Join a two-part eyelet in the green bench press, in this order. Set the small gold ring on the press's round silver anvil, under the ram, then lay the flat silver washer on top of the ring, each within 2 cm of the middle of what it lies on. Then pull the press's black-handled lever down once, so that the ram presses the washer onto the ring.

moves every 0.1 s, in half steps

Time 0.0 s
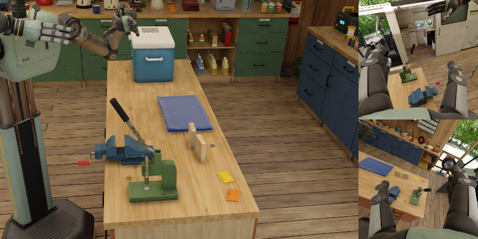C529 R397616612592529526537460416126t500425645i523574647m500574647r477574647e264622568 L436636704495507400403522506126t500576645i523426647m500426647r477426647e404693801

R497498502 L497498502
Ri500503499r500503499
Ri500511495r500511495
Ri500517491r500517491
Ri500519489r500519489
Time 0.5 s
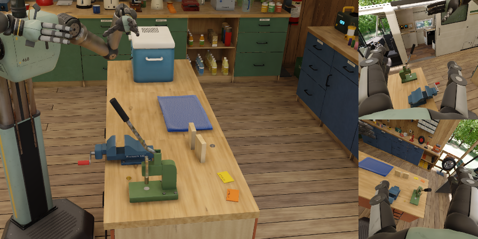C529 R397615612592529526537460416126t500425645i523586641m500574647r477586641e264622568 L436636704495507400403521506126t500576645i523426647m500426647r477426647e404693801

Ri500516489r500516489
Ri500512491r500512491
Ri500508493r500508493
Ri500505496r500505496
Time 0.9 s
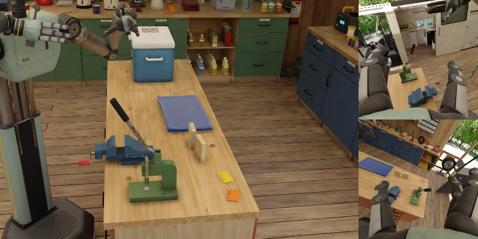C529 R397615612592529526537460416126t500424645i523600631m500574647r477600631e264622568 L436636704495507400403521506126t500576645i523426647m500426647r477426647e404693801

hold
Li500498499r500498499
Li500490495r500490495
Li500486493r500486493
Li500480489r500480489
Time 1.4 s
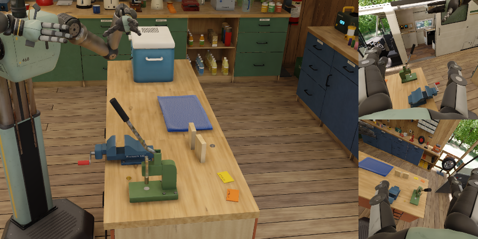C529 R397615612592529526537460416126t500424645i523603629m500574647r477603629e264622568 L436636704495507400403521506126t500576645i523415641m500426647r477415641e404693801

Li500485491r500485491
Li500487491r500487491
Li500491493r500491493
hold
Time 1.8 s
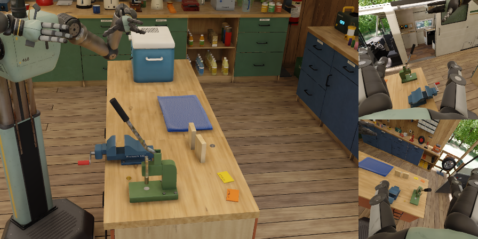C529 R397615612592529526537460416126t500424645i523603629m500574647r477603629e264622568 L436636704495507400403521506126t500576645i523400631m500426647r477400631e404693801

hold
R497502499 L497502499
R497510499e500512500 L497510499e500510500
R498520501e502522499 L498520501e503522501
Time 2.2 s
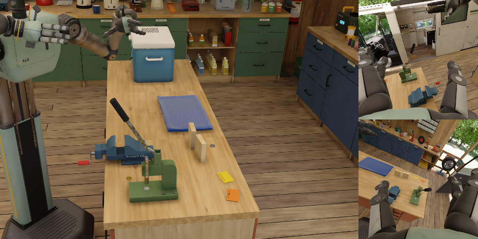C529 R397617612592529526537460416126t500424645i523603629m500574647r477603629e264622568 L436638704495507400403521506126t500576645i523398630m500426647r477398630e404694801

R497530502e502534499 L498530501e503532501
R497538502e500540500 L498538501e500538500
R497548499e499546498 L497548502e494546499
R497550499e499546498 L496550501e494548499
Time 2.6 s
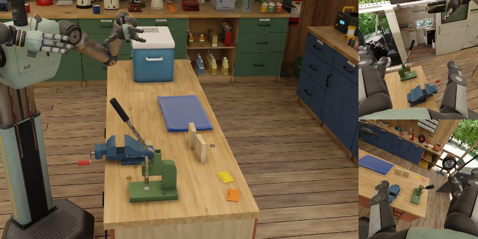C529 R397627612592529526537460416126t500424645i523603629m500574647r477603629e264631568 L436648704495507400403521506126t500576645i523398630m500426647r477398630e403702801

R497546502e500544500 L496544501e498544501
R497544502e500544500 L498542501e500542500
R497538502e502540499 L498538501e502540499
R498538501e500538500 L498538501e500538500
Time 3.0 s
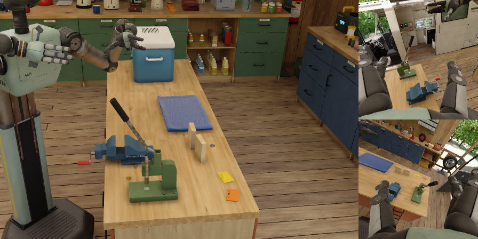C529 R397636612592529526537460416126t500424645i523603629m500574647r477603629e264640568 L436657704495507400403522506126t500576645i523398630m500426647r477398630e403712801

R498538501e500538500 L497538502e501538502
R496540501e500542500 L497540502e501540502
R496540501e502542499 L496540501e500542500
R497538502e502540499 L497538499e502540499
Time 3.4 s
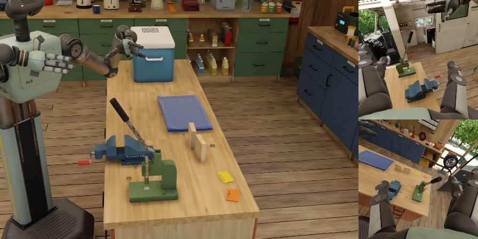C529 R397645612592529526537460416126t500424645i523603629m500574647r477603629e264649568 L435666704495507400403521506126t500576645i523398630m500426647r477398630e403721801

R498536501e502538499 L498536501e503538501
R498536501e502540499 L498538501e503538501
R498538501e502540499 L498538501e501540502
R497542502e500542500 L497540502e500540500
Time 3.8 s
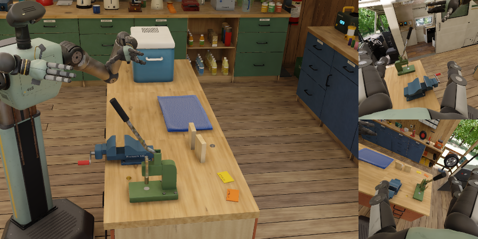C529 R397652612592529526537460416126t500424645i523603629m500574647r477603629e264658568 L436673704495507400403521506126t500576645i523398630m500426647r477398630e403729801

R496540501e500542500 L497540502e500540500
R497536499e500540500 L497538499e503538501
R497540499e502542499 L497540499e503540501
R498542501e502542499 L498540501e500542500
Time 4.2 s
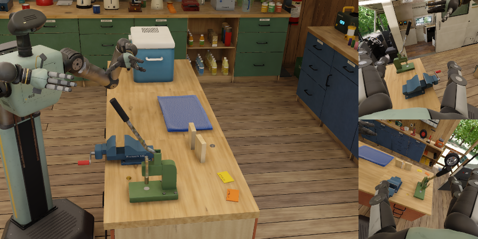C529 R397663612592529526537460416126t500424645i523603629m500574647r477603629e264667568 L436684704495507400403521506126t500576645i523398630m500426647r477398630e403738801

R498536501e502538499 L498534501e503538501
R497526502e503534501 L497526502e508532502
R497516502e503522501 L497516502e507520503
hold
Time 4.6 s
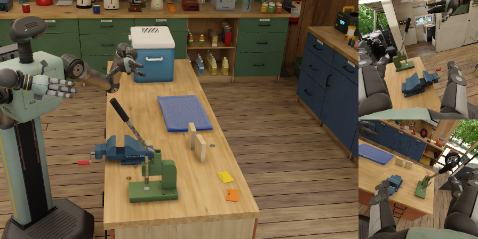C529 R397668612592529526537460416126t500424645i523603629m500574647r477603629e264674568 L436689704495507400403521506126t500576645i523398630m500426647r477398630e404745801

hold
hold
hold
R499502498
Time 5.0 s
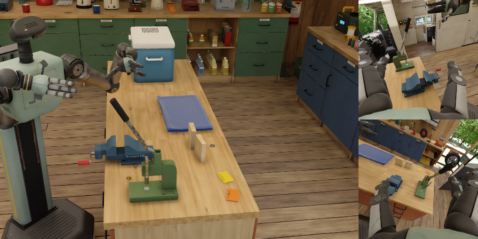C529 R397668612592529526537460416126t500424645i523603629m500574647r477603629e264674568 L436689704495507400403521506126t500576645i523398630m500426647r477398630e404745801

R507520496502506503500t500504500m500496500
R517542489506514508500t500507500m500493500
R526562485509520513500t500510500m500491500
R534576482509526518500t500510500m500490500
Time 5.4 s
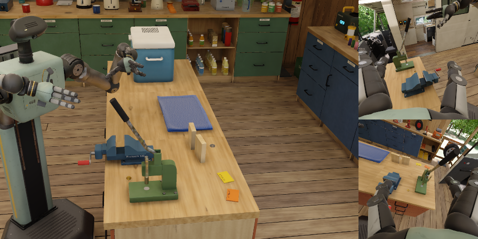C529 R402678609592535517530467411114t500433645i523603629m500565647r477603629e268673568 L436689704495507400403521506126t500576645i523398630m500426647r477398630e404745801

R541584485511528519500t500509500m500490500
R542584491511528519500t500508499m500489499
R545582496511530519500t500506499m500489499e582464496
R546580501511530519500t500506500m500489500e593460503
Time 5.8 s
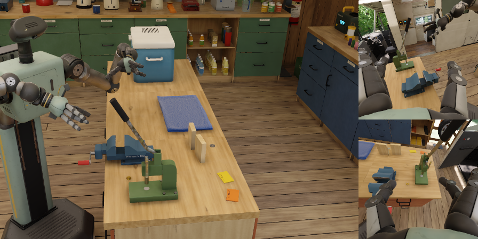C529 R411695606589546503516477404094t500441645i523603629m500553646r477603629e283668566 L436689704495507400403521506126t500576645i523398630m500426647r477398630e404745801

R547580502511528519500t500507500m500490498e601466507
R547580502511528519500t500508500m500489494e607472513
R549580501511530519500t500509499m500489489e610476518
R548580499511530519500t500509498m500490486e612484524
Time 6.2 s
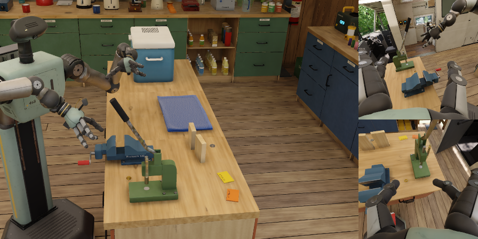C529 R423715606579561488495487401068t500450645i523603629m500536638r477603629e305661569 L436689705495507400403521506126t500576645i523398630m500426647r477398630e404745801

R548580499511530519500t500509495m500490490e611494530
R547582502511530519500t500509492m500490495e610500535
R547580509509528518500t500509490m500491499
R546580515509528518500t500509488m500496500
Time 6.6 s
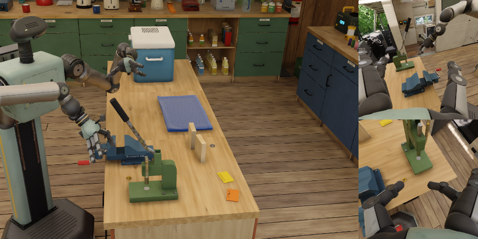C529 R434733607565572478475492403045t500462636i523603629m500525631r477603629e329661576 L436689705495507400403521506126t500576645i523399630m500426647r477398630e404745801

R544580526512530518500t500509491m500497500
R542578537512528518500t500508495
R542580544511528519500t500507499
R542576544509526518500t500503502
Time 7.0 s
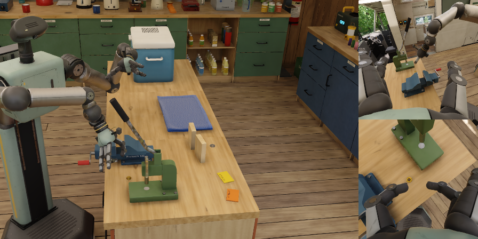C529 R443751615548583472456495410034t500472629i523603629m500523631r477603629e351668589 L436689705495507400403521506126t500576645i523399630m500426647r477398630e404745801

R538572535511522519500t500504501
R533566521512518518500t500503500
R529554504511512517500
R526544495511506517500
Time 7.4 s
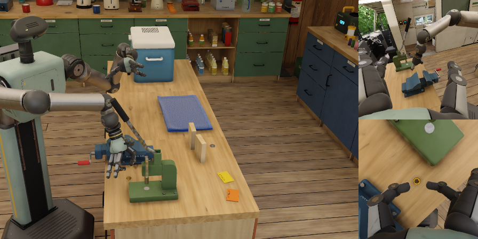C529 R451765619533591474446496416031t500474629i523603629m500523631r477603629e365677602 L436689705495507400403521506126t500576645i523399630m500426647r477398630e404745801

R518532491509502513500
R513524491507500510500
R506510494
R499502498501500502500
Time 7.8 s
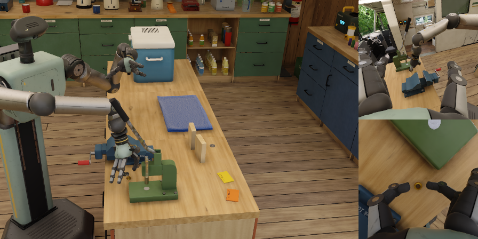C529 R453769617527594478446496416030t500475629i523603629m500523631r477603629e368681607 L436689705495507400403521506126t500576645i523399630m500426647r477399630e404745801

hold
hold
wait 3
R494496499
hold
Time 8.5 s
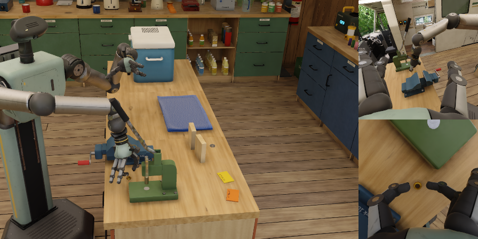C529 R453769617526594478446495416030t500475629i523603629m500523631r477603629e368681607 L436689705495507400403521506126t500576645i523398630m500426647r477398630e404745801

hold
hold
R489508505500492500500
R481518508500484500500
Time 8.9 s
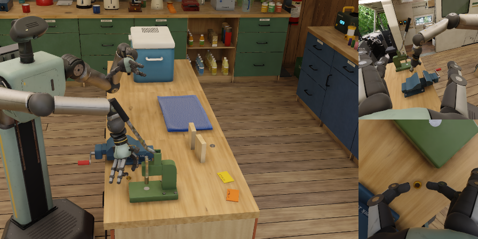C529 R453770618527594479448495415030t500475629i523603629m500523631r477603629e368681606 L436689705495507400403521506126t500576645i523399630m500426647r477398630e404745801

R482524505500486500500
R489520502
R494512502500498500500
hold
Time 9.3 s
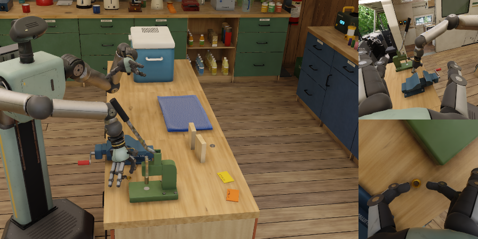C529 R450774618528594480454495411030t500475629i523603629m500523631r477603629e367683603 L436689704495507400403521506126t500576645i523399630m500426647r477398630e404745801

hold
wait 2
R498502501
R498506501
R497508499
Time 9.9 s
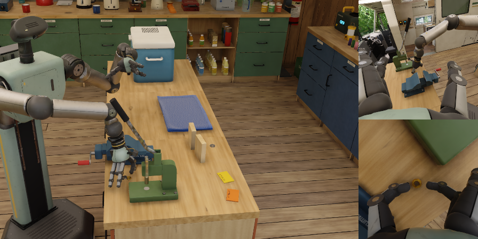C529 R450775619528594480454495411030t500475629i523603629m500523631r477603629e367684603 L436689705495507400403521506126t500576645i523398630m500426647r477398630e404745801

R497506499
R497506499
R497508499
R497508499
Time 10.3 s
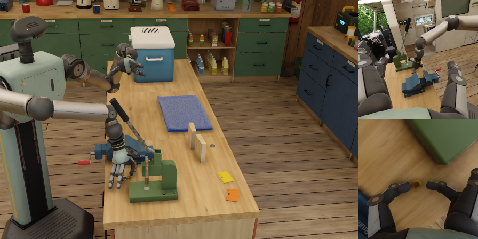C529 R450777619528594480454495411030t500475629i523603629m500523631r477603629e367685603 L436689705495507400403521506126t500576645i523398630m500426647r477399630e404745801

R497506499
R497506499
R497508499
R497498499
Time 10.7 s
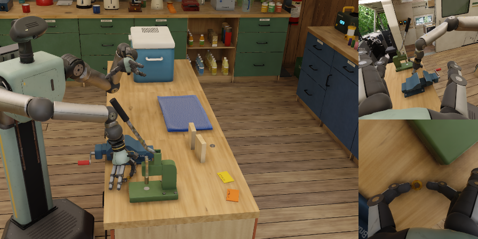C529 R451779619528594481454496411030t500475628i523603629m500523631r477603629e367686603 L436689705495507400403521506126t500576645i523399630m500426647r477398630e404745801

hold
hold
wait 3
Rm500498500
Rt500504500m500495500
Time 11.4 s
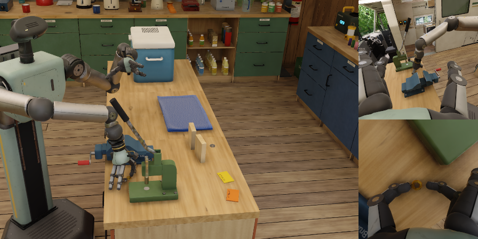C529 R451778619528594480454495411029t500475629i523603629m500522631r477603629e367686603 L436689705495507400403521506126t500576645i523398630m500426647r477398630e404745801

Rt500507500m500495500
Rt500510500m500495500
Rt500503500m500495500
Rt500502500m500495500
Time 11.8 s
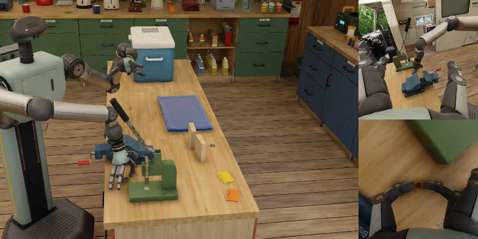C529 R451778619528594480454495411016t500482629i523603629m500516631r477603629e367686603 L436689705495507400403521506126t500576645i523398630m500426647r477398630e404745801

Rt500502500m500496500
Rt500499499i500499501m500498498r500498501
Rt500500498i500494505m500496497r500494505
Rr500494505
R497498499t500503499i500494505m500496499r500494505
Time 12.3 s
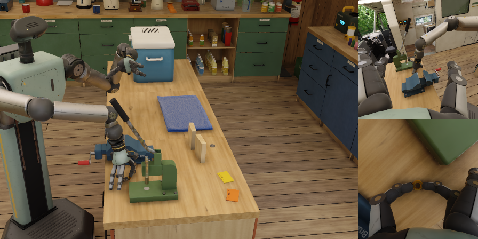C529 R450778619528594480454495411016t500481629i523599633m500515630r477600631e367686604 L436689705495507400403521506126t500576645i523398630m500426647r477398630e404745801

Ri500494505r500494505
Ri500494505r500494505
R497496499r500494505
R494484502499500496500i500499501m500495498r500494505
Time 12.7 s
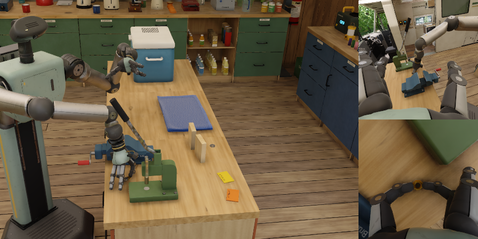C529 R450778619528594480454495411016t500481629i523593638m500515631r477598633e367685604 L436689705495507400403521506126t500576645i523399630m500426647r477398630e404745801

R492470503496500491500
R489460502492498484500i500501499r500496503
R491458501488496474500
R496464491488494472500
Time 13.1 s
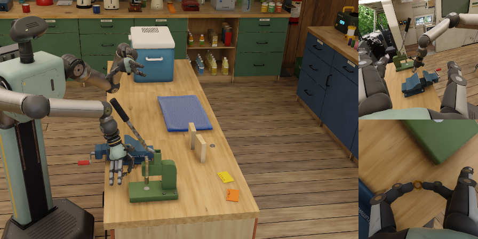C529 R449770619539589475455495411016t500481629i523591639m500515631r477592638e364680599 L436689705495507400403521506126t500576645i523398630m500426647r477398630e404745801

R503474479488490472500
R513484465491484472500
R518492455492480474500
R521498448492478474500
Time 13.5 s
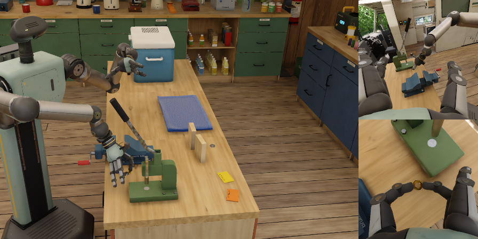C529 R453767612558577474464497407016t500481629i523590640m500515631r477592638e356680590 L436689705495507400403521506126t500576645i523398630m500426647r477398630e404745801

R522498450492478474500
R522496450492478474500
R521496452493478476500
R519498456494480477500
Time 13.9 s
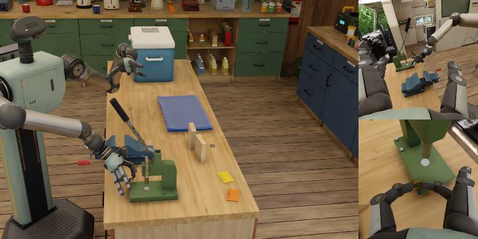C529 R458766602575563481479496402016t500481629i523590640m500515631r477592638e346683580 L436689705495507400403521506126t500576645i523398630m500426647r477398630e404745801

R515498461496484479500
R511498469496488483500
R508498476497490488500
R504498488
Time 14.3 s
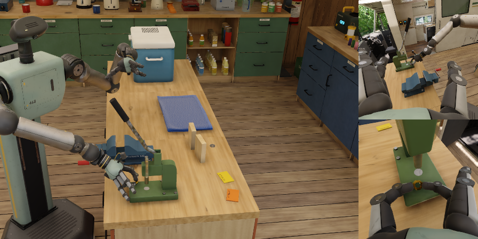C529 R461766595583554487487496401016t500481629i523590640m500515631r477592638e342686576 L436689705495507400403521506126t500576645i523398630m500426647r477398630e404745801

R499498496501498497500
hold
hold
R509504499
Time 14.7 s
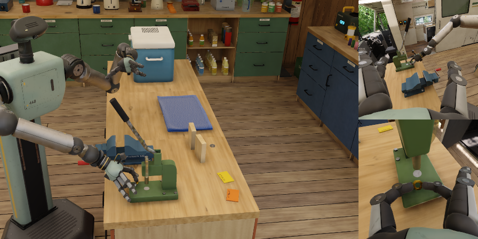C529 R462766594584553488489496401016t500481629i523590640m500515631r477592638e341686576 L436689705495507400403521506126t500576645i523399630m500426647r477399630e404745801

R524508496
R533510495
R533508495
R527506497
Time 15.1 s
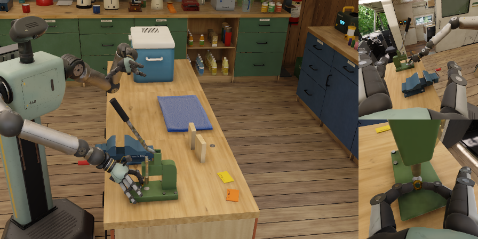C529 R469768594584553488489496401016t500481629i523590640m500515631r477592638e346689579 L436689705495507400403521506126t500576645i523398630m500426647r477398630e404745801

R521502496
R515502497
R509506499
R502508499
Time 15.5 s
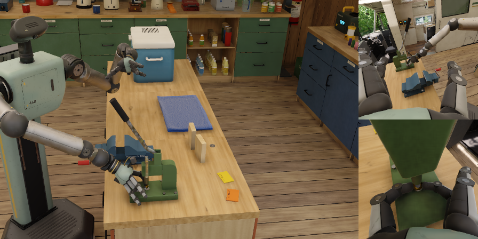C529 R473769593584553488489496401016t500481629i523590640m500515631r477592638e349691581 L436689705495507400403521506126t500576645i523399630m500426647r477399630e404745801

R497508499
R497504499
hold
hold
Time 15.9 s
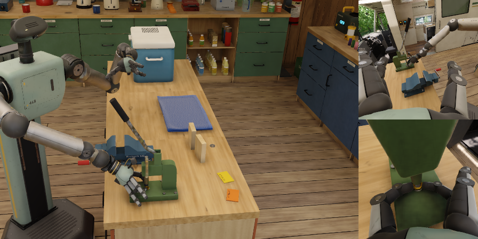C529 R473770593584552488489496401016t500481629i523590640m500515631r477592638e349692582 L436689705495507400403522506126t500576645i523399630m500426647r477399630e404745801

hold
Rt500501500i500502499m500497499 Lt500497500m500504500
Rt500500501i500501500m500499500 Lt500493500m500507500
Rt500499500m500501500 Lt500490500m500509500
Lt500489500m500510500
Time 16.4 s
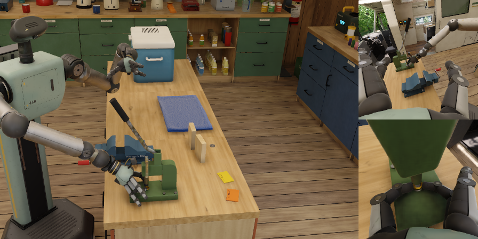C529 R473770593584553488489496401016t500481629i523590639m500515631r477592638e349692582 L436689705495507400403521506121t500571645i523398630m500432647r477398630e404745801

Rt500498500m500502500 Lt500491500m500510500
Rt500497500m500502500 Lt500492500m500511500
Rt500493501m500505500r500501500 Lt500494500m500511500
Rt500491501i500507495m500506500r500503497 Lt500494499m500511500
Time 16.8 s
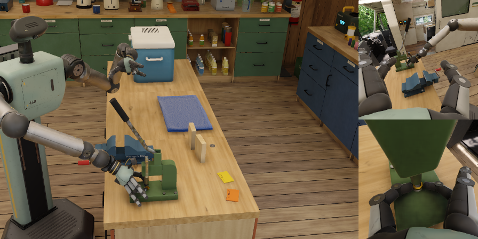C529 R473770593584553488489496401021t500479629i523589640m500518631r477593637e349692582 L436689705495507400403521506095t500559646i523398630m500446647r477398630e404745801

Rt500491501i500509493r500504497 Lt500494499m500511498
R497502502i500507495m500503499r500509492 Lt500493499m500511493
Rt500495501r500510491 Lt500492500m500511489
Ri500504497r500509492 Lt500491499m500510486
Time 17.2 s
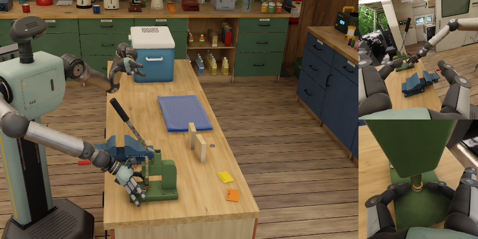C529 R473770593584552488489496401032t500473628i523596635m500523631r477598633e349692582 L436689705495507400403521506073t500552645i523398630m500462640r477398630e404745801

Ri500504496r500505496 Lt500491496m500510490
Rt500498501i500504496r500504496 Lt500491493m500510495
Ri500504496r500501499 Lt500491490m500509499
Rt500499501i500502498 Lt500490487m500504500
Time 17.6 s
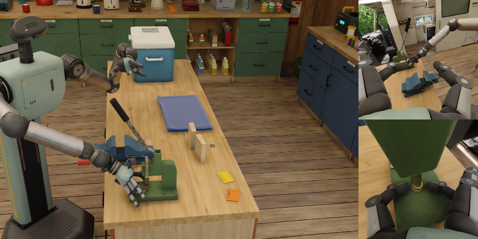C529 R473770593584552488489496401033t500472628i523597634m500523630r477602630e349692582 L436689705495507400403521506052t500542641i523398630m500472631r477398630e404745801

Rt500500501i500503498 Lt500490490m500503500
Rt500500502 Lt500491494
Rt500500502 Lt500493498
Rt500501501i500504497 Lt500494500
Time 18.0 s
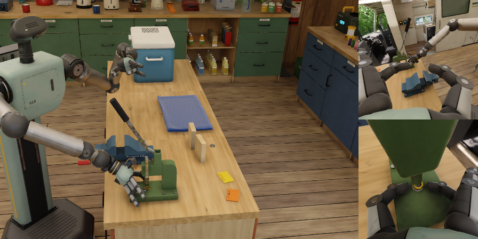C529 R473770593584552488489496401032t500473629i523597634m500523630r477602629e349692582 L436689705495507400403521506035t500529628i523399630m500476631r477398630e404745801

Rt500501501i500504496
Ri500504496
hold
hold
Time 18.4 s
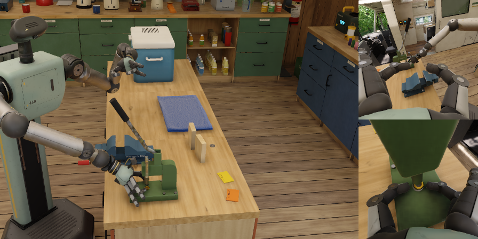C529 R473770593584552488489496401031t500474629i523601630m500523630r477602629e349692582 L436689705495507400403521506031t500525629i523398630m500477631r477398630e404745801

R492498498 L506508494501496502500
R481492501 L520526487503488505500
R466484503 L536546478506482508500
R452476503t500501500 L549564472508474512500
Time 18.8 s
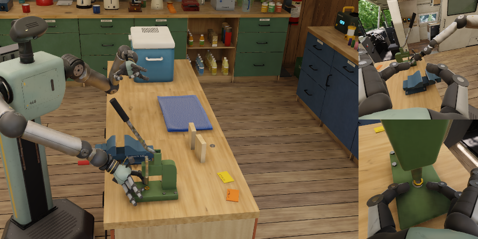C529 R470769594584553488489496401031t500474630i523602629m500523630r477602629e347690580 L441695702502509400402518499031t500525629i523399630m500477631r477399630e402747801

R438470498500502500500t500502499 L557574470510470515500
R427460484500504500500 L562580466510468515500
R421452471500508500500 L566582466510466515500
R418448463501510502500 L567580467513464516500
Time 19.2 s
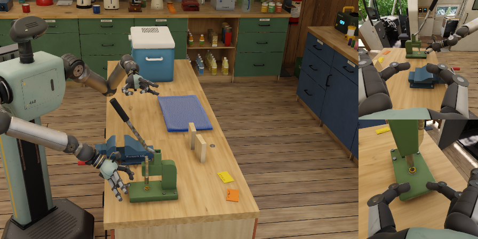C529 R455761590584553485485496401030t500475629i523602629m500523630r477602629e334683572 L455712695523517404403508478031t500525629i523399630m500477631r477399630e399750799

R417446459503510501500e423460472 L572574471513466516500
R419446458503510501500 L576564481513470513500
R419446458501510502500 L584550492514474514500
R418446456501510502500 L594536505516478513500
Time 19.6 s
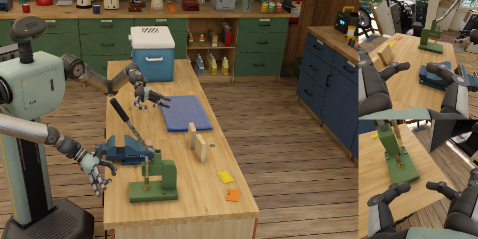C529 R437750581582553480478497403030t500475629i523602629m500523630r477602629e316675566 L472726691540530413409500458031t500525629i523399630m500477631r477399630e404748798

R418446456503512501500 L601526515518480512500
R418446456503512501500 L605518521519482511500
R419446458501510502500 L609512526519484511500
R419446458501510502500e407506497 L610510528521484513500
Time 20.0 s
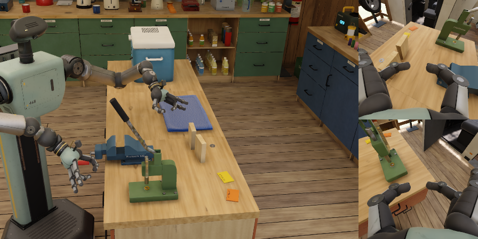C529 R420738572580554474470498405030t500475629i523602629m500523630r477602629e295671564 L495732695547545424415498447031t500525629i523399630m500477631r477399630e418734798

R420446459501512502500 L606510530521484513500
R422448458503512501500 L604510529519484511500e562454452
R427450462503510501500 L600512524518486509500e562488420
R430452463500510500500 L600518513519488511500e569494394
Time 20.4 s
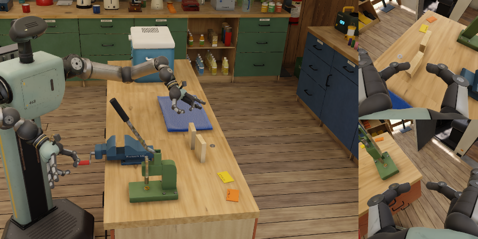C529 R403727563577555468462500407030t500475629i523602629m500523630r477602629e275674565 L518735701549559436422499438031t500525629i523399630m500477631r477399630e431724788

R436458466500508500500 L595524499522492512500e568474390
R448466472501506502500 L587524490522494512500
R457472478501506502500 L579526486522494512500
R466478484 L568528483521496510500
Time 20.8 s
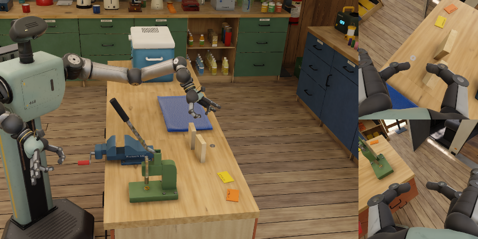C529 R392720557575555464458500409030t500475629i523602629m500523630r477602629e264678568 L538742700546573449424501435031t500525629i523399630m500477631r477399630e444715766

R476484489500504500500 L551532483519498507500
R480486492 L544534483516498506500
R484488494500502500500 L538538485514496507500
L529542486513496506500
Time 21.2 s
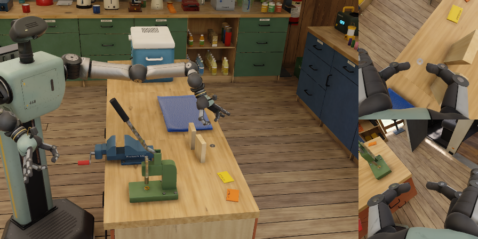C529 R388717555575555463456500410030t500475629i523602629m500523630r477602629e260680569 L548748697542581458425504434031t500525629i523399630m500477631r477399630e450702748

R497498499 L524546489512498504500e502440412
L512556489512498504500
L494570484512500507500
L496564491508500504500e497538485
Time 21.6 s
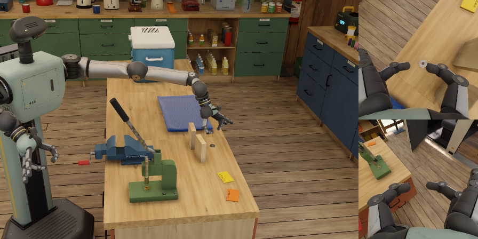C529 R388717554575555463456500410030t500475629i523602629m500523630r477602629e260680569 L552762695538586467425507434031t500525629i523399630m500477631r477399630e450695735

L496552493505500504500e498546494
L496532498506498501500e497540495
L494514499
hold
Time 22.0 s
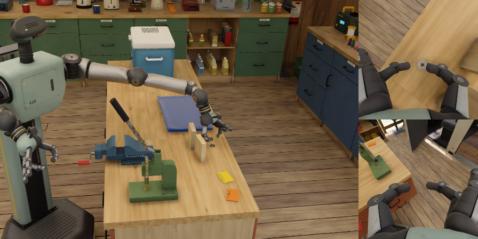C529 R388717555575555463456500410030t500475629i523602629m500523630r477602629e260679569 L552770694536588470425508434031t500525629i523399630m500477631r477399630e449703734

L496498501
hold
hold
hold
hold
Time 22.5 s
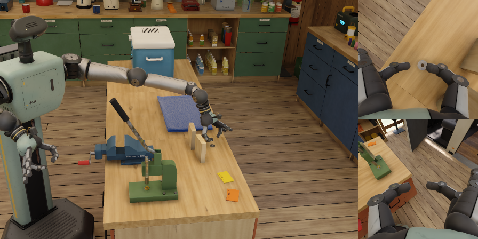C529 R388717555575555463456500410030t500475629i523602629m500523630r477602629e260680569 L552770694536588470426508434031t500525629i523399630m500477631r477399630e449703734

R497498502
R498498504
hold
hold
hold
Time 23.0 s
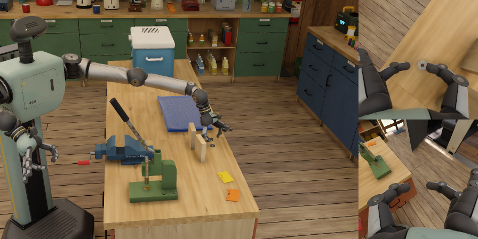C529 R388717555575555463456500410030t500475629i523602629m500523630r477602629e260679569 L552770694536588470426508434031t500525629i523399630m500477631r477399630e449703734

L489510498e498522501
L484524494e495544503
L485528496e494544502
L492522498e496526501
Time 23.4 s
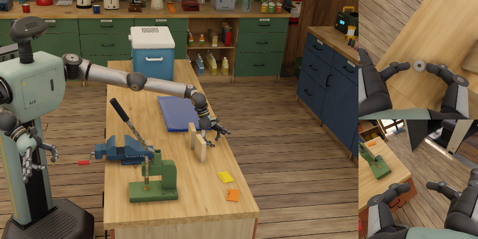C529 R388717555575555463456500410030t500475629i523602629m500523630r477602629e260680569 L550775693536588470426508434031t500525629i523399630m500477631r477399630e448710735

L494512502e498512497
L494502502
hold
hold
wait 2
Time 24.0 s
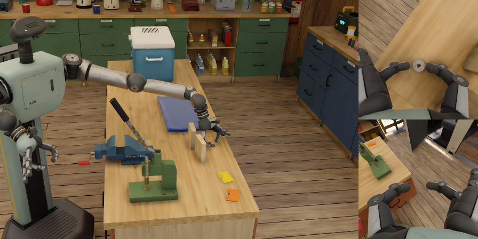C529 R388717555575555463456500410030t500475629i523602629m500523630r477602629e260680569 L550776693536588470426508434031t500525629i523399630m500477631r477399630e448712735

L494496502
L492494503
L492496503
hold
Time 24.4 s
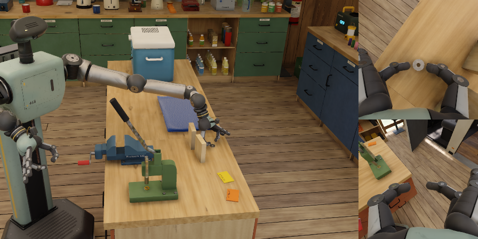C529 R388717555575555463456500410030t500475629i523602629m500523630r477602629e260680569 L550776693536588470426508434031t500525629i523399630m500477631r477399630e448713736

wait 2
L496498501
L496502501
L497506502
L497506502
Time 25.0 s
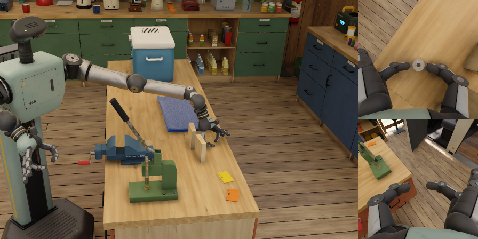C529 R388717555575555463456500410030t500475629i523602629m500523630r477602629e260680569 L550777693536588470426508434031t500525629i523399630m500477631r477399630e448713736

L496506501
L496506501
L496506501
L496506501
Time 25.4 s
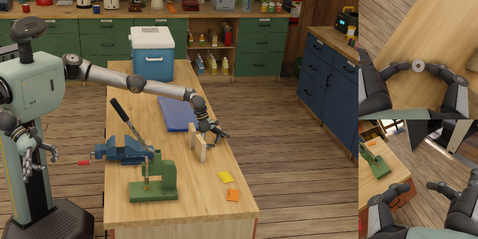C529 R388717555575555463456500410030t500475629i523602629m500523630r477602629e260680569 L550779693536588470426508434031t500525629i523399630m500477631r477399630e448713735

L496508501
L496498501
hold
L497498502
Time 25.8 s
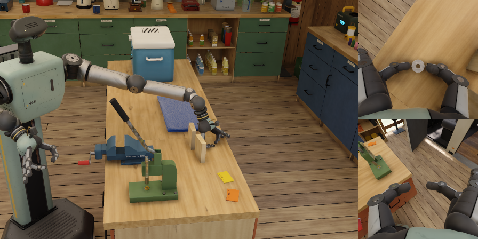C529 R388717555575555463456500410030t500475629i523602629m500523630r477602629e260680569 L550779692536588470426508434030t500525628i523399630m500477631r477399630e448713735

hold
hold
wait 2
L497500502
L495502503
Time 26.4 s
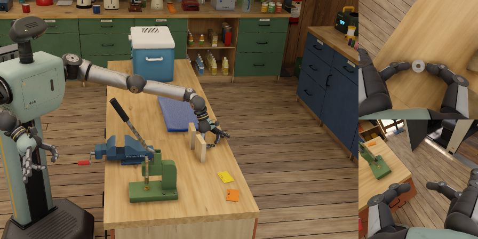C529 R388717555575555463456500410030t500475629i523602629m500523630r477602629e260680569 L550779693536588470426508434030t500525628i523399630m500477631r477399630e448713735

L494502502
hold
hold
L497502502t500500501m500504500
Lt500496501m500505500
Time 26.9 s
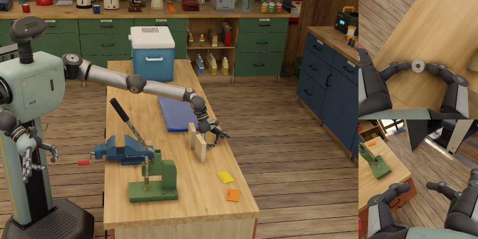C529 R388717555575555463456500410030t500475629i523602629m500523630r477602629e260680569 L550779693536588470426508434029t500524628i523399630m500477631r477399630e448713735

Lt500493501m500505500
Lt500497501m500505500
Lt500497500m500504500
Lt500502500m500501499
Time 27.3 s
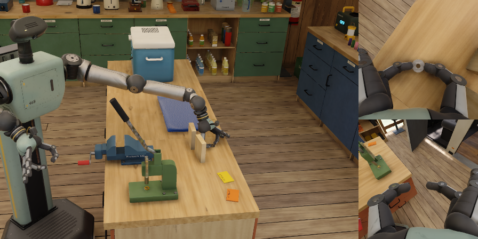C529 R388717555575555463456500410030t500475629i523602629m500523630r477602629e260680569 L550779693536588470426508434021t500520629i523399630m500482631r477399630e448713735

Lt500500499i500501500m500504497r500501500
Li500503503r500503503
Lt500498499i500505504m500505498r500505504
Lr500505504
Li500503502
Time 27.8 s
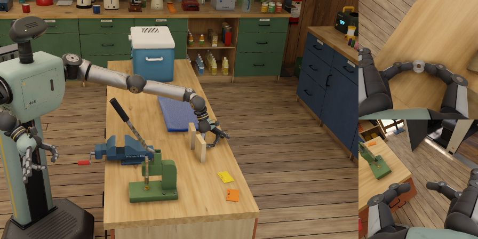C529 R388717555575555463456500410030t500475629i523602629m500523630r477602629e260680569 L550779693537588470426508434021t500521628i523404635m500483630r477401632e448713735

Li500504503r500506505
Li500505503
L494502502496504498500
L494500502493512493500i500504502r500505504
L494498502488518486500i500504502
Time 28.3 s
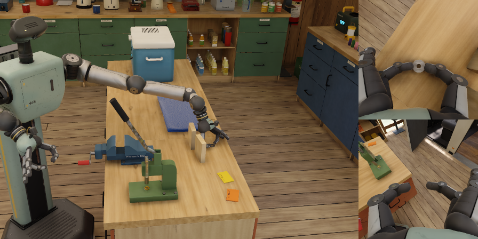C529 R388717555575555463456500410030t500475629i523602629m500523630r477602629e260680569 L550779693538587467424509436021t500521629i523410639m500483630r477403634e447715737

L495498503484522484500
L493498504480524484500
L493498504477524484500
L494498502476522482500
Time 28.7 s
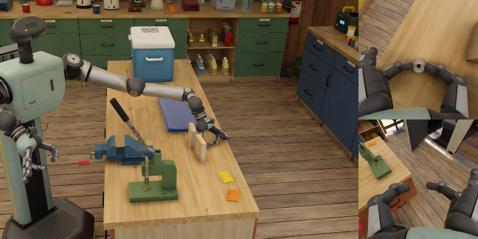C529 R388717555575555463456500410030t500475629i523602629m500523630r477602629e260680569 L549779693541578453416512446021t500521629i523413640m500483630r477404635e446722744

L495498503476520482500
L494498502474518483500
L495498503474514483500
L496486505477508487500
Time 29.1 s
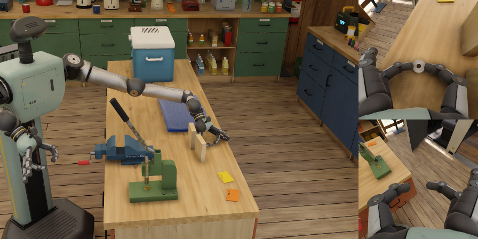C529 R388717555575555463456500410030t500475629i523602629m500523630r477602629e260680569 L549778693543561434411515457021t500521629i523413640m500483630r477405636e445724748

L496466505485504496500
L496440505491500504500m500503499
L496414505493496507500t500498499i500499500r500499499
L493400504494492506500i500498499
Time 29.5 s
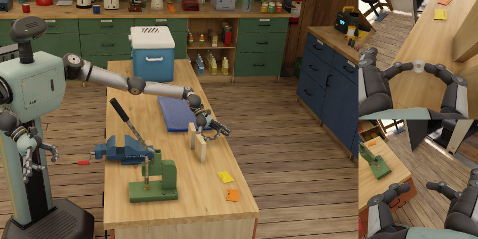C529 R388717555575555463456500410030t500475629i523602629m500523630r477602629e260680569 L550767694543555429411511456021t500521629i523413640m500483631r477406637e445723751

L492394503493490504500i500497499
L487396499492488503500i500498499r500497498
L481404493494488502500
L466422482494488502500
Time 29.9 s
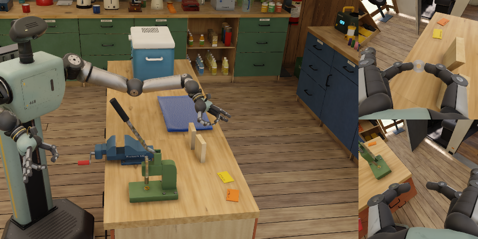C529 R388717555575555463456500410030t500475629i523602629m500523630r477602629e260680569 L548745694548554430415507447021t500521629i523410639m500483631r477406637e443727753

L452440467494488502500
L435464457494488502500
L420480445494486502500
L413492438496486501500
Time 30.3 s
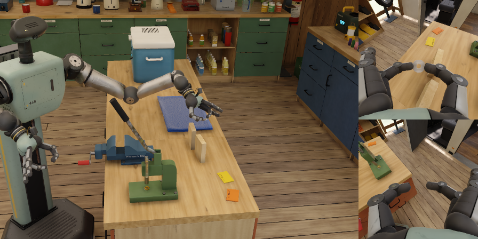C529 R388717555575555463456500410030t500475629i523602629m500523630r477602629e260680569 L535737685554551434421504438021t500521629i523410639m500483631r477405636e437740751

L409494436494486499500
L409496436494486499500t500497499m500504498
L411498434496486501500m500504499
L414498435496486501500t500498499
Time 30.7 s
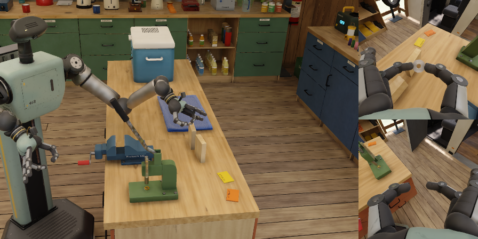C529 R388717555575555463456500410030t500475629i523602629m500523630r477602629e260680569 L516736671562549439429502429021t500521629i523410639m500483631r477405636e428753745

L414500432496486501500
L417504430498486501500
L421506428498486501500e454536449
L421506425500486500500e457534464
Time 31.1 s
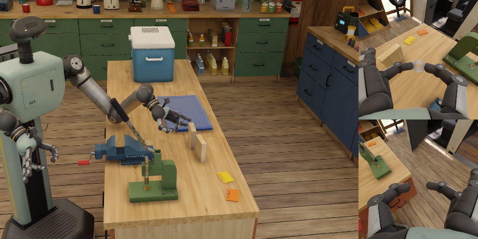C529 R388717555575555463456500410030t500475629i523602629m500523630r477602629e260680569 L501737658568548444436500423020t500521629i523410639m500483631r477405636e418761735

L419506424500486500500e484514501
L421506428500486500500e524484532
L424510428500486500500e551458533
L424510428500484500500e565440512
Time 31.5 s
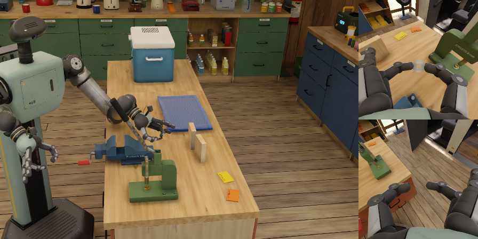C529 R388717555575555463456500410030t500475629i523602629m500523630r477602629e260680569 L482738639574549453446500416020t500521629i523410639m500483631r477405636e421760737

L424512428500484500500e564430484
L424512426498486501500e557428455
L424512426498486501500e543430431
L431522428501484502500m500504497e527436415
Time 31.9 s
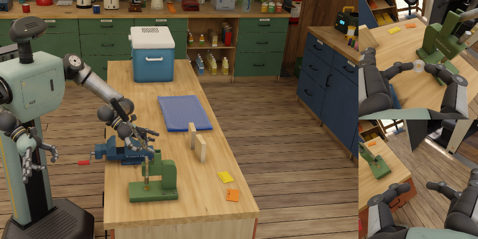C529 R388717555575555463456500410030t500475629i523602629m500523630r477602629e260680569 L466741623579549462457500410020t500521629i523410639m500483631r477405636e434744729

L441534429504484502500t500497499i500501501m500505497e508446403
L454546427504484502500i500502501r500501501e490458398
L465560430504482502500m500505498e472472396
L478568435504480502500m500504498e456488402
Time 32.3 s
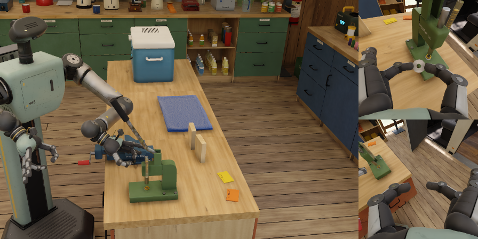C529 R388717555575555463456500410030t500475629i523602629m500523630r477602629e260680569 L456751608582551475469502405020t500521629i523412640m500483631r477405636e433734708

L490566442504482502500
L506554455504488502500i500499499r500499499
L524542472503492501500i500499500m500505498
L536526486i500501500r500500499
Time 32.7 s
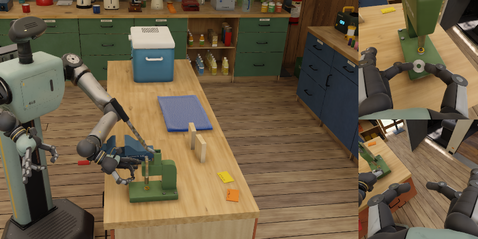C529 R387717554575555463456500410030t500475629i523602629m500523630r477602629e260680569 L457763597584552485480505402020t500521629i523411639m500483631r477406636e423735694

L536518493i500502501r500503502
L527510497m500504498r500505503
Li500499499r500505503
L501498502i500498499r500503502
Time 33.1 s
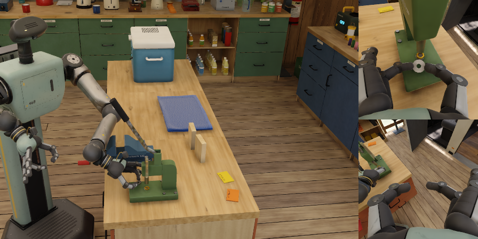C529 R388717555575555463456500410030t500475629i523602629m500523630r477602629e260680569 L462766596584552485480505402020t500521629i523413640m500483631r477410639e422736693

Li500497499r500500501
Lr500499499
hold
Li500499499r500496497
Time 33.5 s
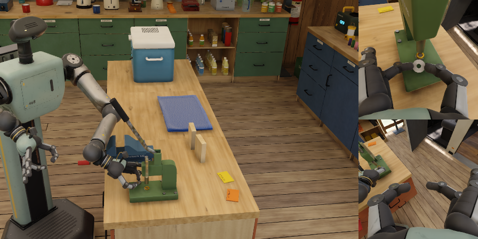C529 R388717555575555463456500410030t500475629i523602629m500523630r477602629e260680569 L462766596584552485480505402020t500521629i523410639m500483631r477411640e422736694

L501498504
L503498505
hold
L499498503
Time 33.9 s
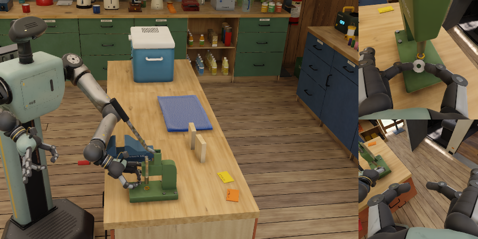C529 R388717555575555463456500410030t500475629i523602629m500523630r477602629e260680569 L463766596584552485480505402020t500521629i523409638m500483631r477406636e422736694

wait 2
Rt500495505i500497502m500505505r500497502
Rt500483514i500489509m500519514r500489509
Rt500466517i500479514m500538517r500480513
Rt500458511i500477513m500542510r500478513
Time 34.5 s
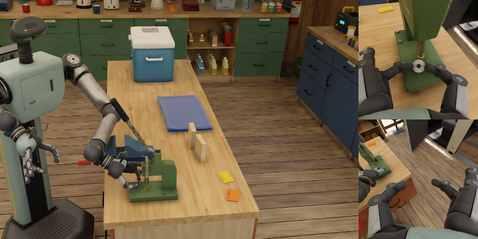C529 R388717555575555463456500410065t500460642i523592637m500543645r477592637e260680569 L463766596584552485480505402020t500521629i523409638m500483631r477405636e422736694

Rt500466504i500482510m500527503r500483509
Rt500480499r500490504
Rt500490498i500496502m500506499r500495502
hold
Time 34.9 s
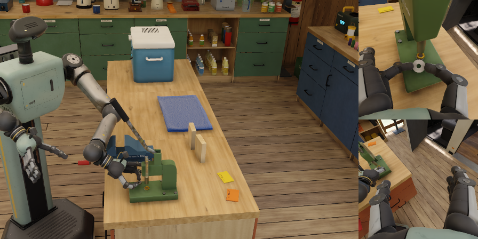C529 R388717555575555463456500410125t500427646i523575646m500570648r477575646e260680569 L463766596584552485480505402020t500521629i523409638m500483631r477405636e422736694

L502498503
L512500499
L526500495
L531500492
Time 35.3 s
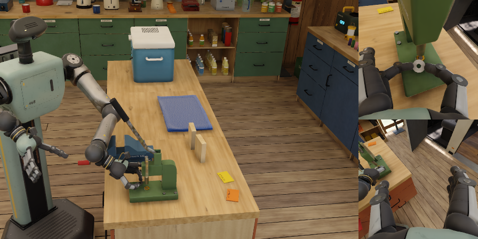C529 R388717555575555463456500410126t500424645i523574647m500574647r477574646e260680569 L465767595584552485480505402020t500521629i523409638m500483631r477405636e421736693

L529500493
L524502496
L519502499
L511504502
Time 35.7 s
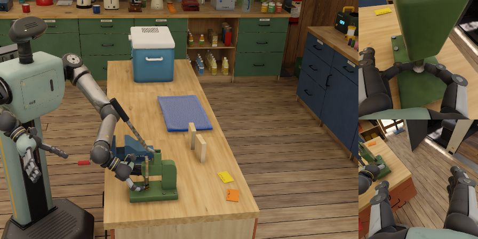C529 R388717555575555463456500410126t500424645i523574647m500574647r477574646e260680569 L471768593584552485480505402020t500521629i523409638m500483631r477405636e420736692

L506506501
L501504502
hold
hold
Rt500504500i500497500m500497500r500496500 Lt500498499m500502499
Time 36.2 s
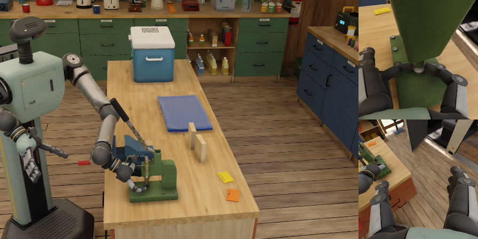C529 R388717555575555463456500410126t500424645i523574647m500574647r477574646e260680569 L472769593584552485480505402020t500521629i523409638m500483631r477405636e420736692

Rt500507500i500493500m500493500r500493500 Lt500499500m500501500
Rt500509500i500491500m500491500r500490500 Lt500501500m500499500r500499500
Rt500510500i500490500m500490500r500490500
Rt500510500i500490500m500490500r500490500 Lt500502500m500498500
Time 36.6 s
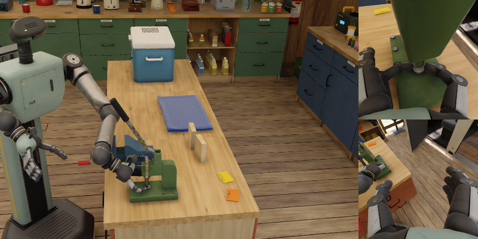C529 R388717555575555463456500410112t500434645i523564647m500564647r477563647e260680569 L472769593584552485480505402021t500521629i523409638m500483631r477406636e420736692

Rt500508500i500489500m500490500r500490500 Lt500504500i500495496m500495500r500496497
Rt500506500i500489500m500490500r500489500 Li500492494m500495500r500494496
Rt500506500i500489500m500490500r500489500 Lt500502500i500491494r500494495
Rt500507499i500489500m500489500r500489500 Li500494495
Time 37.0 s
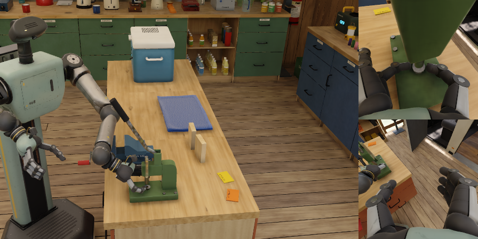C529 R388717555575555463456500410094t500441646i523552647m500553647r477552647e260680569 L472769593584552485480505402029t500524629i523403634m500478631r477401632e420736692

Rt500508499i500489500m500489500r500489500 Li500497497r500497497
Rt500508499i500489500m500489500r500488500 Li500498498
Rt500509500i500490500m500489500r500490500 Li500498498r500496497
Rt500510500i500495500m500495500r500495500
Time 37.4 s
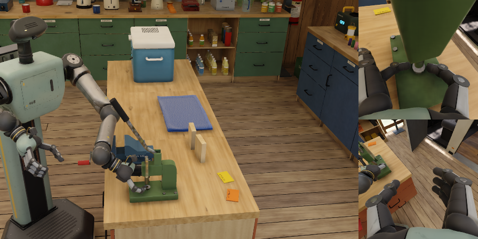C529 R388717555575555463456500410072t500449645i523539647m500540647r477539647e260680569 L472769593584552485480505402030t500525629i523401633m500477631r477400632e420736692

Rt500510500i500496500m500496500r500497500
Rt500510500 Lr500499499
Rt500501500m500497500r500498500 Li500497498
Rt500507499i500495499m500494499r500495499
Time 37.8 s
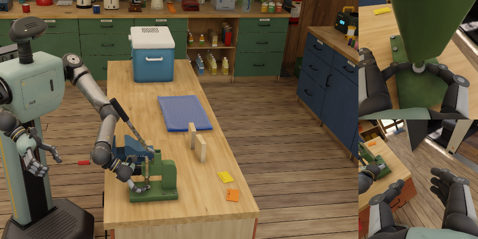C529 R388717555575555463456500410057t500460645i523534647m500535647r477535647e260680569 L472769593584552485480505402030t500525629i523403634m500477631r477397629e420736692

Rt500502500i500500499m500499500r500499500 Li500496496
Ri500500499 Li500496496
Rt500502500i500502500m500502500 Li500497497
Rr500501500
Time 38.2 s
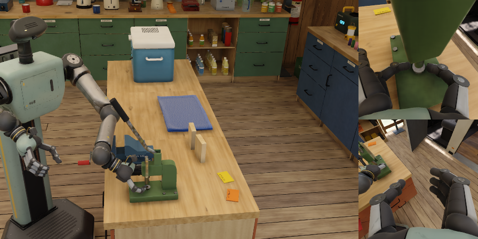C529 R388717555575555463456500410053t500462645i523533646m500533647r477533647e260680569 L472769593584552485480505402030t500525629i523398630m500477631r477397629e420736692

hold
L493494504
L483488507
L471482510
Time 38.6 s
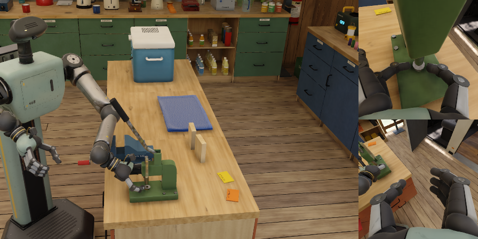C529 R388717555575555463456500410052t500464645i523534646m500534647r477534647e260680569 L469767594584552485480505402030t500525629i523398629m500477631r477397629e420736692

L457476512
L454468525500506500500
L464458548499516503500
R505490511500498500500 L482448570501526504500
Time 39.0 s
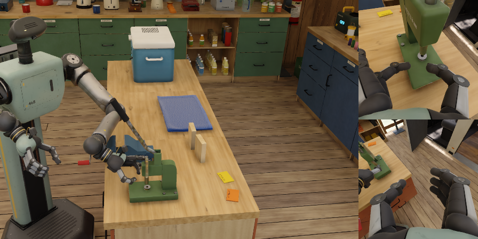C529 R388717554575555463456500410052t500464645i523534646m500534647r477534647e260680569 L461760600582553478472504404030t500525629i523398629m500477631r477397629e426736699

R514474529500494500500 L494442581501532504500
R525458546499488498500 L500440587501534504500
R534446559499482498500 L499438589501536504500
R540438567499480498500 L498436588501536504500
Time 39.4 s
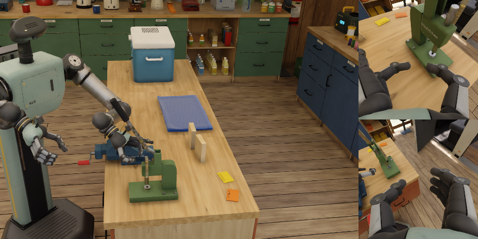C529 R393709563578555469463500407052t500464645i523534646m500534647r477534647e264675568 L460749616573556460450503413030t500525629i523398629m500477631r477397629e430747722

R541434569499480498500 L500438587499534503500
R543434568499480498500e539448505 L502442585499532503500e375604497
R544434569501480497500e539446508 L503452584499530503500e358586453
R497506495500502500500e499506498 L500506500502500499500
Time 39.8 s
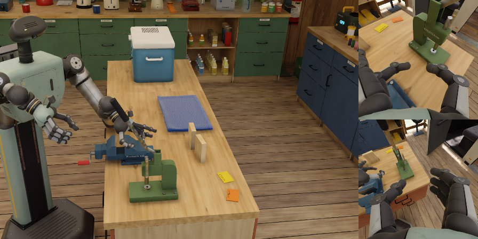C529 R402695578582553481478500403052t500464645i523534646m500534647r477534647e272664569 L460739628564557448436502423030t500525629i523397629m500477631r477397629e415763727

L510498508
L503498505502500499500
R502496506
hold
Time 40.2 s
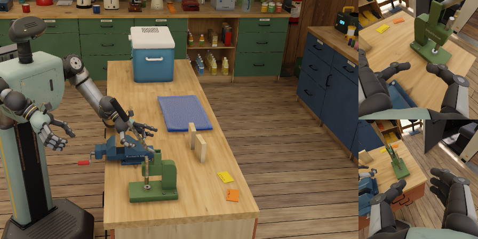C529 R399700573581554477473500404052t500464645i523534646m500534647r477534647e270667569 L461738628565556448436503423030t500525629i523397629m500477631r477397629e415763727

R499498503
R499490503e502492499 L501492502e498492497
R499474503e502476499 L502476503e498478497
R499458503e502462499 L499460503e499464496
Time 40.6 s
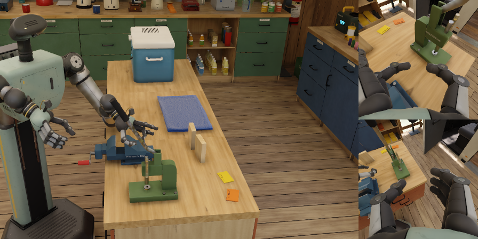C529 R399696573581554477473500404052t500464645i523534646m500534647r477534647e270665569 L462735629564557449436503423030t500525629i523397629m500477631r477397629e415760727

R498452504e503458501 L497452502e499458496
R498454504e504458499 L497454502e498458494
R499462503e503460498 L499462503e497460499
R499478503e503472498 L499478503e497472502
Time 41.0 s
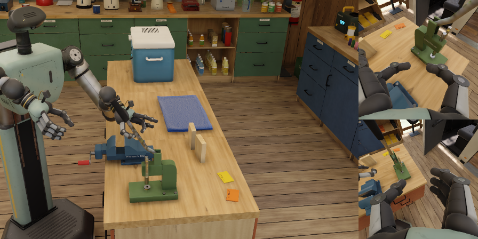C529 R399688573581554477473500404052t500464645i523534646m500534647r477534647e270656569 L461727628564557449436503423030t500525629i523397629m500477631r477397629e415751727

hold
hold
hold
hold
R503496508500498500500
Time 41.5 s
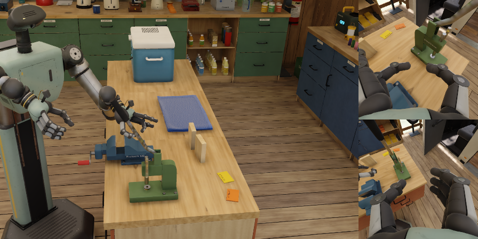C529 R399688573581554477473500404052t500464645i523534646m500534647r477534647e269655569 L461726628564557449436503423030t500525629i523397629m500477631r477397629e415750727

R514494524500494500500
R526492543500488500500
R539488558500484500500
R547484563499482503500
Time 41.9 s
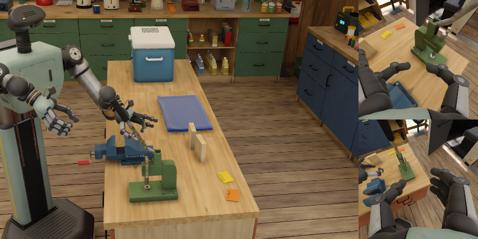C529 R403686579582554482479500402052t500464645i523534646m500534647r477534647e274652568 L461726628564557449436503423030t500525629i523397629m500477631r477397629e415750727

R553476554502484511500e564448510
R556466537502490518500
R559458521502494525500
R561456512504498531500
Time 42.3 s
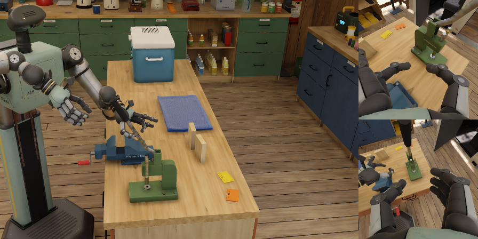C529 R416680588576564491489500401052t500464645i523534646m500534647r477534647e290639572 L461726629565557449436503423030t500525629i523397629m500477631r477397629e415750727

R555458507504500531500
R547460505503500527500
R534468504502500521500
R524476503501500516500
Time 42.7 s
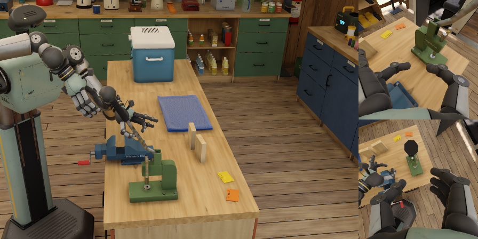C529 R427673589561579494489500401052t500464645i523534646m500534647r477534647e309627582 L462726629564557449436503423030t500525629i523397629m500477631r477397629e416750728

R513488501
hold
hold
R496498501
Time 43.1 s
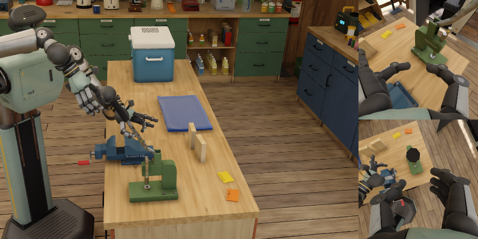C529 R428671589558581494489500401052t500464645i523534646m500534647r477534647e313626585 L462726629564557449436503423030t500525629i523397629m500477631r477397629e415750728

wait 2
R499498503
R499498503 L498498501
hold
R498498504
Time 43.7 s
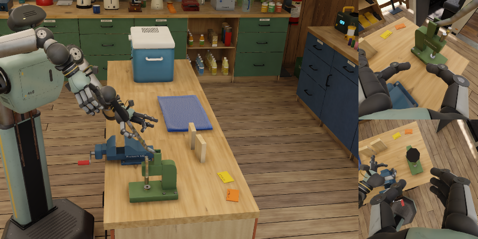C529 R428671589559581494489500401052t500464645i523534646m500534647r477534647e312626585 L461726629564557449436503423030t500525629i523397629m500477631r477397629e415750727

hold
hold
R517502503t500503500i500497500m500496500r500497500
R535506503t500507500i500493500m500493500r500493500
R548510504t500510500i500490500m500490500r500490500
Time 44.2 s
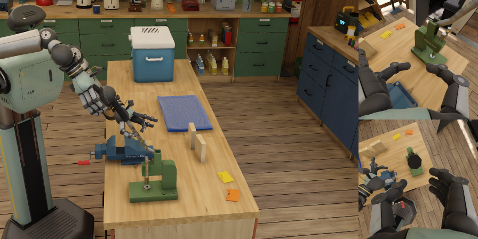C529 R432672589558581494489500401047t500466645i523531646m500531647r477531647e316626586 L461726629564557449436503423030t500525629i523397629m500477631r477397629e415750727

R554510505t500512500i500489500m500489500r500489500
R551508504t500512500i500489500m500488500r500488500
R544506504t500512500i500489500m500488500r500488500
R532504505t500502500i500499500m500498500r500499500
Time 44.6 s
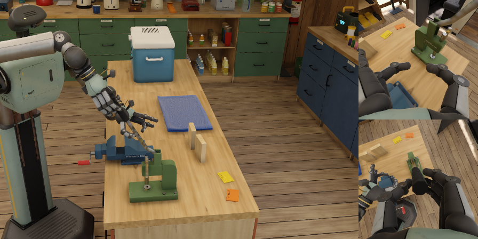C529 R444675590558581494489500401019t500480645i523517646m500517647r477516647e326627590 L462726629564557449436503423030t500525629i523397629m500477631r477397629e416750727

R522502504t500509497i500496499m500495498r500496498
R514500503t500516493i500493497m500489496r500493497
Rm500488496
R503500501t500515494i500494498m500486495r500494498
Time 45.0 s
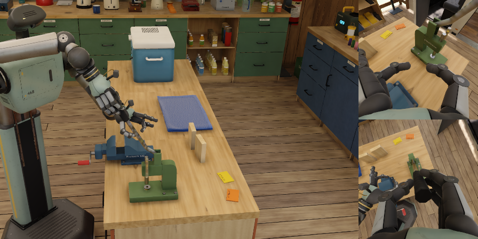C529 R446675590558581494489500401020t500482644i523512644m500520647r477511644e330627591 L461726629564557449436503423030t500525629i523397629m500477631r477397629e416750727

R504500499t500516494i500496499m500484495r500496499
Rt500517493i500497499m500482494r500497499
hold
Rt500518492i500497499m500480493r500497499
Rt500517493
R501500497
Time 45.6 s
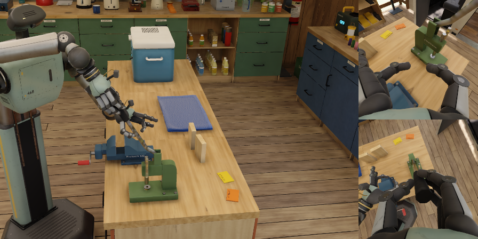C529 R447675591558581494489500401019t500484644i523507643m500521647r477506643e330627592 L461726629565557449436503423030t500525629i523397629m500477631r477397629e415750727

R488510496500500493500
R473522496502500484500
R457536493504500481500
R451544492504500478500
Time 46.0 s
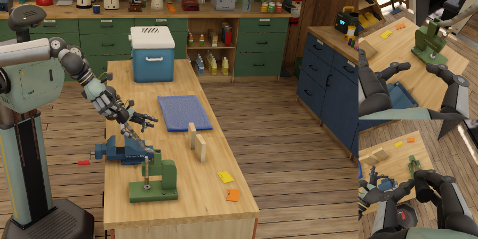C529 R442678590566575494489502401019t500484644i523506642m500522647r477505643e320631583 L462726629564557448436503423030t500525629i523397629m500477631r477397629e415750727

R451550492505500475500
R454554492505500475500t500515494i500501501m500479493e420556445
R456558491504500473500
R457560493504500473500
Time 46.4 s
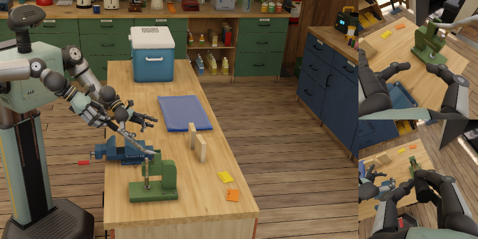C529 R434687589577564496490506401019t500484644i523506643m500522647r477505643e303643571 L461726629564557448436503423030t500525629i523397629m500477631r477397629e415750727

R461562492505500475500
R467562493505500475500
R471560496505500475500r500501501
R476556497504500478500
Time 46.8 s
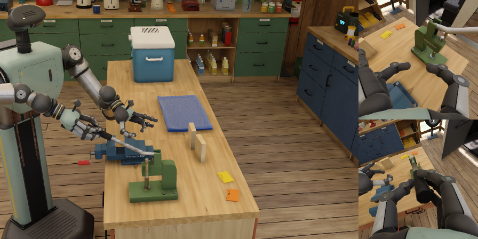C529 R425700588589546498492512401020t500484644i523507643m500522647r477505643e290659564 L461726629564557449436503423030t500525629i523397629m500477631r477397629e415750727

R482552498504500481500t500514495
R486546497503500483500
R489542498502502484500
R492536498501502487500
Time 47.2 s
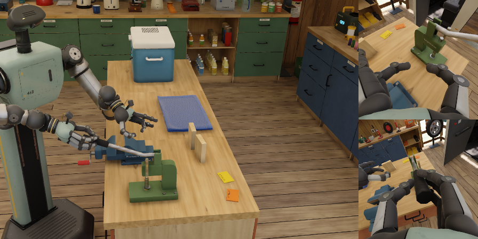C529 R421710587594534499494515401020t500484644i523507643m500521647r477506643e283670562 L461726628564557449436503423030t500525629i523397629m500477631r477397629e415750727

R494528499501500490500t500513495
R497526499501500494500
R497520499
R497518499501500502500
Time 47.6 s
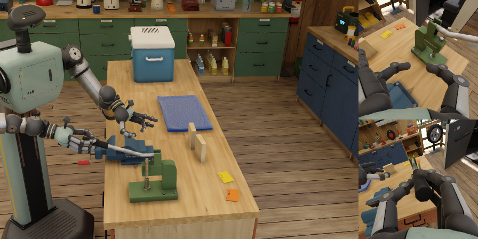C529 R421712587596527499495516401019t500483644i523507643m500520647r477506643e281674562 L461726629565556449436503423030t500525629i523397629m500477631r477397629e415750727

hold
Rt500513495m500481493r500501500
R497518499
R497524499500500500500e504504499
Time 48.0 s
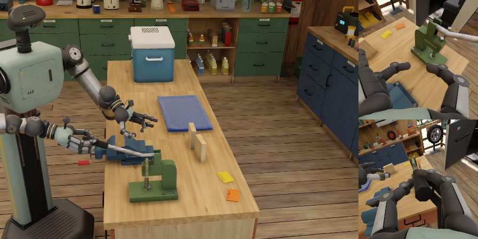C529 R421712587596527500495516401019t500483644i523507643m500520647r477507643e281674562 L461726629564557449436503423030t500525629i523397629m500477631r477397629e415750727

R494530499501500497500
R494530499t500515493i500501500m500486496
R494530499
hold
hold
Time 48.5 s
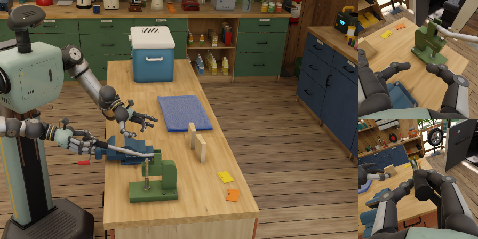C529 R421712587597523500496516401018t500484644i523508644m500520647r477507644e281675562 L461726629565556449436503423030t500525629i523397629m500477631r477397629e415750727

R499514498502502511500t500508497m500492498
R502498499501502516500t500500501m500499500
R510476501498500523500t500501500
R518452502498500526500t500501500m500499500
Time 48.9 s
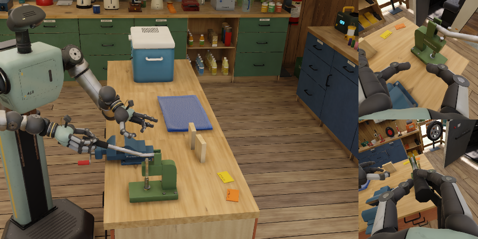C529 R422711587594533500494515401021t500482645i523508643m500521648r477507644e283670562 L461726628564557449436503423030t500525629i523397629m500477631r477397629e415750727

R528430506496500529500
R533422507495500532500e569402521
R542416508494502535500t500503499
R546418508493502536500t500504499
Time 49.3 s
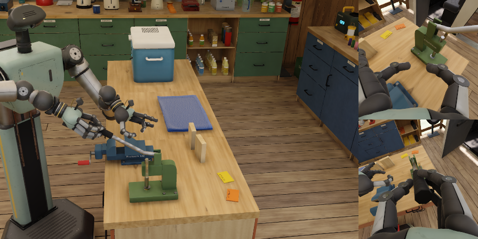C529 R429695588585553499492510401022t500481645i523508643m500521648r477507644e296652567 L461726629565557449436503423030t500525629i523397629m500477631r477397629e415750727

R552424509493502536500t500504498m500498499
R552430509494502535500t500505498i500499500
R550440510497502531500
R547450509495502525500t500506498m500497499
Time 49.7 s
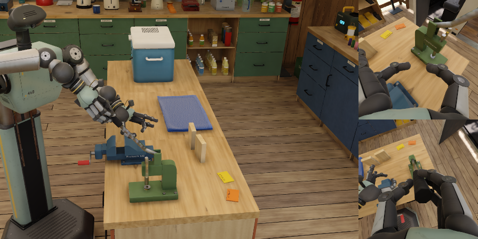C529 R438683589570571496490504401022t500481645i523508644m500521648r477507644e316634579 L462726629564557449436503423030t500525629i523397629m500477631r477397629e416750727

R536462507496500519500t500506498i500499500
R525472505497500514500t500506498
R509486503t500506498
R498494501t500507498
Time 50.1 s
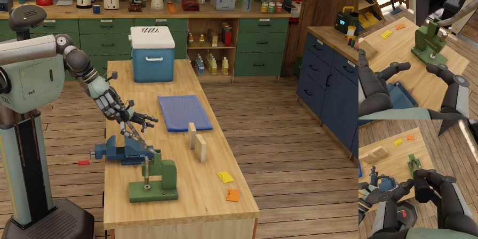C529 R446676591560580494489501401021t500483644i523509644m500522648r477507644e327628589 L462726629564557449436503423030t500525629i523397629m500477631r477397629e416750727

Rm500495499
Ri500498499
R497496499t500505498i500500499m500497499r500502500
R498496501500500500500t500501498i500504499m500501499r500505500
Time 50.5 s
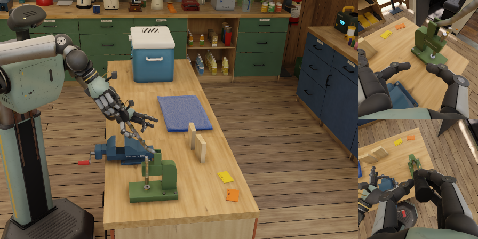C529 R446676591560579494489501401021t500483644i523509644m500522648r477507644e327628589 L462726629564557449436503423030t500525629i523397629m500477631r477397629e416750728

R498496501t500495499i500512501m500504499r500514502
R500494500499500503500t500489499i500519502m500508498r500518502
Rt500483500i500521502m500511499r500518502
Rt500483501i500517502m500512500r500516502
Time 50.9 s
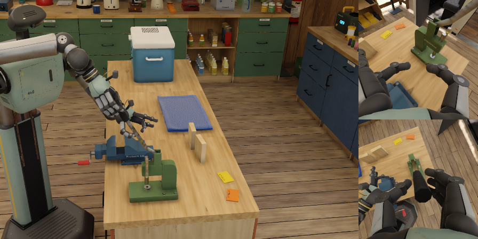C529 R446675591559580494489500401037t500474644i523526646m500529646r477524646e329628590 L461726629564557449436503423030t500525629i523397629m500477631r477397629e415750727

R498498504t500484501i500513501m500512500r500514501
R485494503t500489501i500509500m500509500r500511500
R468490502i500506500m500504500r500507500
R445488501499500498500r500504500
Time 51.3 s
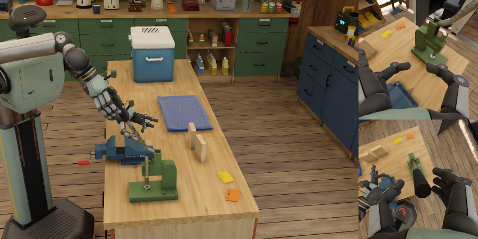C529 R444675591559580494489500401063t500459645i523539646m500541646r477538646e326627589 L462726629564557449436503423030t500525629i523397629m500477631r477397629e415750727

R428488500499500496500
R420490498499500488500
R418496499498500482500e400520454
R421504500497500473500
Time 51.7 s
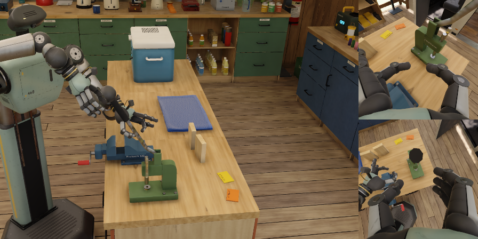C529 R428673590566575493489500401064t500458645i523540647m500541646r477540647e307629580 L461726629564557448436503423030t500525629i523397629m500477631r477397629e415750727

R426508501497500471500
R433508501497500471500
R443508502497500473500
R456506503498500479500
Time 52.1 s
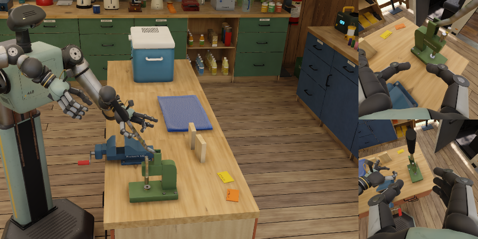C529 R413675590581559491489500401064t500458645i523540647m500541646r477540647e286641572 L461726628564557449436503423030t500525629i523397629m500477631r477397629e415750727

R469504504498500487500
R483502504
R493500504499500498500
hold
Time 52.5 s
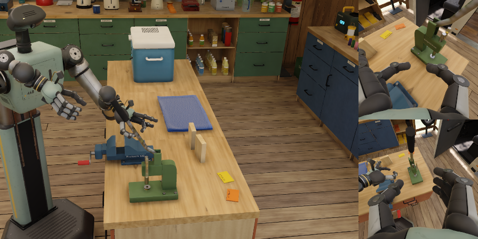C529 R409675590584553490489500401064t500458645i523540647m500541646r477540647e280646570 L461726628564557449436503423030t500525629i523397629m500477631r477397629e415750727

hold
R499498503
hold
hold
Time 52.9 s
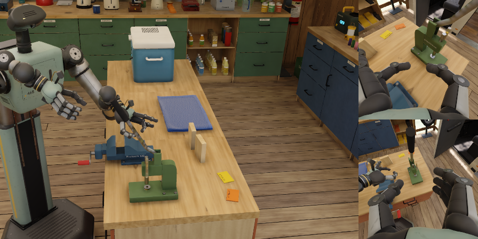C529 R409675590584553490489500401064t500458645i523540647m500541646r477540647e280646570 L461726628564557449436503423030t500525629i523397629m500477631r477397629e415750727

hold
hold
hold
hold
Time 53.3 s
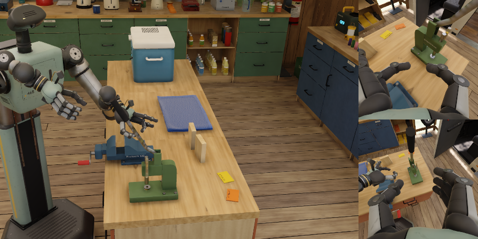C529 R409675590584553490489500401064t500458645i523540647m500541646r477540647e280646570 L461726628564557449436503423030t500525629i523397629m500477631r477397629e415750727

done
